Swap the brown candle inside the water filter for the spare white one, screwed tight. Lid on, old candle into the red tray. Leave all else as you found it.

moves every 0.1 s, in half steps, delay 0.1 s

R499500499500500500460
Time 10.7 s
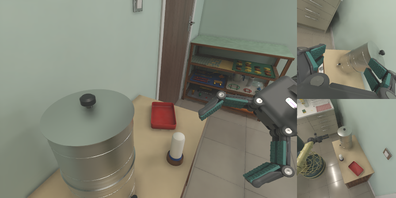C534 R532553297420556478450457575112e680511374

R490496504497504497460e489494500
R477490511495510491460e473486501
R457484519492516486472e453476501
R440480524488522481500e435466499
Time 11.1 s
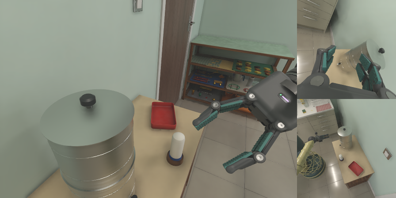C534 R527551300422560482453463580063e674508374

R427474531485528479500e422458494
R419470537483532477500e418438482
R414468538483536477500e416422467
R414466538485538479500
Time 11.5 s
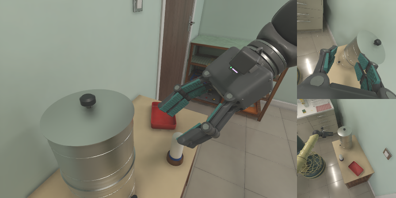C534 R512546307429570489466479592062e660500372

R416468537486540480500
R416468539488540481500
R414468541490540481500
R416468539490542481500
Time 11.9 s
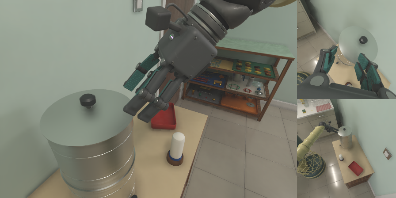C534 R491538317442581502496495600062e636480360

R417470538492542486500
R423476535493540487500
R439482529496532490500
R460488519500520494500
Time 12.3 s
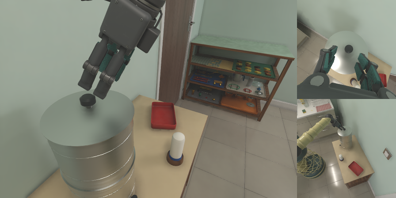C534 R475533324453588512524500597062e618472349

R480492511501512499500
R494496506500506500500
hold
hold
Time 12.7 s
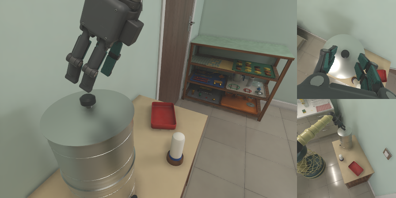C534 R472532325455588514530500596062e614471347

R500500500
hold
R500500500500500500496
R497506500
R489518500
R480532502
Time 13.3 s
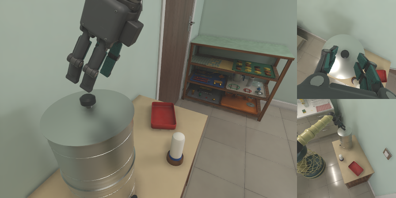C534 R471533325455588514530500596058e613472347

R473544504
R474546502
R479542504
R483532503
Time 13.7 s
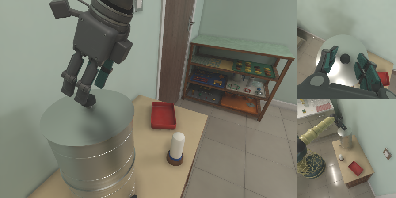C534 R466541326455588514530500596058e608474347

R487528504
R491518503
hold
hold
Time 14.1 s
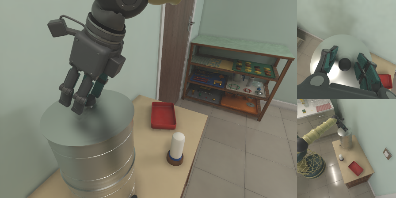C534 R463547327455588514530500596058e605476348

R500498497500500500462
hold
hold
hold
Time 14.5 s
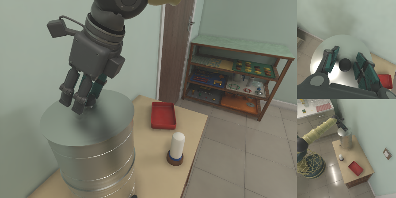C534 R463547327455588514530500596033e605476347

hold
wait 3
R500488500
R500476500
R501462499
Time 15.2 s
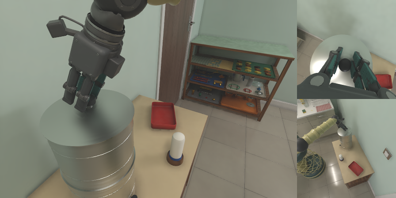C534 R463546327455588514530500596033e605476347

R501452499
R501458499
R500472497
R499486499
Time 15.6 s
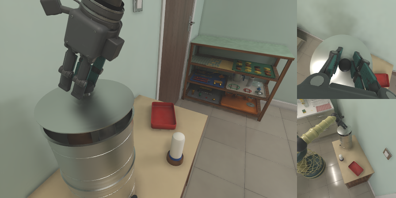C534 R464538327455588514530500596033e606474346

hold
hold
R504498516
R506498538500502500500
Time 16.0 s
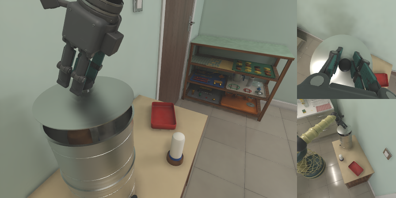C534 R463537327455588514530500596033e607474347

R510498565500504500500
R513500585500504500500
R515498596500506500500
R516498604500506500500
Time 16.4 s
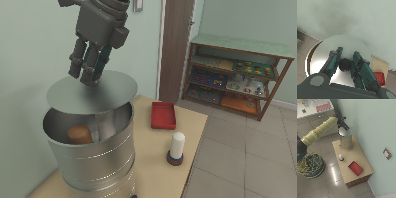C534 R466537343455588515532500595033e611479353

R516498604500506500500
R516500604500506500500
R515508605501508499500
R514518601501508499500
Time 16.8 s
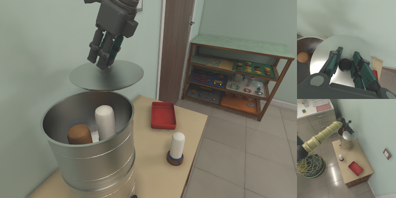C534 R469537364456588516536501593033e615484358

R513540588500508500500
R513564574500508500500
R509586550501508499500e500526517
R504596524503508500500e494522511
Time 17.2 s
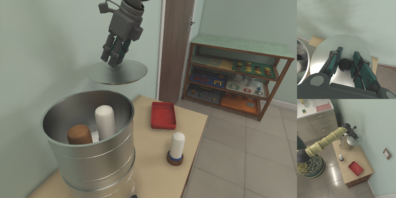C534 R472548385458589519542501591033e616492364

R503602506501508499500e491522511
R501602499500506500500e487524510
R503606497500506500500e484524510
R503606497500506500500e480526508
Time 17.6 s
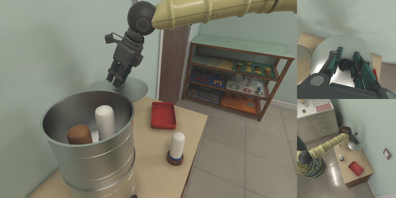C534 R472572388459588522547500588033e613498366

R501602496500506500500
R501602496500506500500
R501604496500506500500
R501604499500506500500
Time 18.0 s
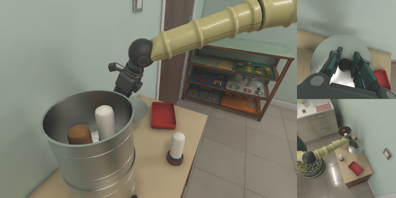C534 R472595388460588523551500586033e607504367

R501596499500504500500
R503590497500504500500
R503580497
R501572499
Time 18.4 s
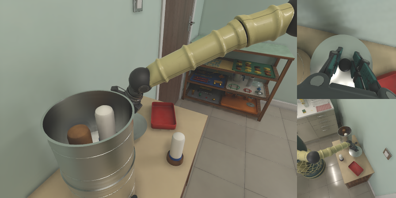C534 R472617388461589525554500584033e600511368

R501562499
R501552499
R501536499
R501524499
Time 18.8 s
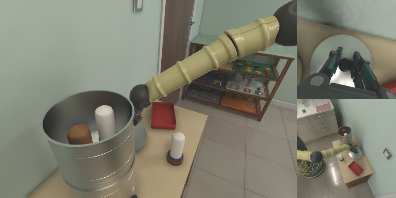C534 R472630388461589525554501584033e597515368

R501508499
R501506499500500500525
hold
hold
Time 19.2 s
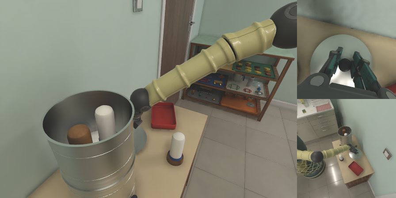C534 R472632388460588525554501584034e596516368

hold
hold
hold
hold
R506484494500500500504
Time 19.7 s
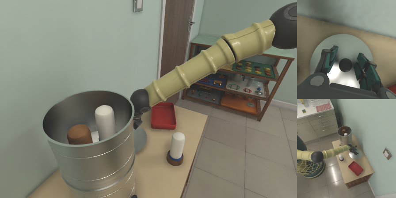C534 R472633388460588525554501584058e596516368

R514464489500502500500
R520436483497506500500
R520416478492514500500
R512402475484530501500
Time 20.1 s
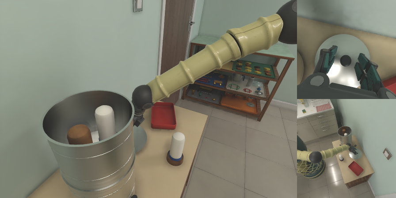C534 R475626386461589525555502583062e600512368

R500396475477544502500
R495392474474550502500e510450479
R493392476473554501500
R492390474475554500500
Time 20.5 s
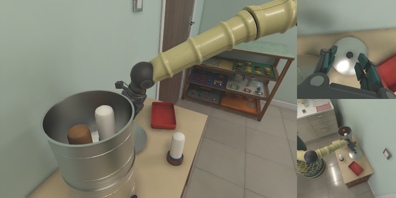C534 R476601380466592521580516558062e606499364

R492392474476554501500
R493392476477556500500
R493390476479556498500
R492390474479556498500
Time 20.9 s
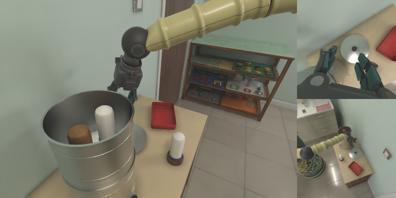C534 R475577375473595517596524517062e606488358

R491392470479558498500
R489396460480562497500
R485406445479568495500
R480426425480572494500
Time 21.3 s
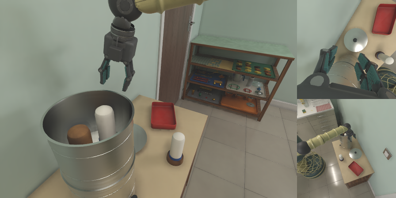C534 R474554367481597512592522469062e602478348

R476448409482572493500
R474474400485570493500
R474494395486564494500
R474506392487560493500
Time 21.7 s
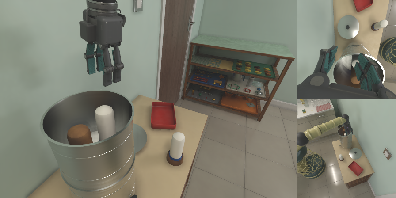C534 R469545350489599507568513427062e594472337

R474510395490558493500
R475512399492554491500
R478510408493550493500
R481508432494538494500e466484439
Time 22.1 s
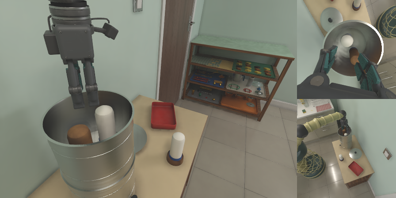C534 R464547327497600503530503405062e583467322

R489504457496522496500e473480434
R496500479499510499500e487484454
R499498493500504500500e496492482
Re499498496
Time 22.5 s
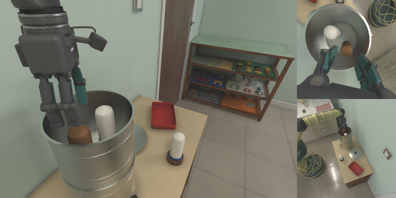C534 R461549316500600501510500400062e578463310

hold
hold
hold
R501500499
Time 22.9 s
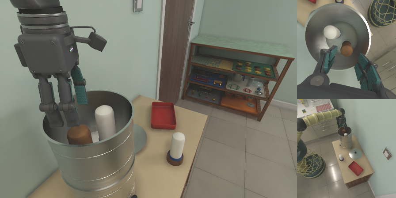C534 R461549317500600500510500400062e577463309

hold
R500508500500500500494
R503522500
R503538500
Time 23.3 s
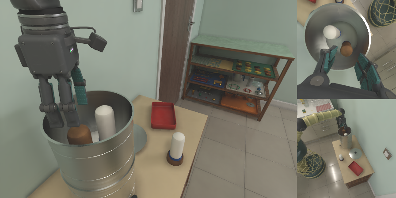C534 R461550317500600500510500400058e577463310

R501548501e490508501
R500550500e487508498
R501550499e487510498
R501544499e489510500
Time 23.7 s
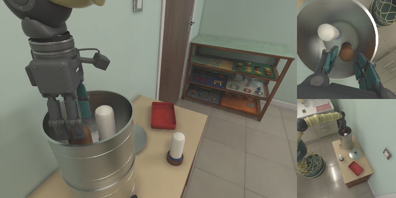C534 R461560317500600500510500400056e575465310

R500534500e492508500
R500518500e496504501
Re499500501
hold
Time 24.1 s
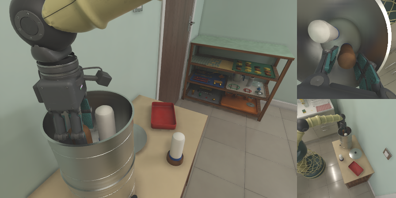C534 R461567317500600500510500400056e573467310

R500500500500500500464
hold
hold
hold
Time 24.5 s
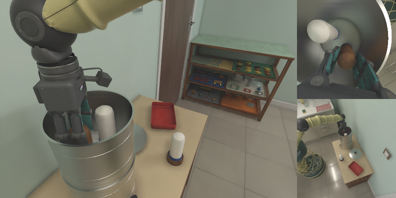C534 R461567317500600500510500400048e573467310

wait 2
R500500500499456501500
R501500499499412501500
R501500499499394501500
R501500499499394501500
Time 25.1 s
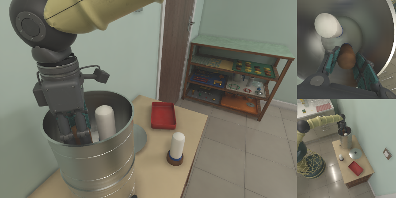C534 R461567317500600500550500413048e575471319

R501502499499396501500
R501502499499396501500e508532548
R501502499497396500500
R501502499497394500500
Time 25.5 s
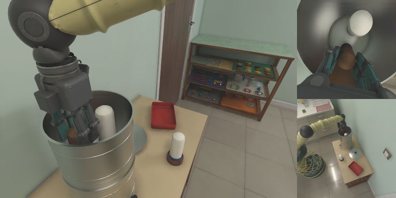C534 R461567317500600501597500476048e576478329

R501502499497394500500
R501502499497396500500
R501502499497396500500
R504502499497396500500
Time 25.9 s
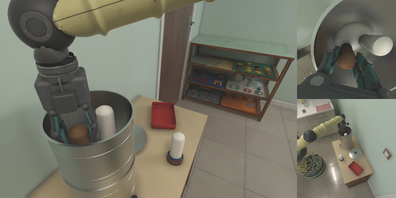C534 R461567317500600501585499553048e577486338

R504502499497394500500
R503502500497396500500e502532528
R503502500497394500500
R503502500497396500500
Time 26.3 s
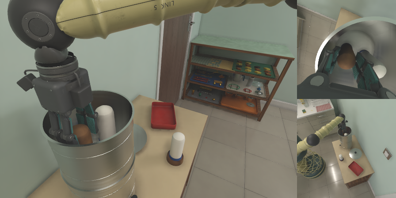C534 R461566317500600501530499595048e577491343

R503502500497396500500
R503502500497394500500
R503502500496394499500
R503502500496396499500
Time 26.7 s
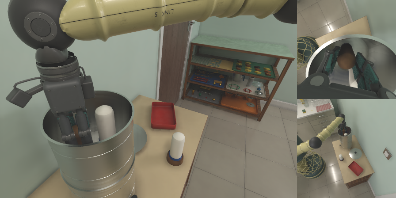C534 R461566317499600502444498582048e577500349

R503502500496396499500
R503502500496396499500
R503502500497394497500
R503502500499394499500
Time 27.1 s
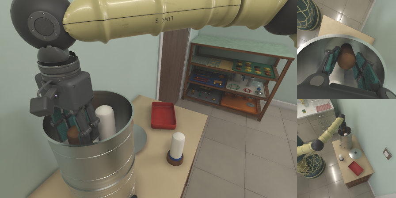C534 R461566317499600501404499527048e577505352

R501502499499396499500
R501502499499396499500
R501504499499396499500
R501504499500396500500
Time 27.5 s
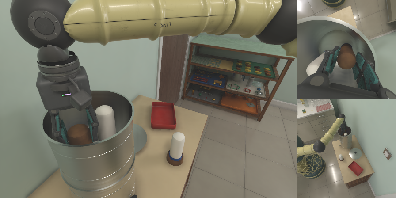C534 R461566317499600500414499449048e576511354

R501504499500396500500
R501504499500398500500
R501504499500400500500
R501504499497404500500
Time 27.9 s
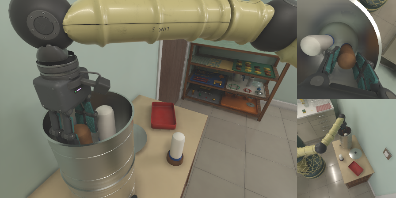C534 R461566317500600500475500403048e575515356

R501504499497436500500
R501504499497474500500
hold
hold
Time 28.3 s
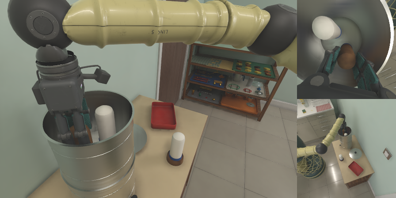C534 R461566317500600500523500403048e575518356

R501504499499500499514
R501504499499500499507
hold
hold
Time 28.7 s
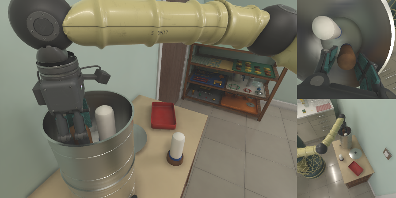C534 R461566317500600500523500403058e575518356

hold
hold
R501498499500516500500
R501498499500558500500
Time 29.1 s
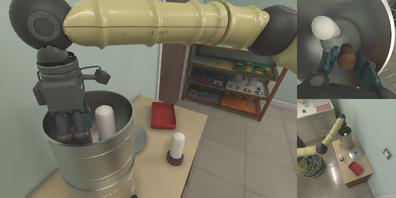C534 R461567317500600500522500402055e575518356

R499496499500592500500
R499494499501602499500
R500494500501604499500
R501496499500604500500
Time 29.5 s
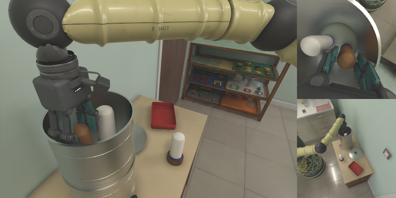C534 R461566317500600500448500415055e576513355

R501496499500606500500
R500496500501606499500
R499496499501604499504
R499496499501602499500
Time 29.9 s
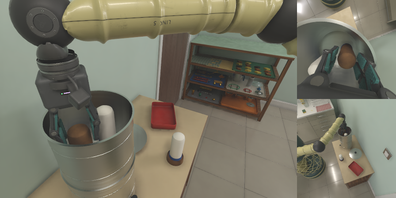C534 R461565317500600500405500469056e576509353

R501498499501604499500
R500498500500604500500
R500498500500604500500
R500498500501604499500
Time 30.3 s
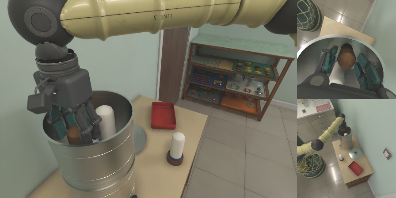C534 R461565317500600500417500555059e577502350

R500500497501604499500
R500498497500604500500
R500498500500604500500
R501498501501604499500
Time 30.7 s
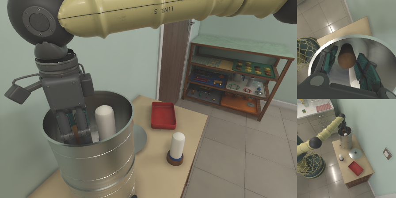C534 R461565317500600500481500598059e577496346

R500500500501604499500
R500498497501604499500
R500498497501604499500
R500498500500604500500
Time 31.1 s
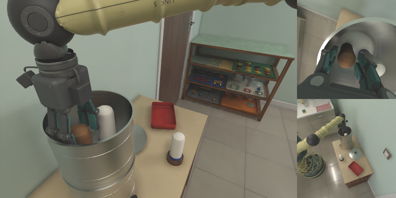C534 R461565317501600500558500582059e577489341

R500500500500604500500
R500498500501602499500e499460462
R500498497501602499500
R500496497501604499500
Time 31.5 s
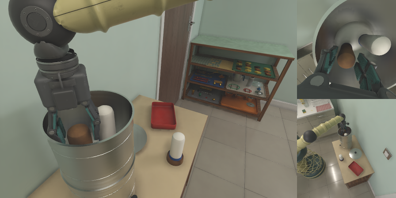C534 R461565317500600500599500517059e577481333

R500498500501604499500
R500500503501604499500
R501500499501604499500
R500498497500604500500
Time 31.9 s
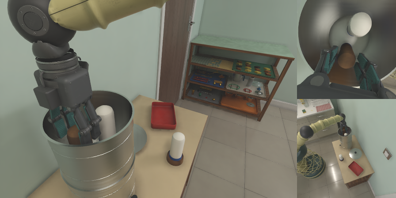C534 R461565317501600500580499440059e576473324

R499496499500604500500
R500498500501604499500
R501502499501588499496e490474443
R500506497500546500500
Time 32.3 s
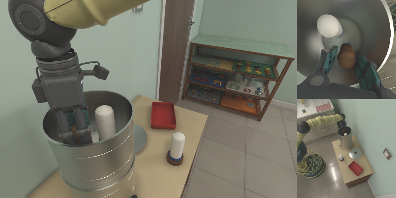C534 R461565317500600500518500402058e574467312

R500508500500512500500
R500506503
hold
hold
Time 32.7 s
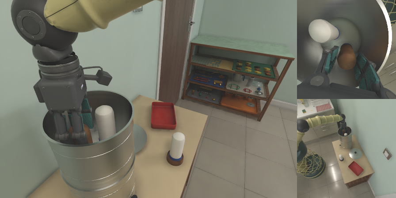C534 R461567317500600500513500401055e574467311

hold
hold
hold
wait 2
R500500500500500500465
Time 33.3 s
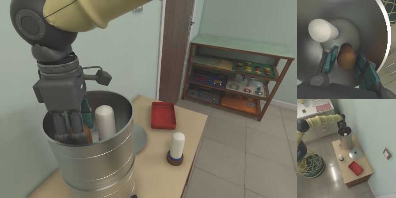C534 R461566316500600500513500401055e574467311

hold
hold
hold
R501500499500498500500
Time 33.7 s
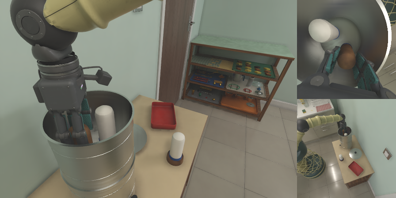C534 R461566317500600500513500401048e574467311

R501500499500464500500
R501500499500422500500
R501502499500400500500
R501502499499396501500
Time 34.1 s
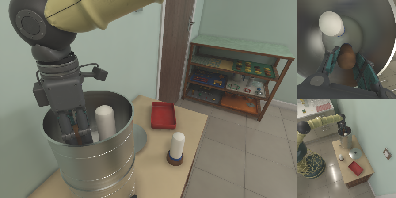C534 R461566317501600500558500418048e575471319

R501502499499394501500
R501502499499394501500
R501502499497394503500
R501502499497394503500e506534544
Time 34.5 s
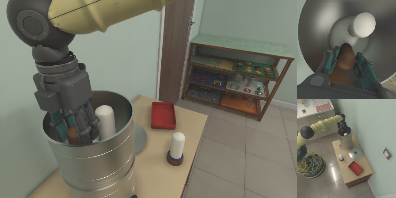C534 R461566317501600501597500475048e576476327

R501502499499394501500
R501502499499394501500
R501502499497396500500
R501502499497396500500
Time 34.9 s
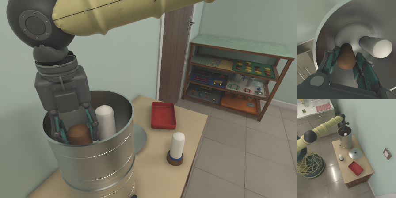C534 R461566317500600501580499560048e577486338

R501502499496394501500
R501502499496394501500
R501502499496396501500
R501502499496394501500
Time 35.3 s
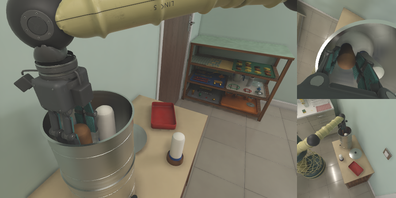C534 R461566317500600502523498597048e577491343

R501502499496394501500
R501502499494396500500
R501502499496396499500
R501502499496394499500
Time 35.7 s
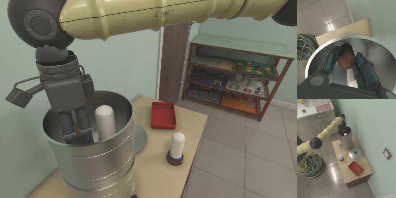C534 R461566317499600502438498579048e577500349

R501502499496394499500
R501502499496394499500
R501502499497396497500
R501504499499396499500
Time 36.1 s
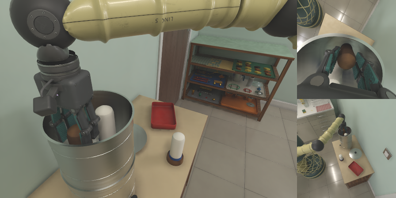C534 R461566317499600501401499510048e577506352

R501504499499396499500
R501504499499396499500
R501504499499394499500
R501504499499394499500
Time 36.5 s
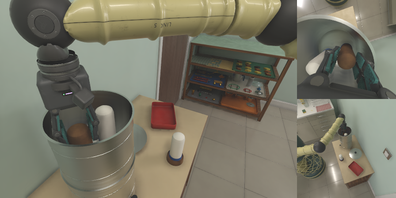C534 R461566317499600500417499444048e576511354

R501504499499394499500
R501504499499396499500
R501504499499396499500
R501504499499398499500
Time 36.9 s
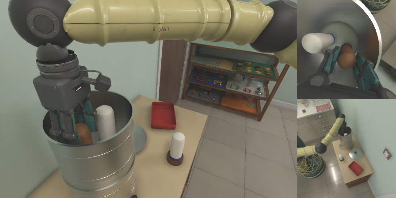C534 R461565317500600500492500400048e575516356

R501504499499430499500
R501504499499472499500
hold
hold
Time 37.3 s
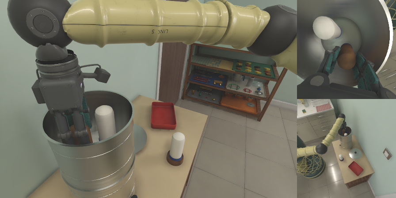C534 R461565317500600500523500403048e575518356

R501504499499500499515
R501504499499500499507
hold
hold
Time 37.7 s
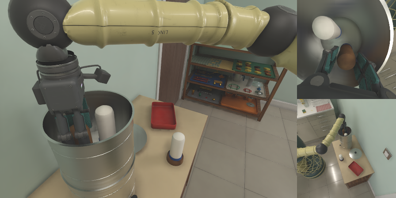C534 R461566317500600500524500403055e575518356

R500498500500518500500
R499498499500558500500
R500496497500590500500
R501496499501602499500
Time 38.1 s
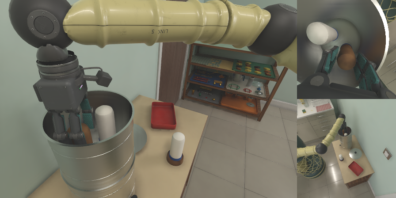C534 R461566317500600500485500401055e575516356

R500494500501604499500
R500496500501604499500
R500496500500602500500
R500496500500604500500
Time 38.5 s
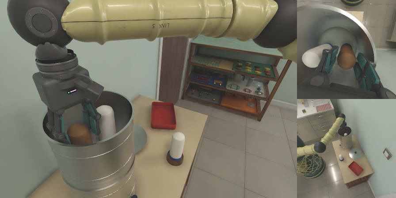C534 R461565317500600500425500434055e576512354

R501496499501604499504
R500496497501602499500
R500498497500602500500
R500498500500604500500
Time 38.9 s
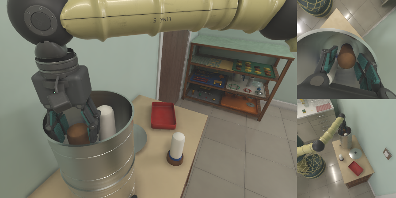C534 R461565317500600500401500517059e577505352

R500498500501604499500
R500498500501604499500
R499498499500604500500
R500498500500604500500
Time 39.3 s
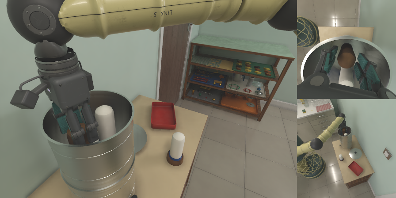C534 R461565317500600500435500576059e577501349

R501498499501604499500
R500500497501602499500
R499498499501604499500
R500498500500604500500
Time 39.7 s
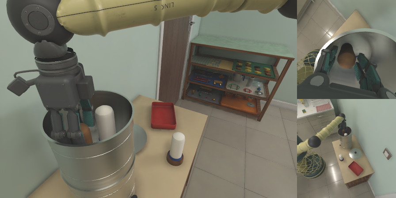C534 R461565317500600500509500600059e577495345

R501498499500606500500
R501498499501608499500
R500498500501608499500e498458463
R499500499501608499500
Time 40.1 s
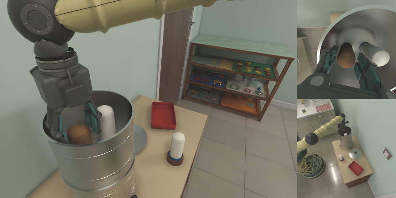C534 R461565317500600500585500553059e578485338

R501498499501608499500
R501498499500608500500
R500498500500608500500
R500498500501610499500
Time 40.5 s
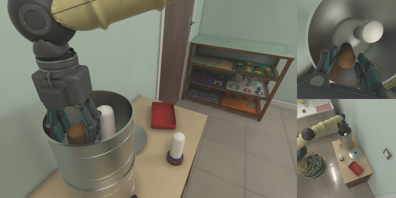C534 R461565317500600499596500473059e577477329

R500498497501608499500
R500498497501608499500
R500498500501610499500
R500502500500586500496
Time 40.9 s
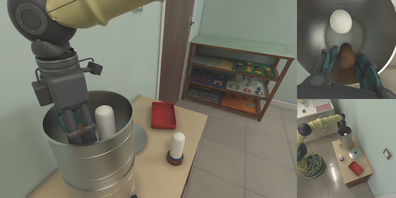C534 R461565317500600500544500410059e575470318

R500506500500542500500
R501508501
R500506500
R500502497
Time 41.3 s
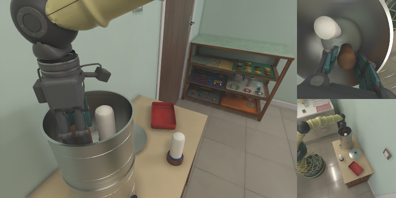C534 R461566317500600500526500404055e575468315

R500500497500500500500
hold
hold
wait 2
R500498500500500500465
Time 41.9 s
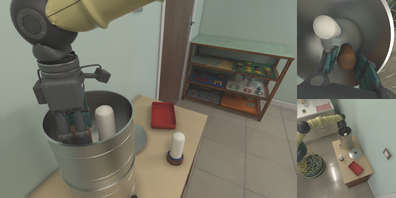C534 R461566317500600500527500404055e575469315

hold
hold
hold
R500500497500478500500
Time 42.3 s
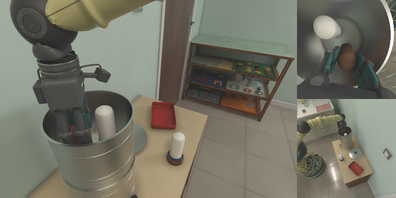C534 R461566317500600500526500404048e575469315

R500502497500436500500e505516528
R501502499500404500500
R501504499499390501500
R501504499499388501500
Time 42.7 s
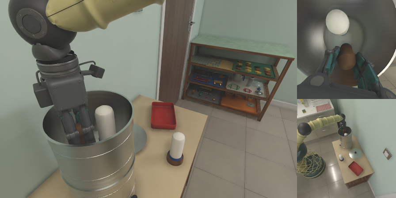C534 R461566317501600500571500430048e576474324

R501504499499388501500
R500504497499390501500
R503504497497390503500
R503504497497390503500
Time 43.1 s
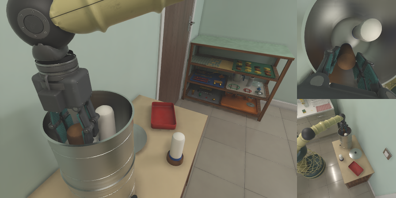C534 R461566317501600501600499506048e577482334

R503504497499390501500e504534535
R503504497499390501500
R503504497497390500500
R503504497497390500500
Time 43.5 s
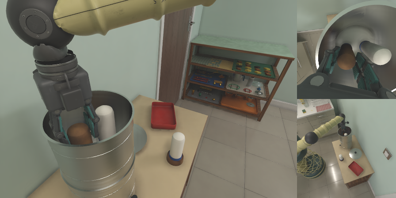C534 R461566317500600502571499571048e577487339

R503504497497392500500
R503504497496394501500
R504504499496394499500
R504504499496394499500
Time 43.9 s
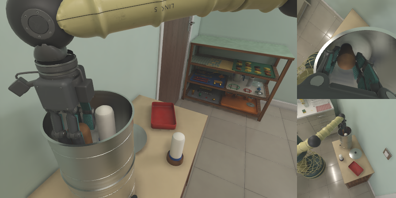C534 R461565317500600502497498600048e577495345

R504504499496394499500
R504504499496396499500
R504504499496396499500
R503504500496394499500
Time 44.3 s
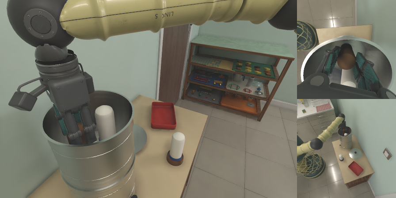C534 R461565317499600502421498561048e577503351

R503504500497394497500
R503504500497396497500
R501506499499394499500
R501506499499394499500
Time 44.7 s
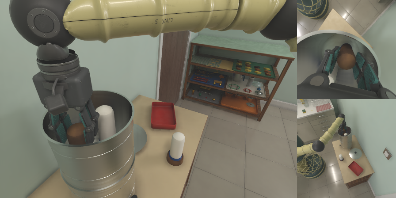C534 R461565317499600500401499486048e577509354

R501506499499394499500
R501506499499396499500
R501506499500394500500
R500506500500396500500
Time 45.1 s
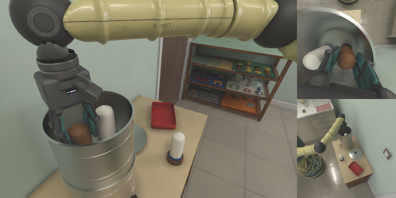C534 R461565317499600500441500419048e576514355

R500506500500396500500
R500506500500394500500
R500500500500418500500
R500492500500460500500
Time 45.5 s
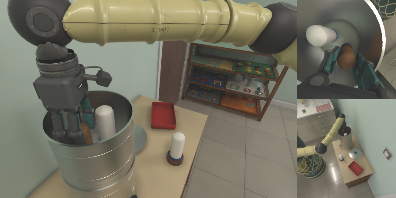C534 R461565317500600500506500400048e575517356

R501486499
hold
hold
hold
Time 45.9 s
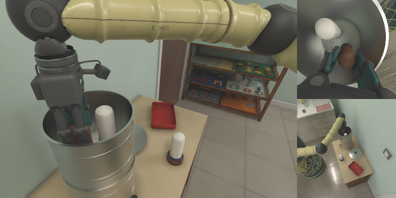C534 R461563317500600500523500403049e575517356

hold
hold
R499484499500502500500
R499464499
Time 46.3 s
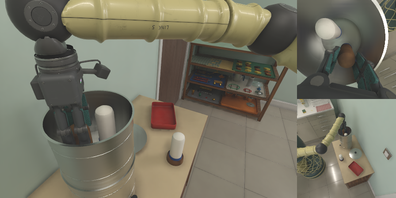C534 R461563317500600500523500403048e575517356

R499436499500506500500
R501414499500512500500
R501402499500514500500
R500400500500512500500
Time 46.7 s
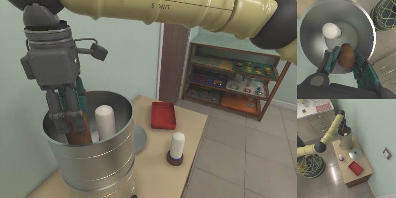C534 R461548317500600500517500401048e575509352

R499404499500512500500
R499412499500512500500
R500436497500508500500
R501458499501506501500
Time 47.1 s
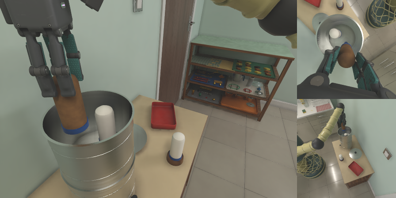C534 R461530317500600499509499400048e574503348

R499480501
hold
hold
hold
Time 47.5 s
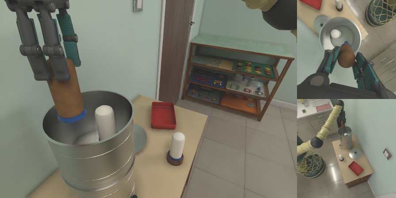C534 R461525317500600500506500400048e574500346

R501498499
hold
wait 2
R501514499
R501532499
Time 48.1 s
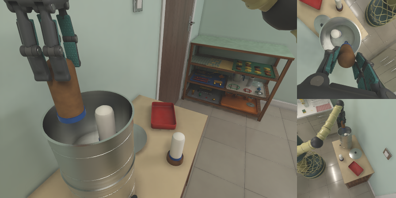C534 R461525317500600500506500400048e574500346

R500556500
R500572500
R501584499
R501586499
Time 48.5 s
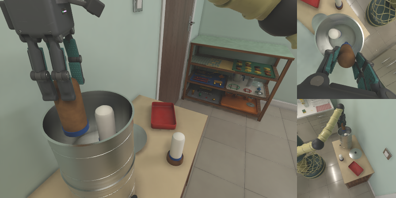C534 R461539317499600500506500400048e575507351

R501582499
R501572499
R501554499
R501534499
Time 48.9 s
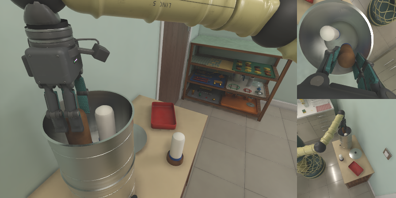C534 R461557317500600500506500400048e575514355

R501522499
R501518499
R500516500
R500514500
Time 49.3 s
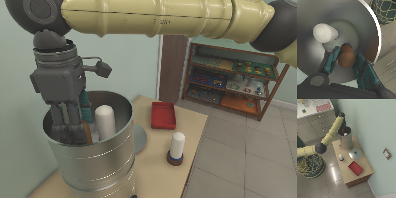C534 R461562317499600500506500400048e575516356

R501508499
hold
hold
R501504499501500499515
R501504499501500499505
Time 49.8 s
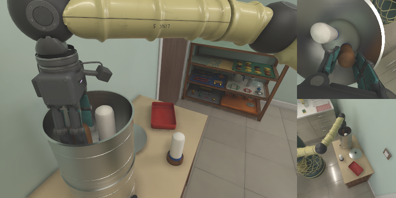C534 R461563317499600500506500400048e575516356

hold
hold
R499496499
R499498499
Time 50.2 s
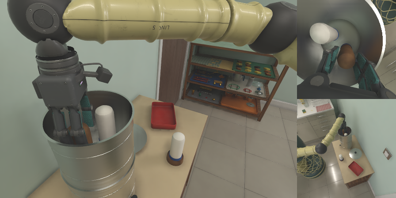C534 R461564317500600500506500400054e575516356

R500502500
R500508500
R500510500
hold
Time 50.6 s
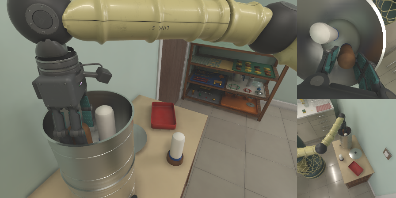C534 R461565317500600500506500400054e575517356

hold
R500500497500500500466
hold
hold
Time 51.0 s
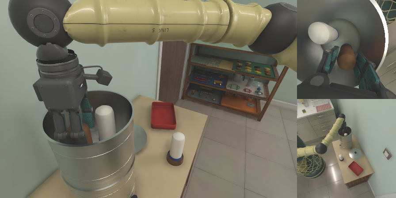C534 R461566317500600500506500400049e575517356

hold
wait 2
R500482500
R500462500
R500426500
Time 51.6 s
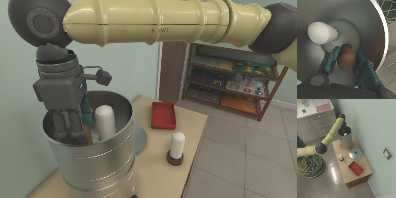C534 R461565317501600500506500400048e575516356

R501386499
R507498496501500499500
hold
R497520500
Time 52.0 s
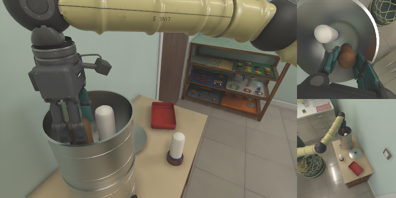C534 R462561316501600501506501400048e575515355

hold
hold
R500498500500500500500
R500490500
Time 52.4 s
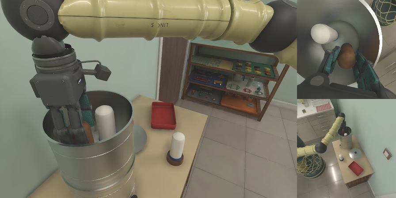C534 R462563316502600501506501400048e574515355

R500478500
R501466499
R500446497500498500500
R499428499499496501500
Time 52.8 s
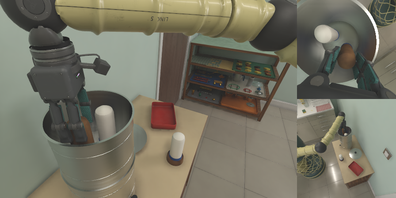C534 R462558316502600501507501400048e574512354

R497410500500496503500
R500400500500496503500
R499400499
R499412501501498501500
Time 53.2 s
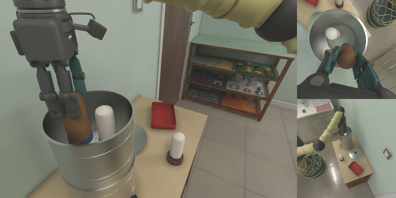C534 R461538317500600500510500400048e574504349

R499434501501496501500
R500458500
R500480500
R499492499
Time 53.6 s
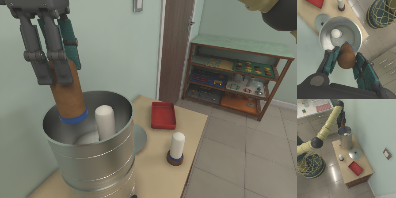C534 R461525317500600500511500401048e574500346

R500498497
hold
hold
hold
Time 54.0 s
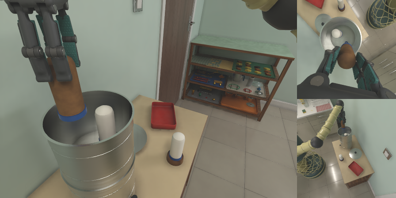C534 R461525317500600500511501401048e574500346

hold
R500498497
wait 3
R510494516501506499500
R521492533504514499500
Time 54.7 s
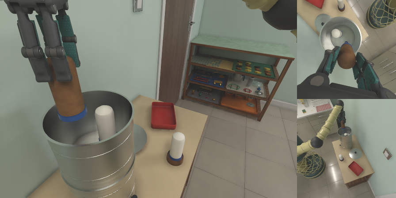C534 R462525318500600501510501400048e574500347

R534492556507522499500
R544494574510528499500
R549498586513534499500
R552504589514538500500
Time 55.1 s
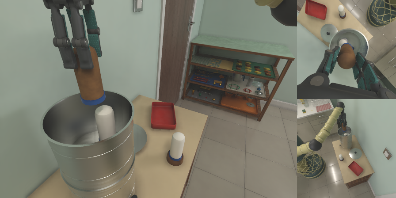C534 R469524331501600507492507401048e581499351

R553512590514538500500
R552520591516540502500e559490527
R551530587517540503500e560484522
R549538583517538503500e556494524
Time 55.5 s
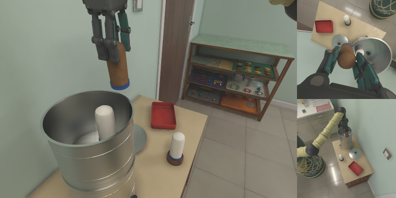C534 R482529353504598518460518410048e597497359

R548546579517538503500e550510529
R545556579515538505500
R542564576517538506500
R541568569515536507500
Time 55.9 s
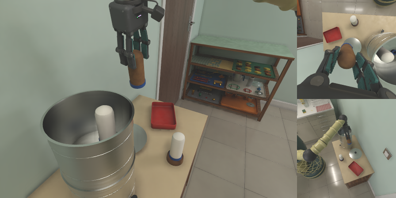C534 R491540369506596528438525426048e605499364

R540570562517534509500
R537572562517532509500
R537576562517532509500
R536578560515532510500
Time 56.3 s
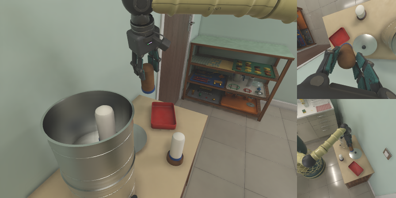C534 R501558386508592539417528451048e616507372

R537576559515532510500
R537574562517532512500
R537574562518532513500
R537574562517532514500e528538520
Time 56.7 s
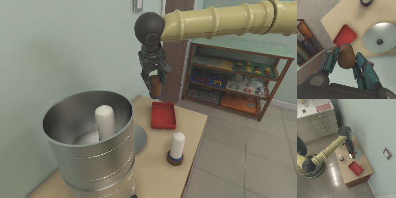C534 R509576400511587547406524477048e623514376

R537576562517530514500e525542520
R537576562517530514500e524542519
R537574562518528516500
R537574559518528516500
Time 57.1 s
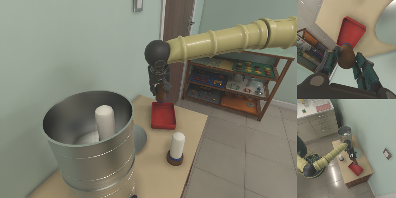C534 R517593414512582555401514501048e628523380

R534570556517526514500
R530562551517524514500
R523546539512518513500
R517528523508512509500
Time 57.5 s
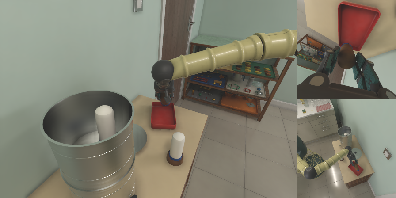C534 R523606425514578561402503519048e630528382

R507510510
hold
hold
hold
hold
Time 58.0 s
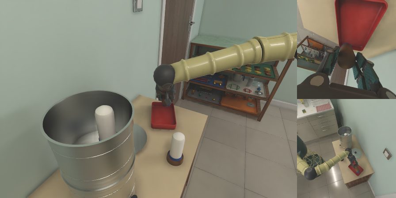C534 R524609427514577562402500522048e631530383

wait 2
R500496497
hold
R499496499
R499496499
hold
R499506499
R499522501
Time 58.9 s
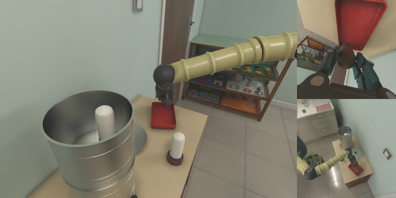C534 R524609427514577562402500522048e631530383

R499538504
R498550507
R497548497e486522503
R496536479
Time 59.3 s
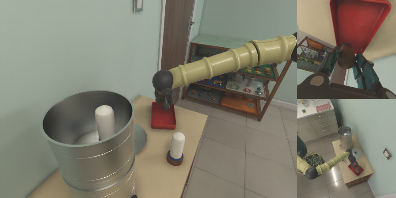C534 R524617428514577562403500522048e629532383

R494528467
R494534465500500500500
R494536467
R493536470
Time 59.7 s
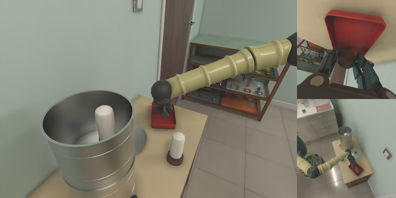C534 R522624422514576564403500522049e625535383

R495536474
R496536479
R496534482
R497528486
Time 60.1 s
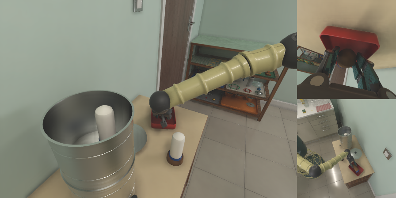C534 R521632417514575564403500522049e621537382

R499518490
hold
R500504497497500500514
R500504500497500500509
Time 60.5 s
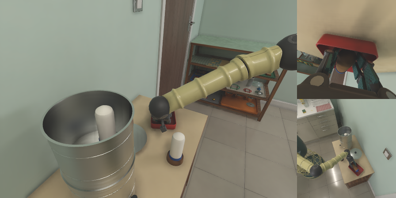C534 R521636415514576564402500522049e620538382

hold
hold
hold
hold
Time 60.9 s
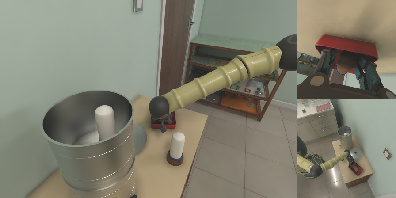C534 R520637415514577563402500522058e620538382

hold
hold
hold
R499482493500500500504
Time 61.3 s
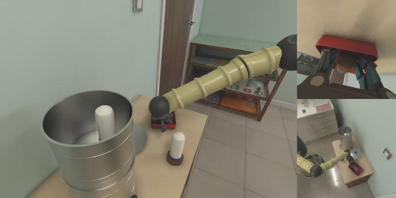C534 R521637415514577563402500522058e620538382

R497464489
R495440480e510480499
R495426472499500499500e516476499
R498420458492494497500e524472499
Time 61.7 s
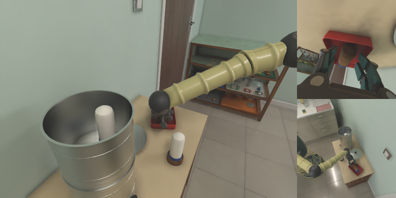C534 R520627412514577563402500522062e622535382

R504424443482486493500e534474501
R513434427470478490500
R517442414462472489500
R520450408458468491500
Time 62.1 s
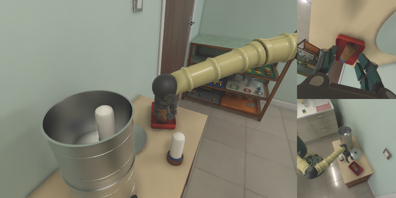C534 R522610396510587548401509505062e632529383

R520452406456466492500
R522454404456464495500
R520456403456462498500
R522466407459464501500
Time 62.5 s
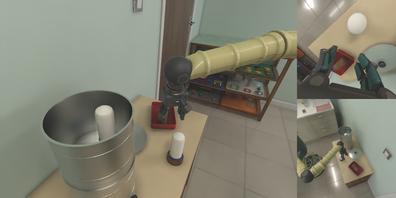C534 R527600375504598521404509475062e642528383

R519474415465468504500
R513484435473476504500
R509492458482484501500
R503498477489492500500
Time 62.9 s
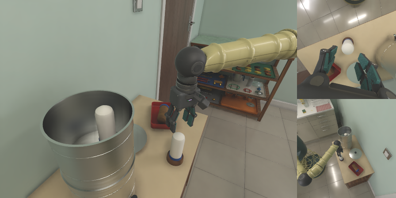C534 R530596361500600502410501456062e648530384

hold
R500500497
hold
hold
hold
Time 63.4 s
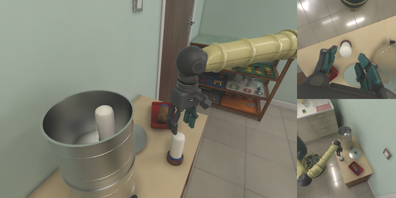C534 R530597360500600500411500455062e648531384

hold
hold
R501502499
hold
R500500500
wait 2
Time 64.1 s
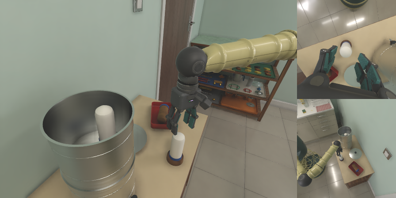C534 R530597360500600500411500455062e648531384

R500512500500500500496
R501528501
R503542503
R500550503e499520504
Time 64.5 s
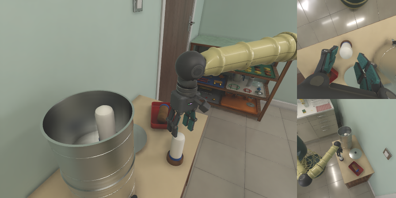C534 R531601361500600500411500455058e648532384

R500552500e496522504
R500548500
R500536500
R501524499
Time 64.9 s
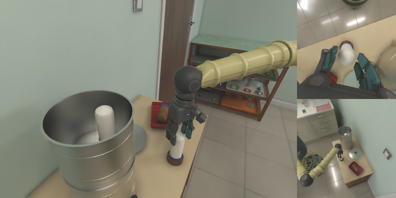C534 R530613361500600500411500455058e647536385

R500512497
hold
R500500500
R501500499501500501462
hold
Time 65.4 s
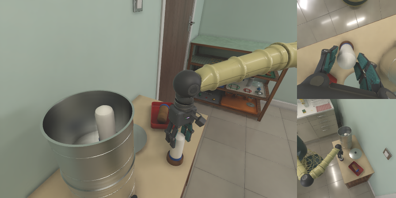C534 R530615361500600500411500455058e647537385

hold
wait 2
R500498500
hold
hold
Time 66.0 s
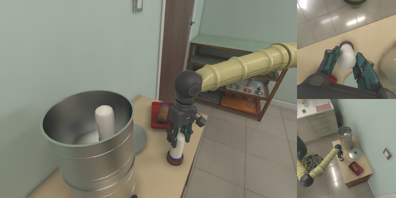C534 R531615361499600500411500455048e647537385

hold
R499480499
R499462499
R500454497
R500458497
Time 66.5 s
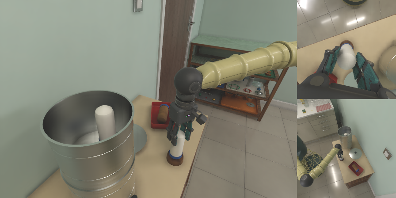C534 R531611361499600500411500455048e648535385

R500474500
hold
R499498499
hold
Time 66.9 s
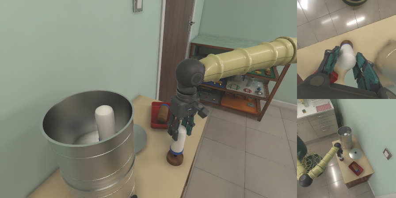C534 R531606361499600500411500455048e649534385

hold
hold
R493482496500494500500
R486464491500490500500
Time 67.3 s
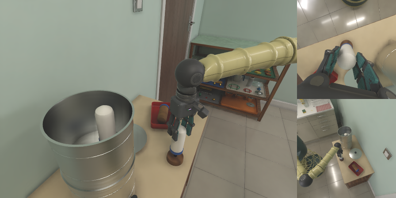C534 R530605361499600500412499453048e648533385

R478442483500484500500
R469424477500480500500
R464412477500476500500
R462406475500474500500
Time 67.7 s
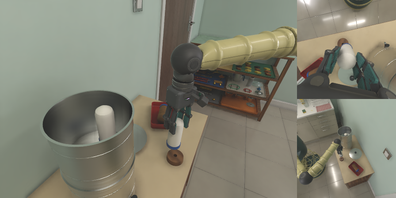C534 R524589357499600500419499441048e642526383

R462404475500474500500e459464487
R461404474500474500500
R461406474500474500500
R461406474500474500500
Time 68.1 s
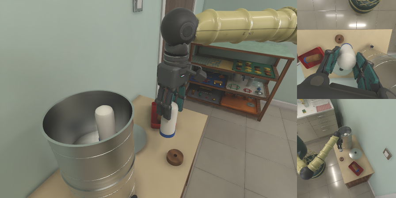C534 R515568352500600500433500426048e633518379

R462404475500474500500
R461404477501474501500
R459404475501474501500
R461408474500474500500
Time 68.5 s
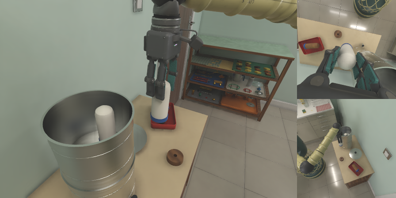C534 R507548346500600500449500414048e623508374

R457406472500472500500
R452412468501472501500
R443424461501470501500
R433438456500468500500
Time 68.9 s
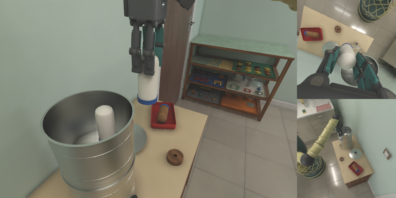C534 R498530341500600500466500406048e614501368

R422458450500468500500
R416476445501470501500
R415494443500472503500
R415506443500474503500
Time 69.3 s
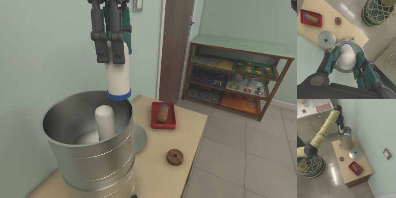C534 R478523328501600499492500400048e592495355

R419512448501476501500
R426514452501478501500
R447510465500484503500
R468506478500490503500
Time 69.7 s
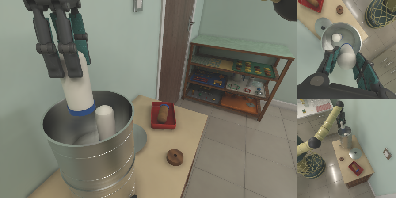C534 R464525318501600500508500400048e579496347

R486500491
R496500496500498500500
hold
hold
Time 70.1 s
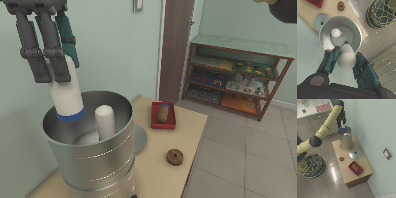C534 R461526316500600500511500401048e575497344

hold
R500498500
hold
R500508500500498500500
R501524499500494500500
R501540499500488500500
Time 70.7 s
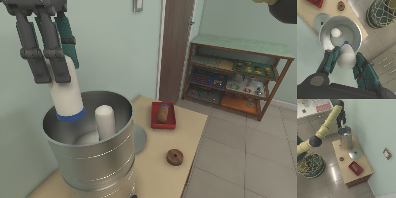C534 R461526317500600500512500401048e575497344

R501554499500486500500e500532523
R501560499500486500500e489568535
R500572500500486500500e485592539
R499586501500490500500e487590535
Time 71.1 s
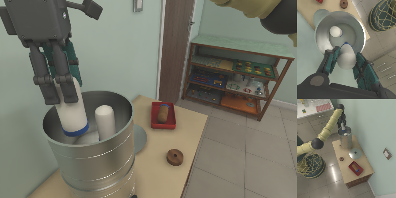C534 R461539316500600500523500403048e573511352

R500586500500494500500e497570528
R503578497
R503560497
R501540499
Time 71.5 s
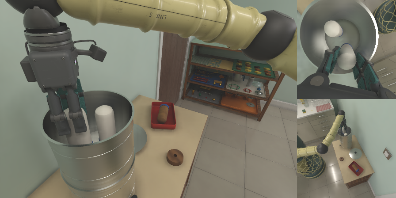C534 R461558317500600500527500404048e573523357

R501524499
R500520497
R500518497
R501516499
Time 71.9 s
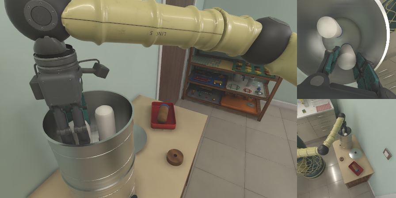C534 R461564317500600500527500404048e573525358

R501510499
hold
hold
R500504500499544499500
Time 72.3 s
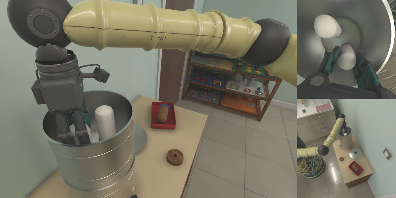C534 R461566317499600500527501404048e573525358

R500502500499586499500
R500502500500600497500
R500500500500600497500
R500500500500602497500e504466490
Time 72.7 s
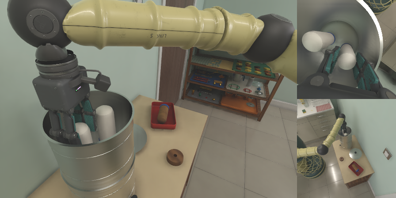C534 R461566317500600500467500406048e574523357

R500500500501602499500
R500502500501600499500
R501502501501600499500
R501502501501600499500
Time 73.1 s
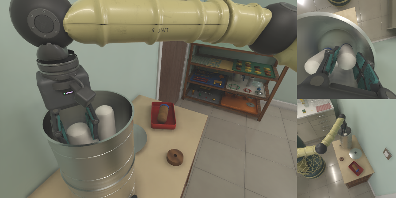C534 R461566317499600499410499456048e575517356

R501502501503600497500
R500502500501602496500
R501502499501602496500
R501502499501600496500
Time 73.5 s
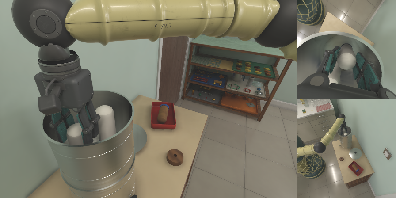C534 R461566317498600500408499540048e577511354

R501502499500602494500
R501502499499602496500
R501502499499600496500
R501502499499600496500
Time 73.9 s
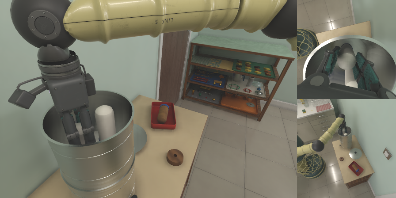C534 R461566317499600501454499589048e577506352

R501502499497602497500
R500502497499606499500
R500502497499606499500
R500502497499606499500
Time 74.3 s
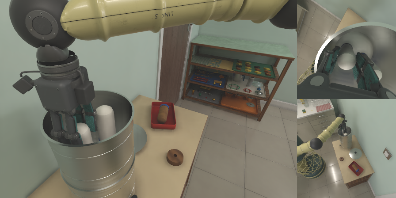C534 R461566317500600500540500592048e577498348

R500502497499606499500
R500502497499606499500
R500502497500606497500
R500502497500606497500
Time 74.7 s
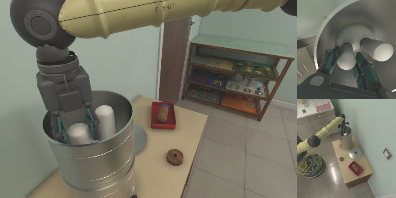C534 R461566316500600500594500534048e578492343

R499500499501606499500
R499500499500606497500
R499500499500606497500
R499500499501606496500
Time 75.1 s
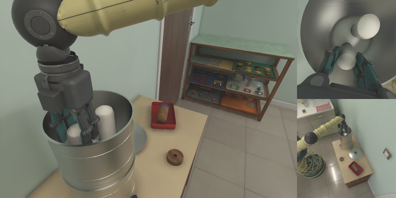C534 R461566316499600499589501455048e578484337

R499500499501604496500
R499500499499598496500
R499500499499574499500
R499500499499550499500
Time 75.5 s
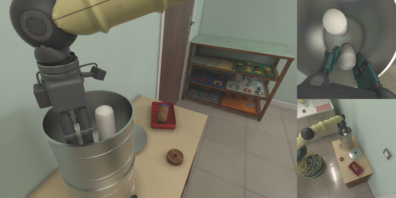C534 R461566317499600501544501410048e577478330

R499500499497542497500e488468447
R499500499497540497500e478442396
R497498497500536500500e475440376
R499498499501524499500e483466416
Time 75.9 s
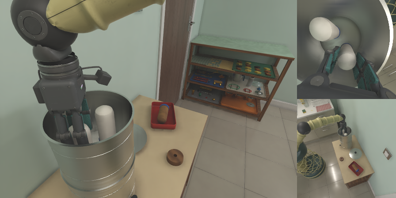C534 R461567317500600499513499401048e575470317

hold
hold
R499498499503498500515
R499498499503498500507
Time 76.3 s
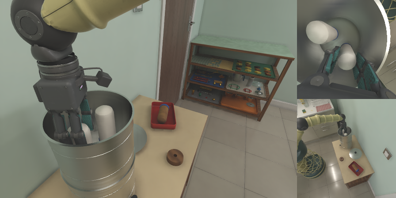C534 R461567317500600499506499400048e573466307

hold
hold
R500500500500492500500
R500498500500456500500
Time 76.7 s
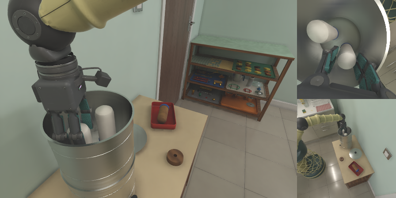C534 R461566316500600500507500400055e572466306

R500498500500416500500
R501498501499398501500
R503498500499396501500
R501498499499394501500e512526553
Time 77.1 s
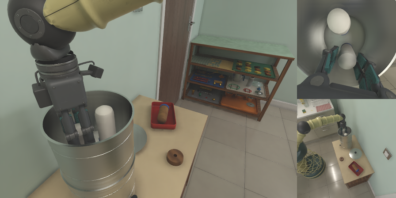C534 R461566317500600500572500430055e575471319

R500496497499394501500
R499498499500394500500
R501498501501396501504
R500498500499396501500
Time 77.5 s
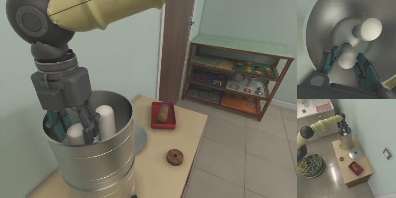C534 R461565317500600500600500494055e576476327

R501496499499394501500
R501498499499396501500
R501498499499396501500
R500498500500394500500
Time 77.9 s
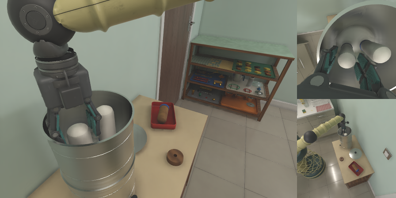C534 R461564317500600500566500575059e578486339

R500498500500396500500e498530524
R500500500499396501500
R501500499499396501500
R501500499500394500500
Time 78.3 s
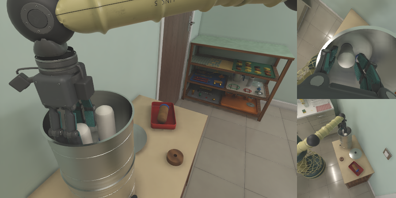C534 R461564317500600500502500600060e578491343

R499502499500394500500
R499500499499396501500
R501500499499396501500
R500500500499396501500
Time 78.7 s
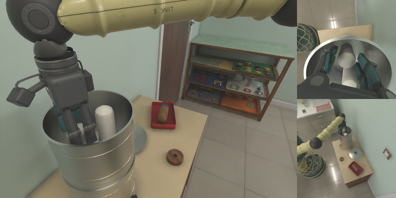C534 R461564317500600500423500564059e577500349

R499502499500394500500
R499500499500394500500
R501500499500396500500
R501498499499394501500
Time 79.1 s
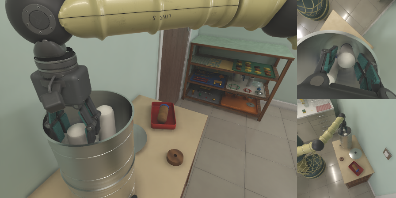C534 R461564317500600500400500498059e576505351

R500500500499394501500
R499500499499396501500
R499502499500398500500
R501500499500400500500
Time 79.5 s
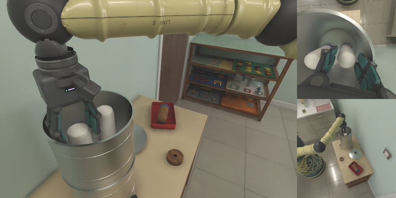C534 R461564317500600500432500427059e576511354

R500500500499400501500
R500500500499400501500
R500500500500402500495
R500504497501430501500
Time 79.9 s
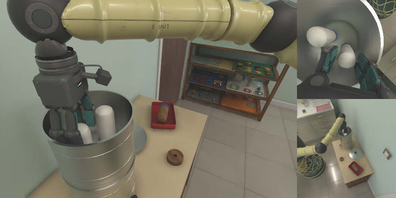C534 R461564317500600500511500401057e575516356

R500508497500470500500
R501508499500494500500
hold
hold
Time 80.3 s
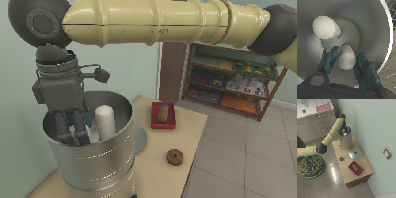C534 R461566317500600500524500403055e575518356

hold
R500500500500500500466
hold
hold
hold
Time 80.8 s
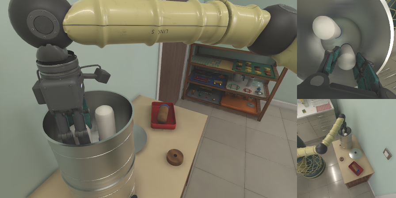C534 R461566317500600500524500403048e575518356

R499500499500514500500
R499500499500552500500
R499500499500586500500
R500500500501598499500
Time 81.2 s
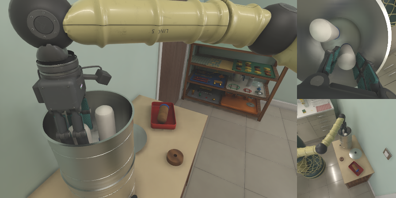C534 R461566317500600500506500400048e575517356

R500500500501600499500
R500500500501600499500
R500500500501602499500
R500502500500602497500
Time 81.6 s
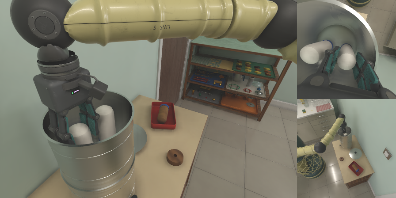C534 R461566317499600500436499423048e576512355

R499502499500604497500
R499502499501604496500
R500502500501606496500
R500502500501606496500
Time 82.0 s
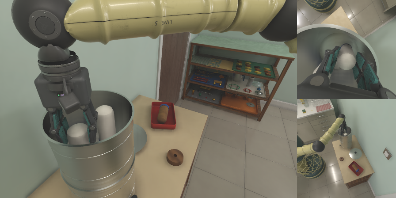C534 R461566317499600500400499492048e577507353

R500502500500604494500
R500502500500606494500
R500502500499606496500
R500502500499604496500e498468477
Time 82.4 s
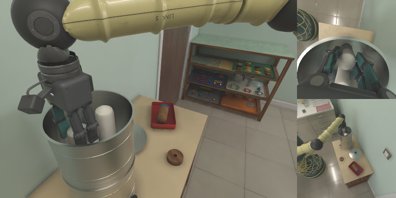C534 R461566317499600501432499574048e578499349

R500502500499606496500
R500502500499606499500
R500502500499604499500
R500500500499606499500
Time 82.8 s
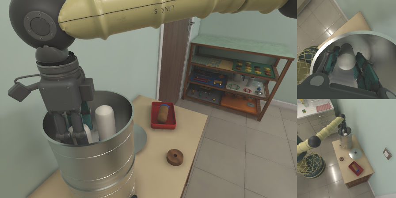C534 R461566317500600500506500600048e577492343

R499500499499606499500
R499500499500606497500
R499500499501604499500
R500500500501606499500
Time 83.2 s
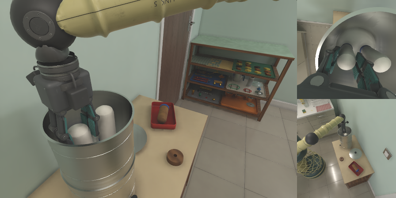C534 R461566317500600500570500572048e577487339

R500500500501604499500e495462457
R499500499501604499500
R499500499501606496500
R499500499501606496500
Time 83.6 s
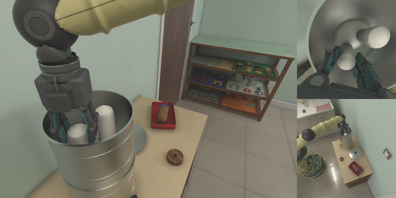C534 R461567317499600499600501500048e577479331

R499500499501604496500
R499498499501606496500
R499498499500606497500
R499498499500602497500e486472439
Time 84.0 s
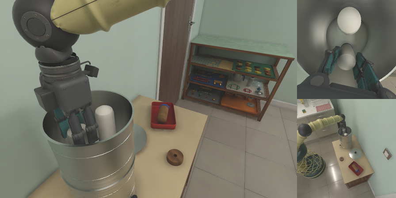C534 R461567317499600500569501427048e576471320

R499498499500596497500e483472430
R499498499499566499500e485480445
R499498499499528499500
hold
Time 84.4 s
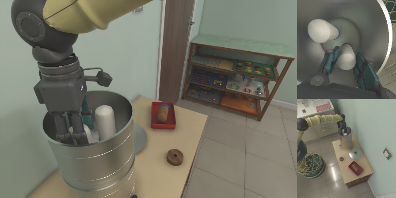C534 R461567317500600500507500400048e573465306

hold
R499498499500498500514
R499498499500498500507
hold
hold
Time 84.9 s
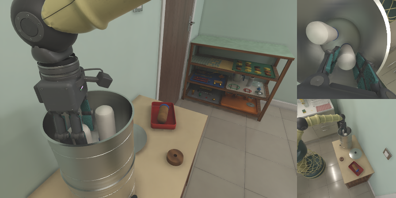C534 R461567317500600500505500400048e573465306

hold
hold
R500498500500486500500
R500498500500446500500
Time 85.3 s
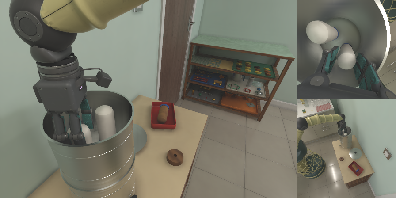C534 R461567317500600500506500400055e573465306

R500498500500412500500
R500498500499400501500
R501496499499398501500
R501496499500398500500
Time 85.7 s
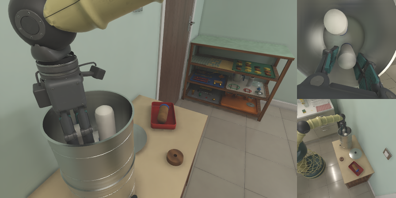C534 R461566317500600500566500425055e576471320

R500496500500398500500e506528547
R500498500499396501500
R501498499499396501504
R501498499499398501500
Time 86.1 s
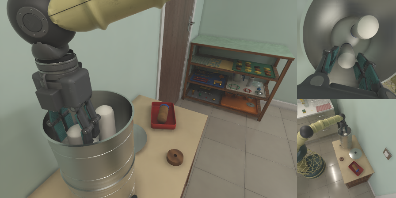C534 R461565317500600500600500495055e577478330

R500498500500398500500
R499498499500396500500
R499498499499398501500e501530530
R500500500499398501500
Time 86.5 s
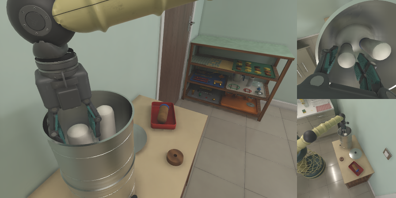C534 R461565317500600500574500567059e578486338

R501500499499396501500
R501500499500398500500
R500500500500398500500
R499500499499398501500
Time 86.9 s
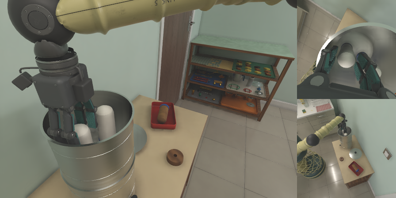C534 R461565317500600500514500599059e578491343

R501500499499398501500
R501500499499398501500
R500500500500396500500
R499500499500396500500
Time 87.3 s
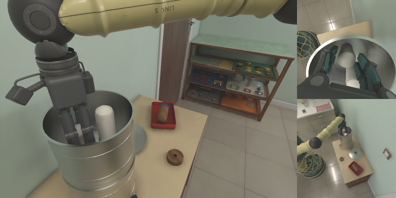C534 R461565317500600500432500574059e577500349

R500502497499398501500
R500500500499398501500
R500500500500398500500
R499500499500396500500
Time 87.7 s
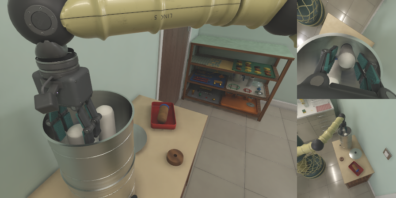C534 R461565317500600500401500514059e577505351

R499502499499398501500
R500500500499396501500
R501500499500398500500
R500500497500398500500
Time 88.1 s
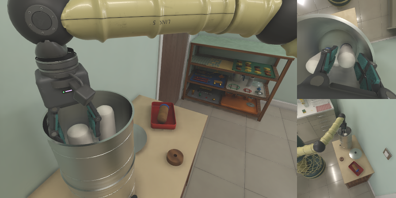C534 R461565317500600500427500432059e576512354

R499500499499398501500
R500500500499398501500
R501500501500410500496
R501506499500450500500
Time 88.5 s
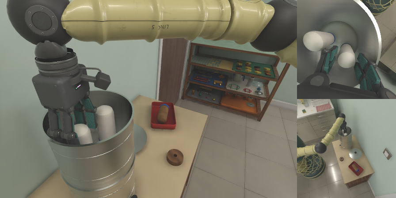C534 R461565317500600500495500400059e575516356

R500510497500484500500
hold
hold
hold
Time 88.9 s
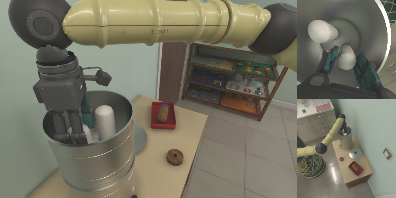C534 R461566317500600500510500401055e575517356

hold
hold
R499500499500500500465
hold
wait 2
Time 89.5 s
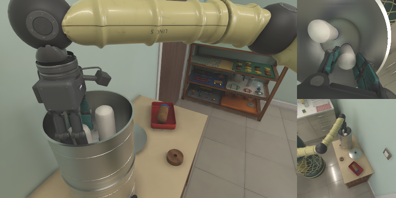C534 R461566317500600500510500400048e575517356

R501500499501514501500
R501498499500552500500
R500498500501588499500
R500498500501602499500
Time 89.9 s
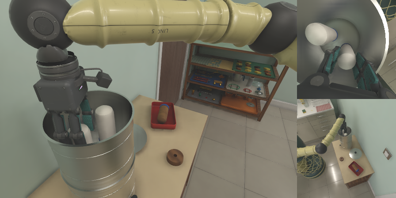C534 R461566317500600500492500400048e575516356

R501498499501604499500
R501500499501602499500
R500500500501602499500
R499500499501604496500
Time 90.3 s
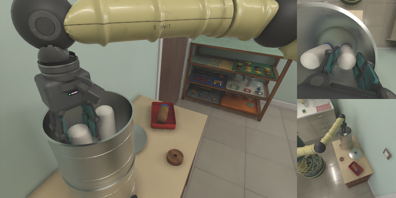C534 R461566317499600500424499435048e576511354

R499500499501604496500
R499500499501602496500
R499502499501602496500
R499500499501604496500
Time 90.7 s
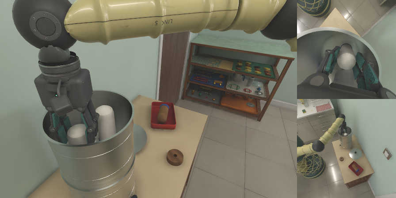C534 R461566317498600500402499518048e577505352

R499500499500604494500
R499500499499604496500
R499500499499602496500e499468476
R499500499500602497500
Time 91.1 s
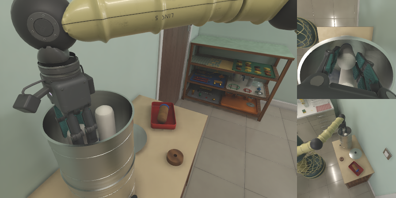C534 R461567317499600500444499583048e577498347

R499500499500604497500
R499500499499604499500
R499500499499602499500
R499500499499602499500
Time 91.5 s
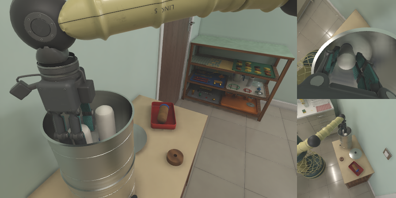C534 R461567317500600500519500598048e577491342

R499500499499602499500
R499500499500602500500
R499500499501604499500
R499498499501604499500
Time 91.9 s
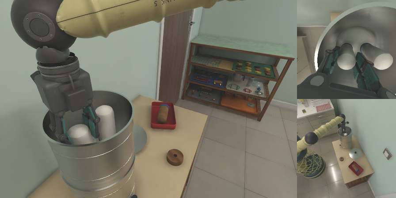C534 R461567317500600500583500556048e577484336

R499498499501604499500
R500498500501604499500e494462453
R499498499500602497500
R499498499501602496500
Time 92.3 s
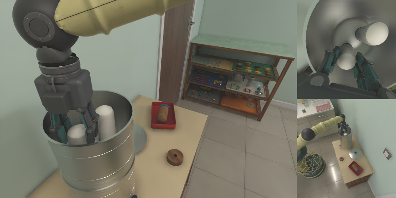C534 R461567317499600499599501490048e577478330

R499498499501602496500
R499498499501602496500
R499498499500602497500
R499498499500600497500e486472439
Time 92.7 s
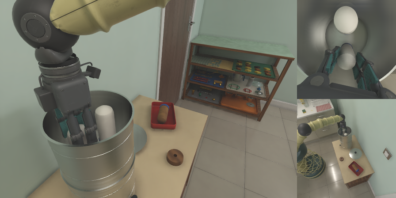C534 R461567317499600500556501417048e575469316

R499498499499590499500e481472432
R499496499500558500500
R499496499501524501500
hold
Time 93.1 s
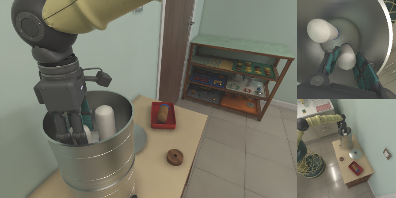C534 R461567317500600499510499400048e573466308

hold
R500496500500504500514
R500496500500504500506
hold
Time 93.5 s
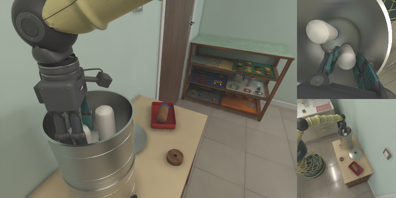C534 R461567317500600499507499400060e573466307

hold
R500498497
R501484499
R500464500
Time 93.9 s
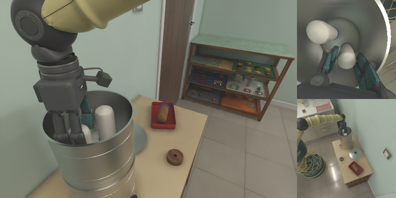C534 R461566317500600500506500400055e573465307

R500440500
R501422501500498500500
R507420521503486503500
R513432548504472504508
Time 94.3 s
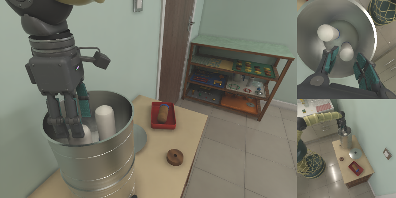C534 R461555317500600500507500400055e576463306

R523458575506458506500e540496545
R525480592508448509500e548504565
R528488598510444507500e555524594
R528490601510444507500e556530596
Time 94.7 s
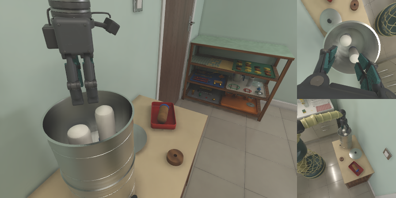C534 R466544332494600504536505407062e585462316

R526498602513440507500
R528506598515436507500
R527526588518432507500
R524548582521428507500
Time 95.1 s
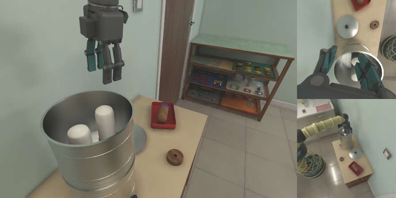C534 R472544357485599509577517439062e600470339

R519572568523430506500
R513588548523434503500
R509596530524440502500
R507600521523444500500
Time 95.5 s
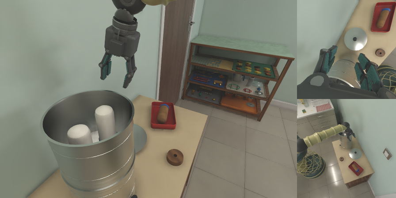C534 R476558370477596514595525483062e606477349

R508602520523446500500
R507602521523446500500
R508602520524446499500
R507602519525448500500
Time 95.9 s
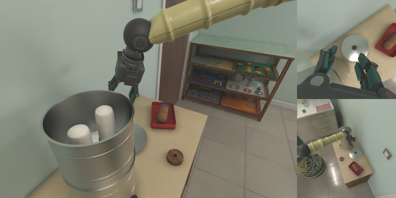C534 R477580375470593520593524529062e608487357

R507602519527448499500
R505600520526450498500e487532515
R505594520526454498500e483530511
R507584516526458498500e483528508
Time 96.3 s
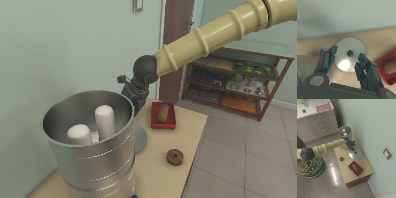C534 R478605380462589524571511570062e605497363

R505562511518468499500e486520505
R504540507513480499500e487512501
R500516503
R500506500503498500500
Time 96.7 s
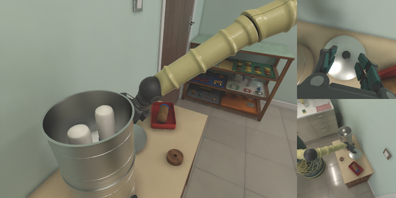C534 R479618383458586527554500584062e603500364

hold
hold
hold
R496508501500500500496
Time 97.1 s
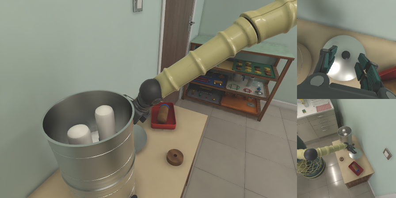C534 R479618383457586528554500584062e603500364

R490520507
R481534512
R479540515
R481540512
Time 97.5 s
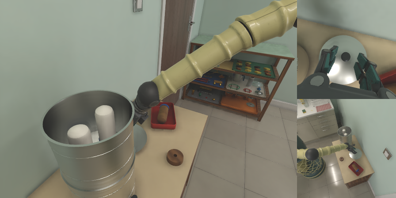C534 R476624385458586527554500584058e598505364

R483534511
R486526508
R490522507
hold
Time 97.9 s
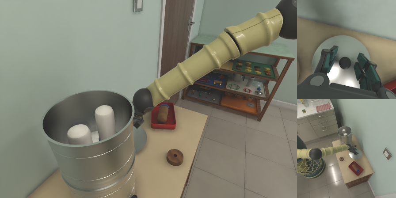C534 R473631387458586527554500584058e594509364

R500502500
hold
hold
hold
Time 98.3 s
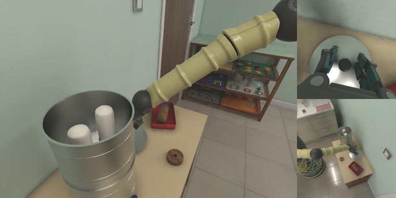C534 R472632388457586527554500584058e593510364

R500498500500500500462
hold
hold
hold
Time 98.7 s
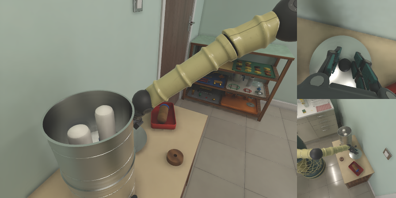C534 R472632388457586527554500584033e593510364

hold
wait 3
R499490499
R499478499
R500460497
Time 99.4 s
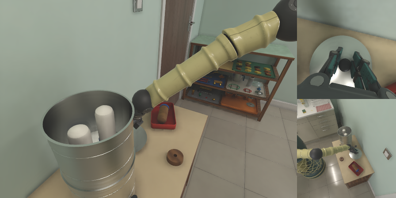C534 R472630388457586527554500584033e594509364

R500452497
R499456499
R500472500
R500486500
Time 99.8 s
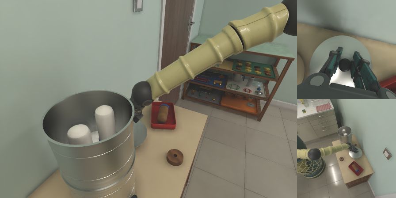C534 R472622388457586527554500584033e597506364

R500492497
hold
hold
R500480500
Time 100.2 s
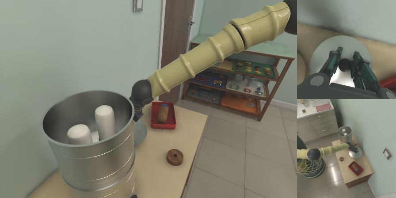C534 R472622388457586527554500584033e597506364

R500458500500498500500
R500430497499496499500
R500412497499494499500
R499398499500494500500
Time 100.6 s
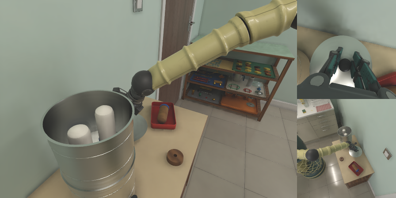C534 R472611388457587526552500585033e601503365

R500394500500494500500
R499390499500494500500e534468495
R499388499500494500500
R497390497500494500500
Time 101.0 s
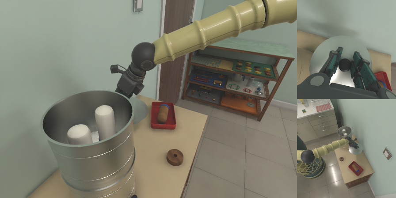C534 R472585388456587524548500588033e611496364

R499390499500494500500
R500390500500494500500
R499392496500494500500
R497392491500494500500
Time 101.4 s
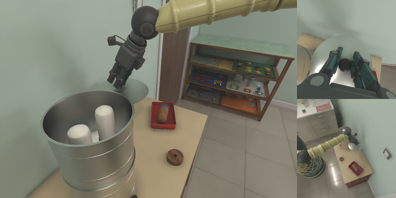C534 R472561388455587522543500590033e617491363

R496394484500494500500
R492402463500494500500
R491414439500494500500
R487436418501492499500
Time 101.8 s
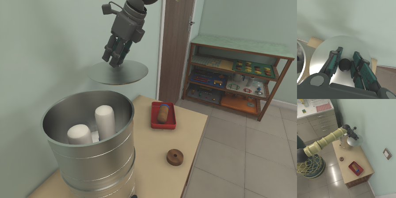C534 R471540380454587519539500592033e618485359

R483462402501492499500e488462467
R482482395500494500500e485464467
R485492392499494499500e484470471
R486496394499494499500e482474470
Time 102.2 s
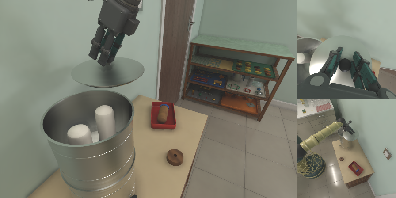C534 R468535358454587517534500594033e615477352

R484498394499494501500
R484498394499494501500
R486500396500494500500
R489520416
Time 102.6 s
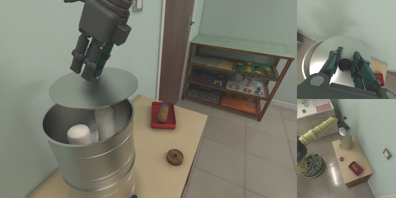C534 R465535338453587515531500595033e611473347

R493540443500496500500
R496544473
R500540492
R501526499
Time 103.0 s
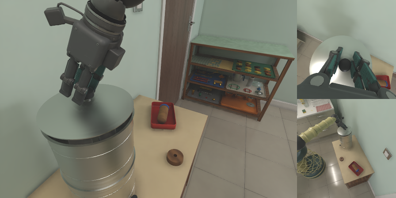C534 R463544327452587515529500596033e607471343

R501518499
hold
hold
R500500500
hold
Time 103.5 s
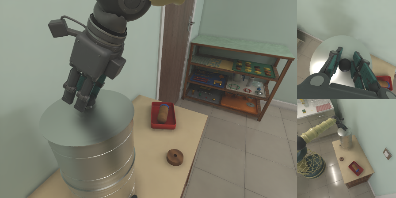C534 R463547327452587514529500596033e606472344

R500500500500500500529
hold
hold
hold
R501498499
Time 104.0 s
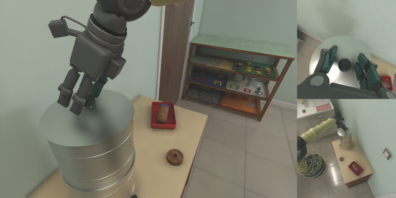C534 R463547327452587514529500596062e606472344

R507486496
R516470493500500500540
R527448491500500500540
R534430489499500499540
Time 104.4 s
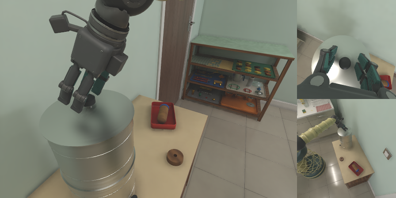C534 R465544327452587514529500596067e608471344

R540416487499500499525e545472492
R543412487
R540414487
R536422488
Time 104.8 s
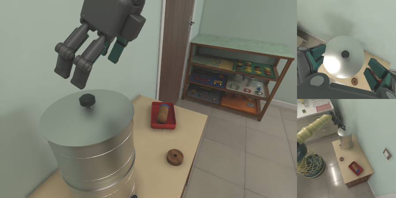C534 R473527324452587514529500596112e618466343

R526442492
R516464493
R507482496
hold
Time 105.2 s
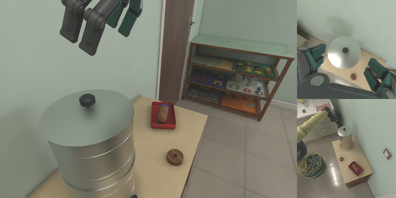C534 R480513322452587514529500596112e624463342

R499500499
hold
hold
hold
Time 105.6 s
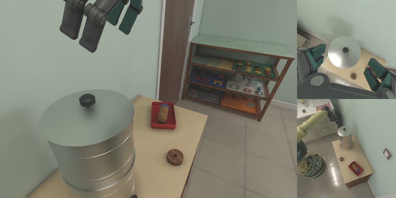C534 R480513322453587514529500596112e624463341

hold
hold
hold
hold
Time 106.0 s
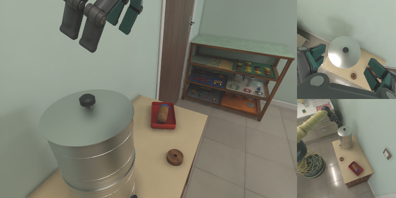C534 R480513322453587514529500596112e624463341

hold
hold
hold
hold
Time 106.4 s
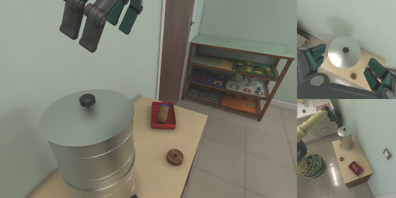C534 R480513322453587514529500596112e624463341

done
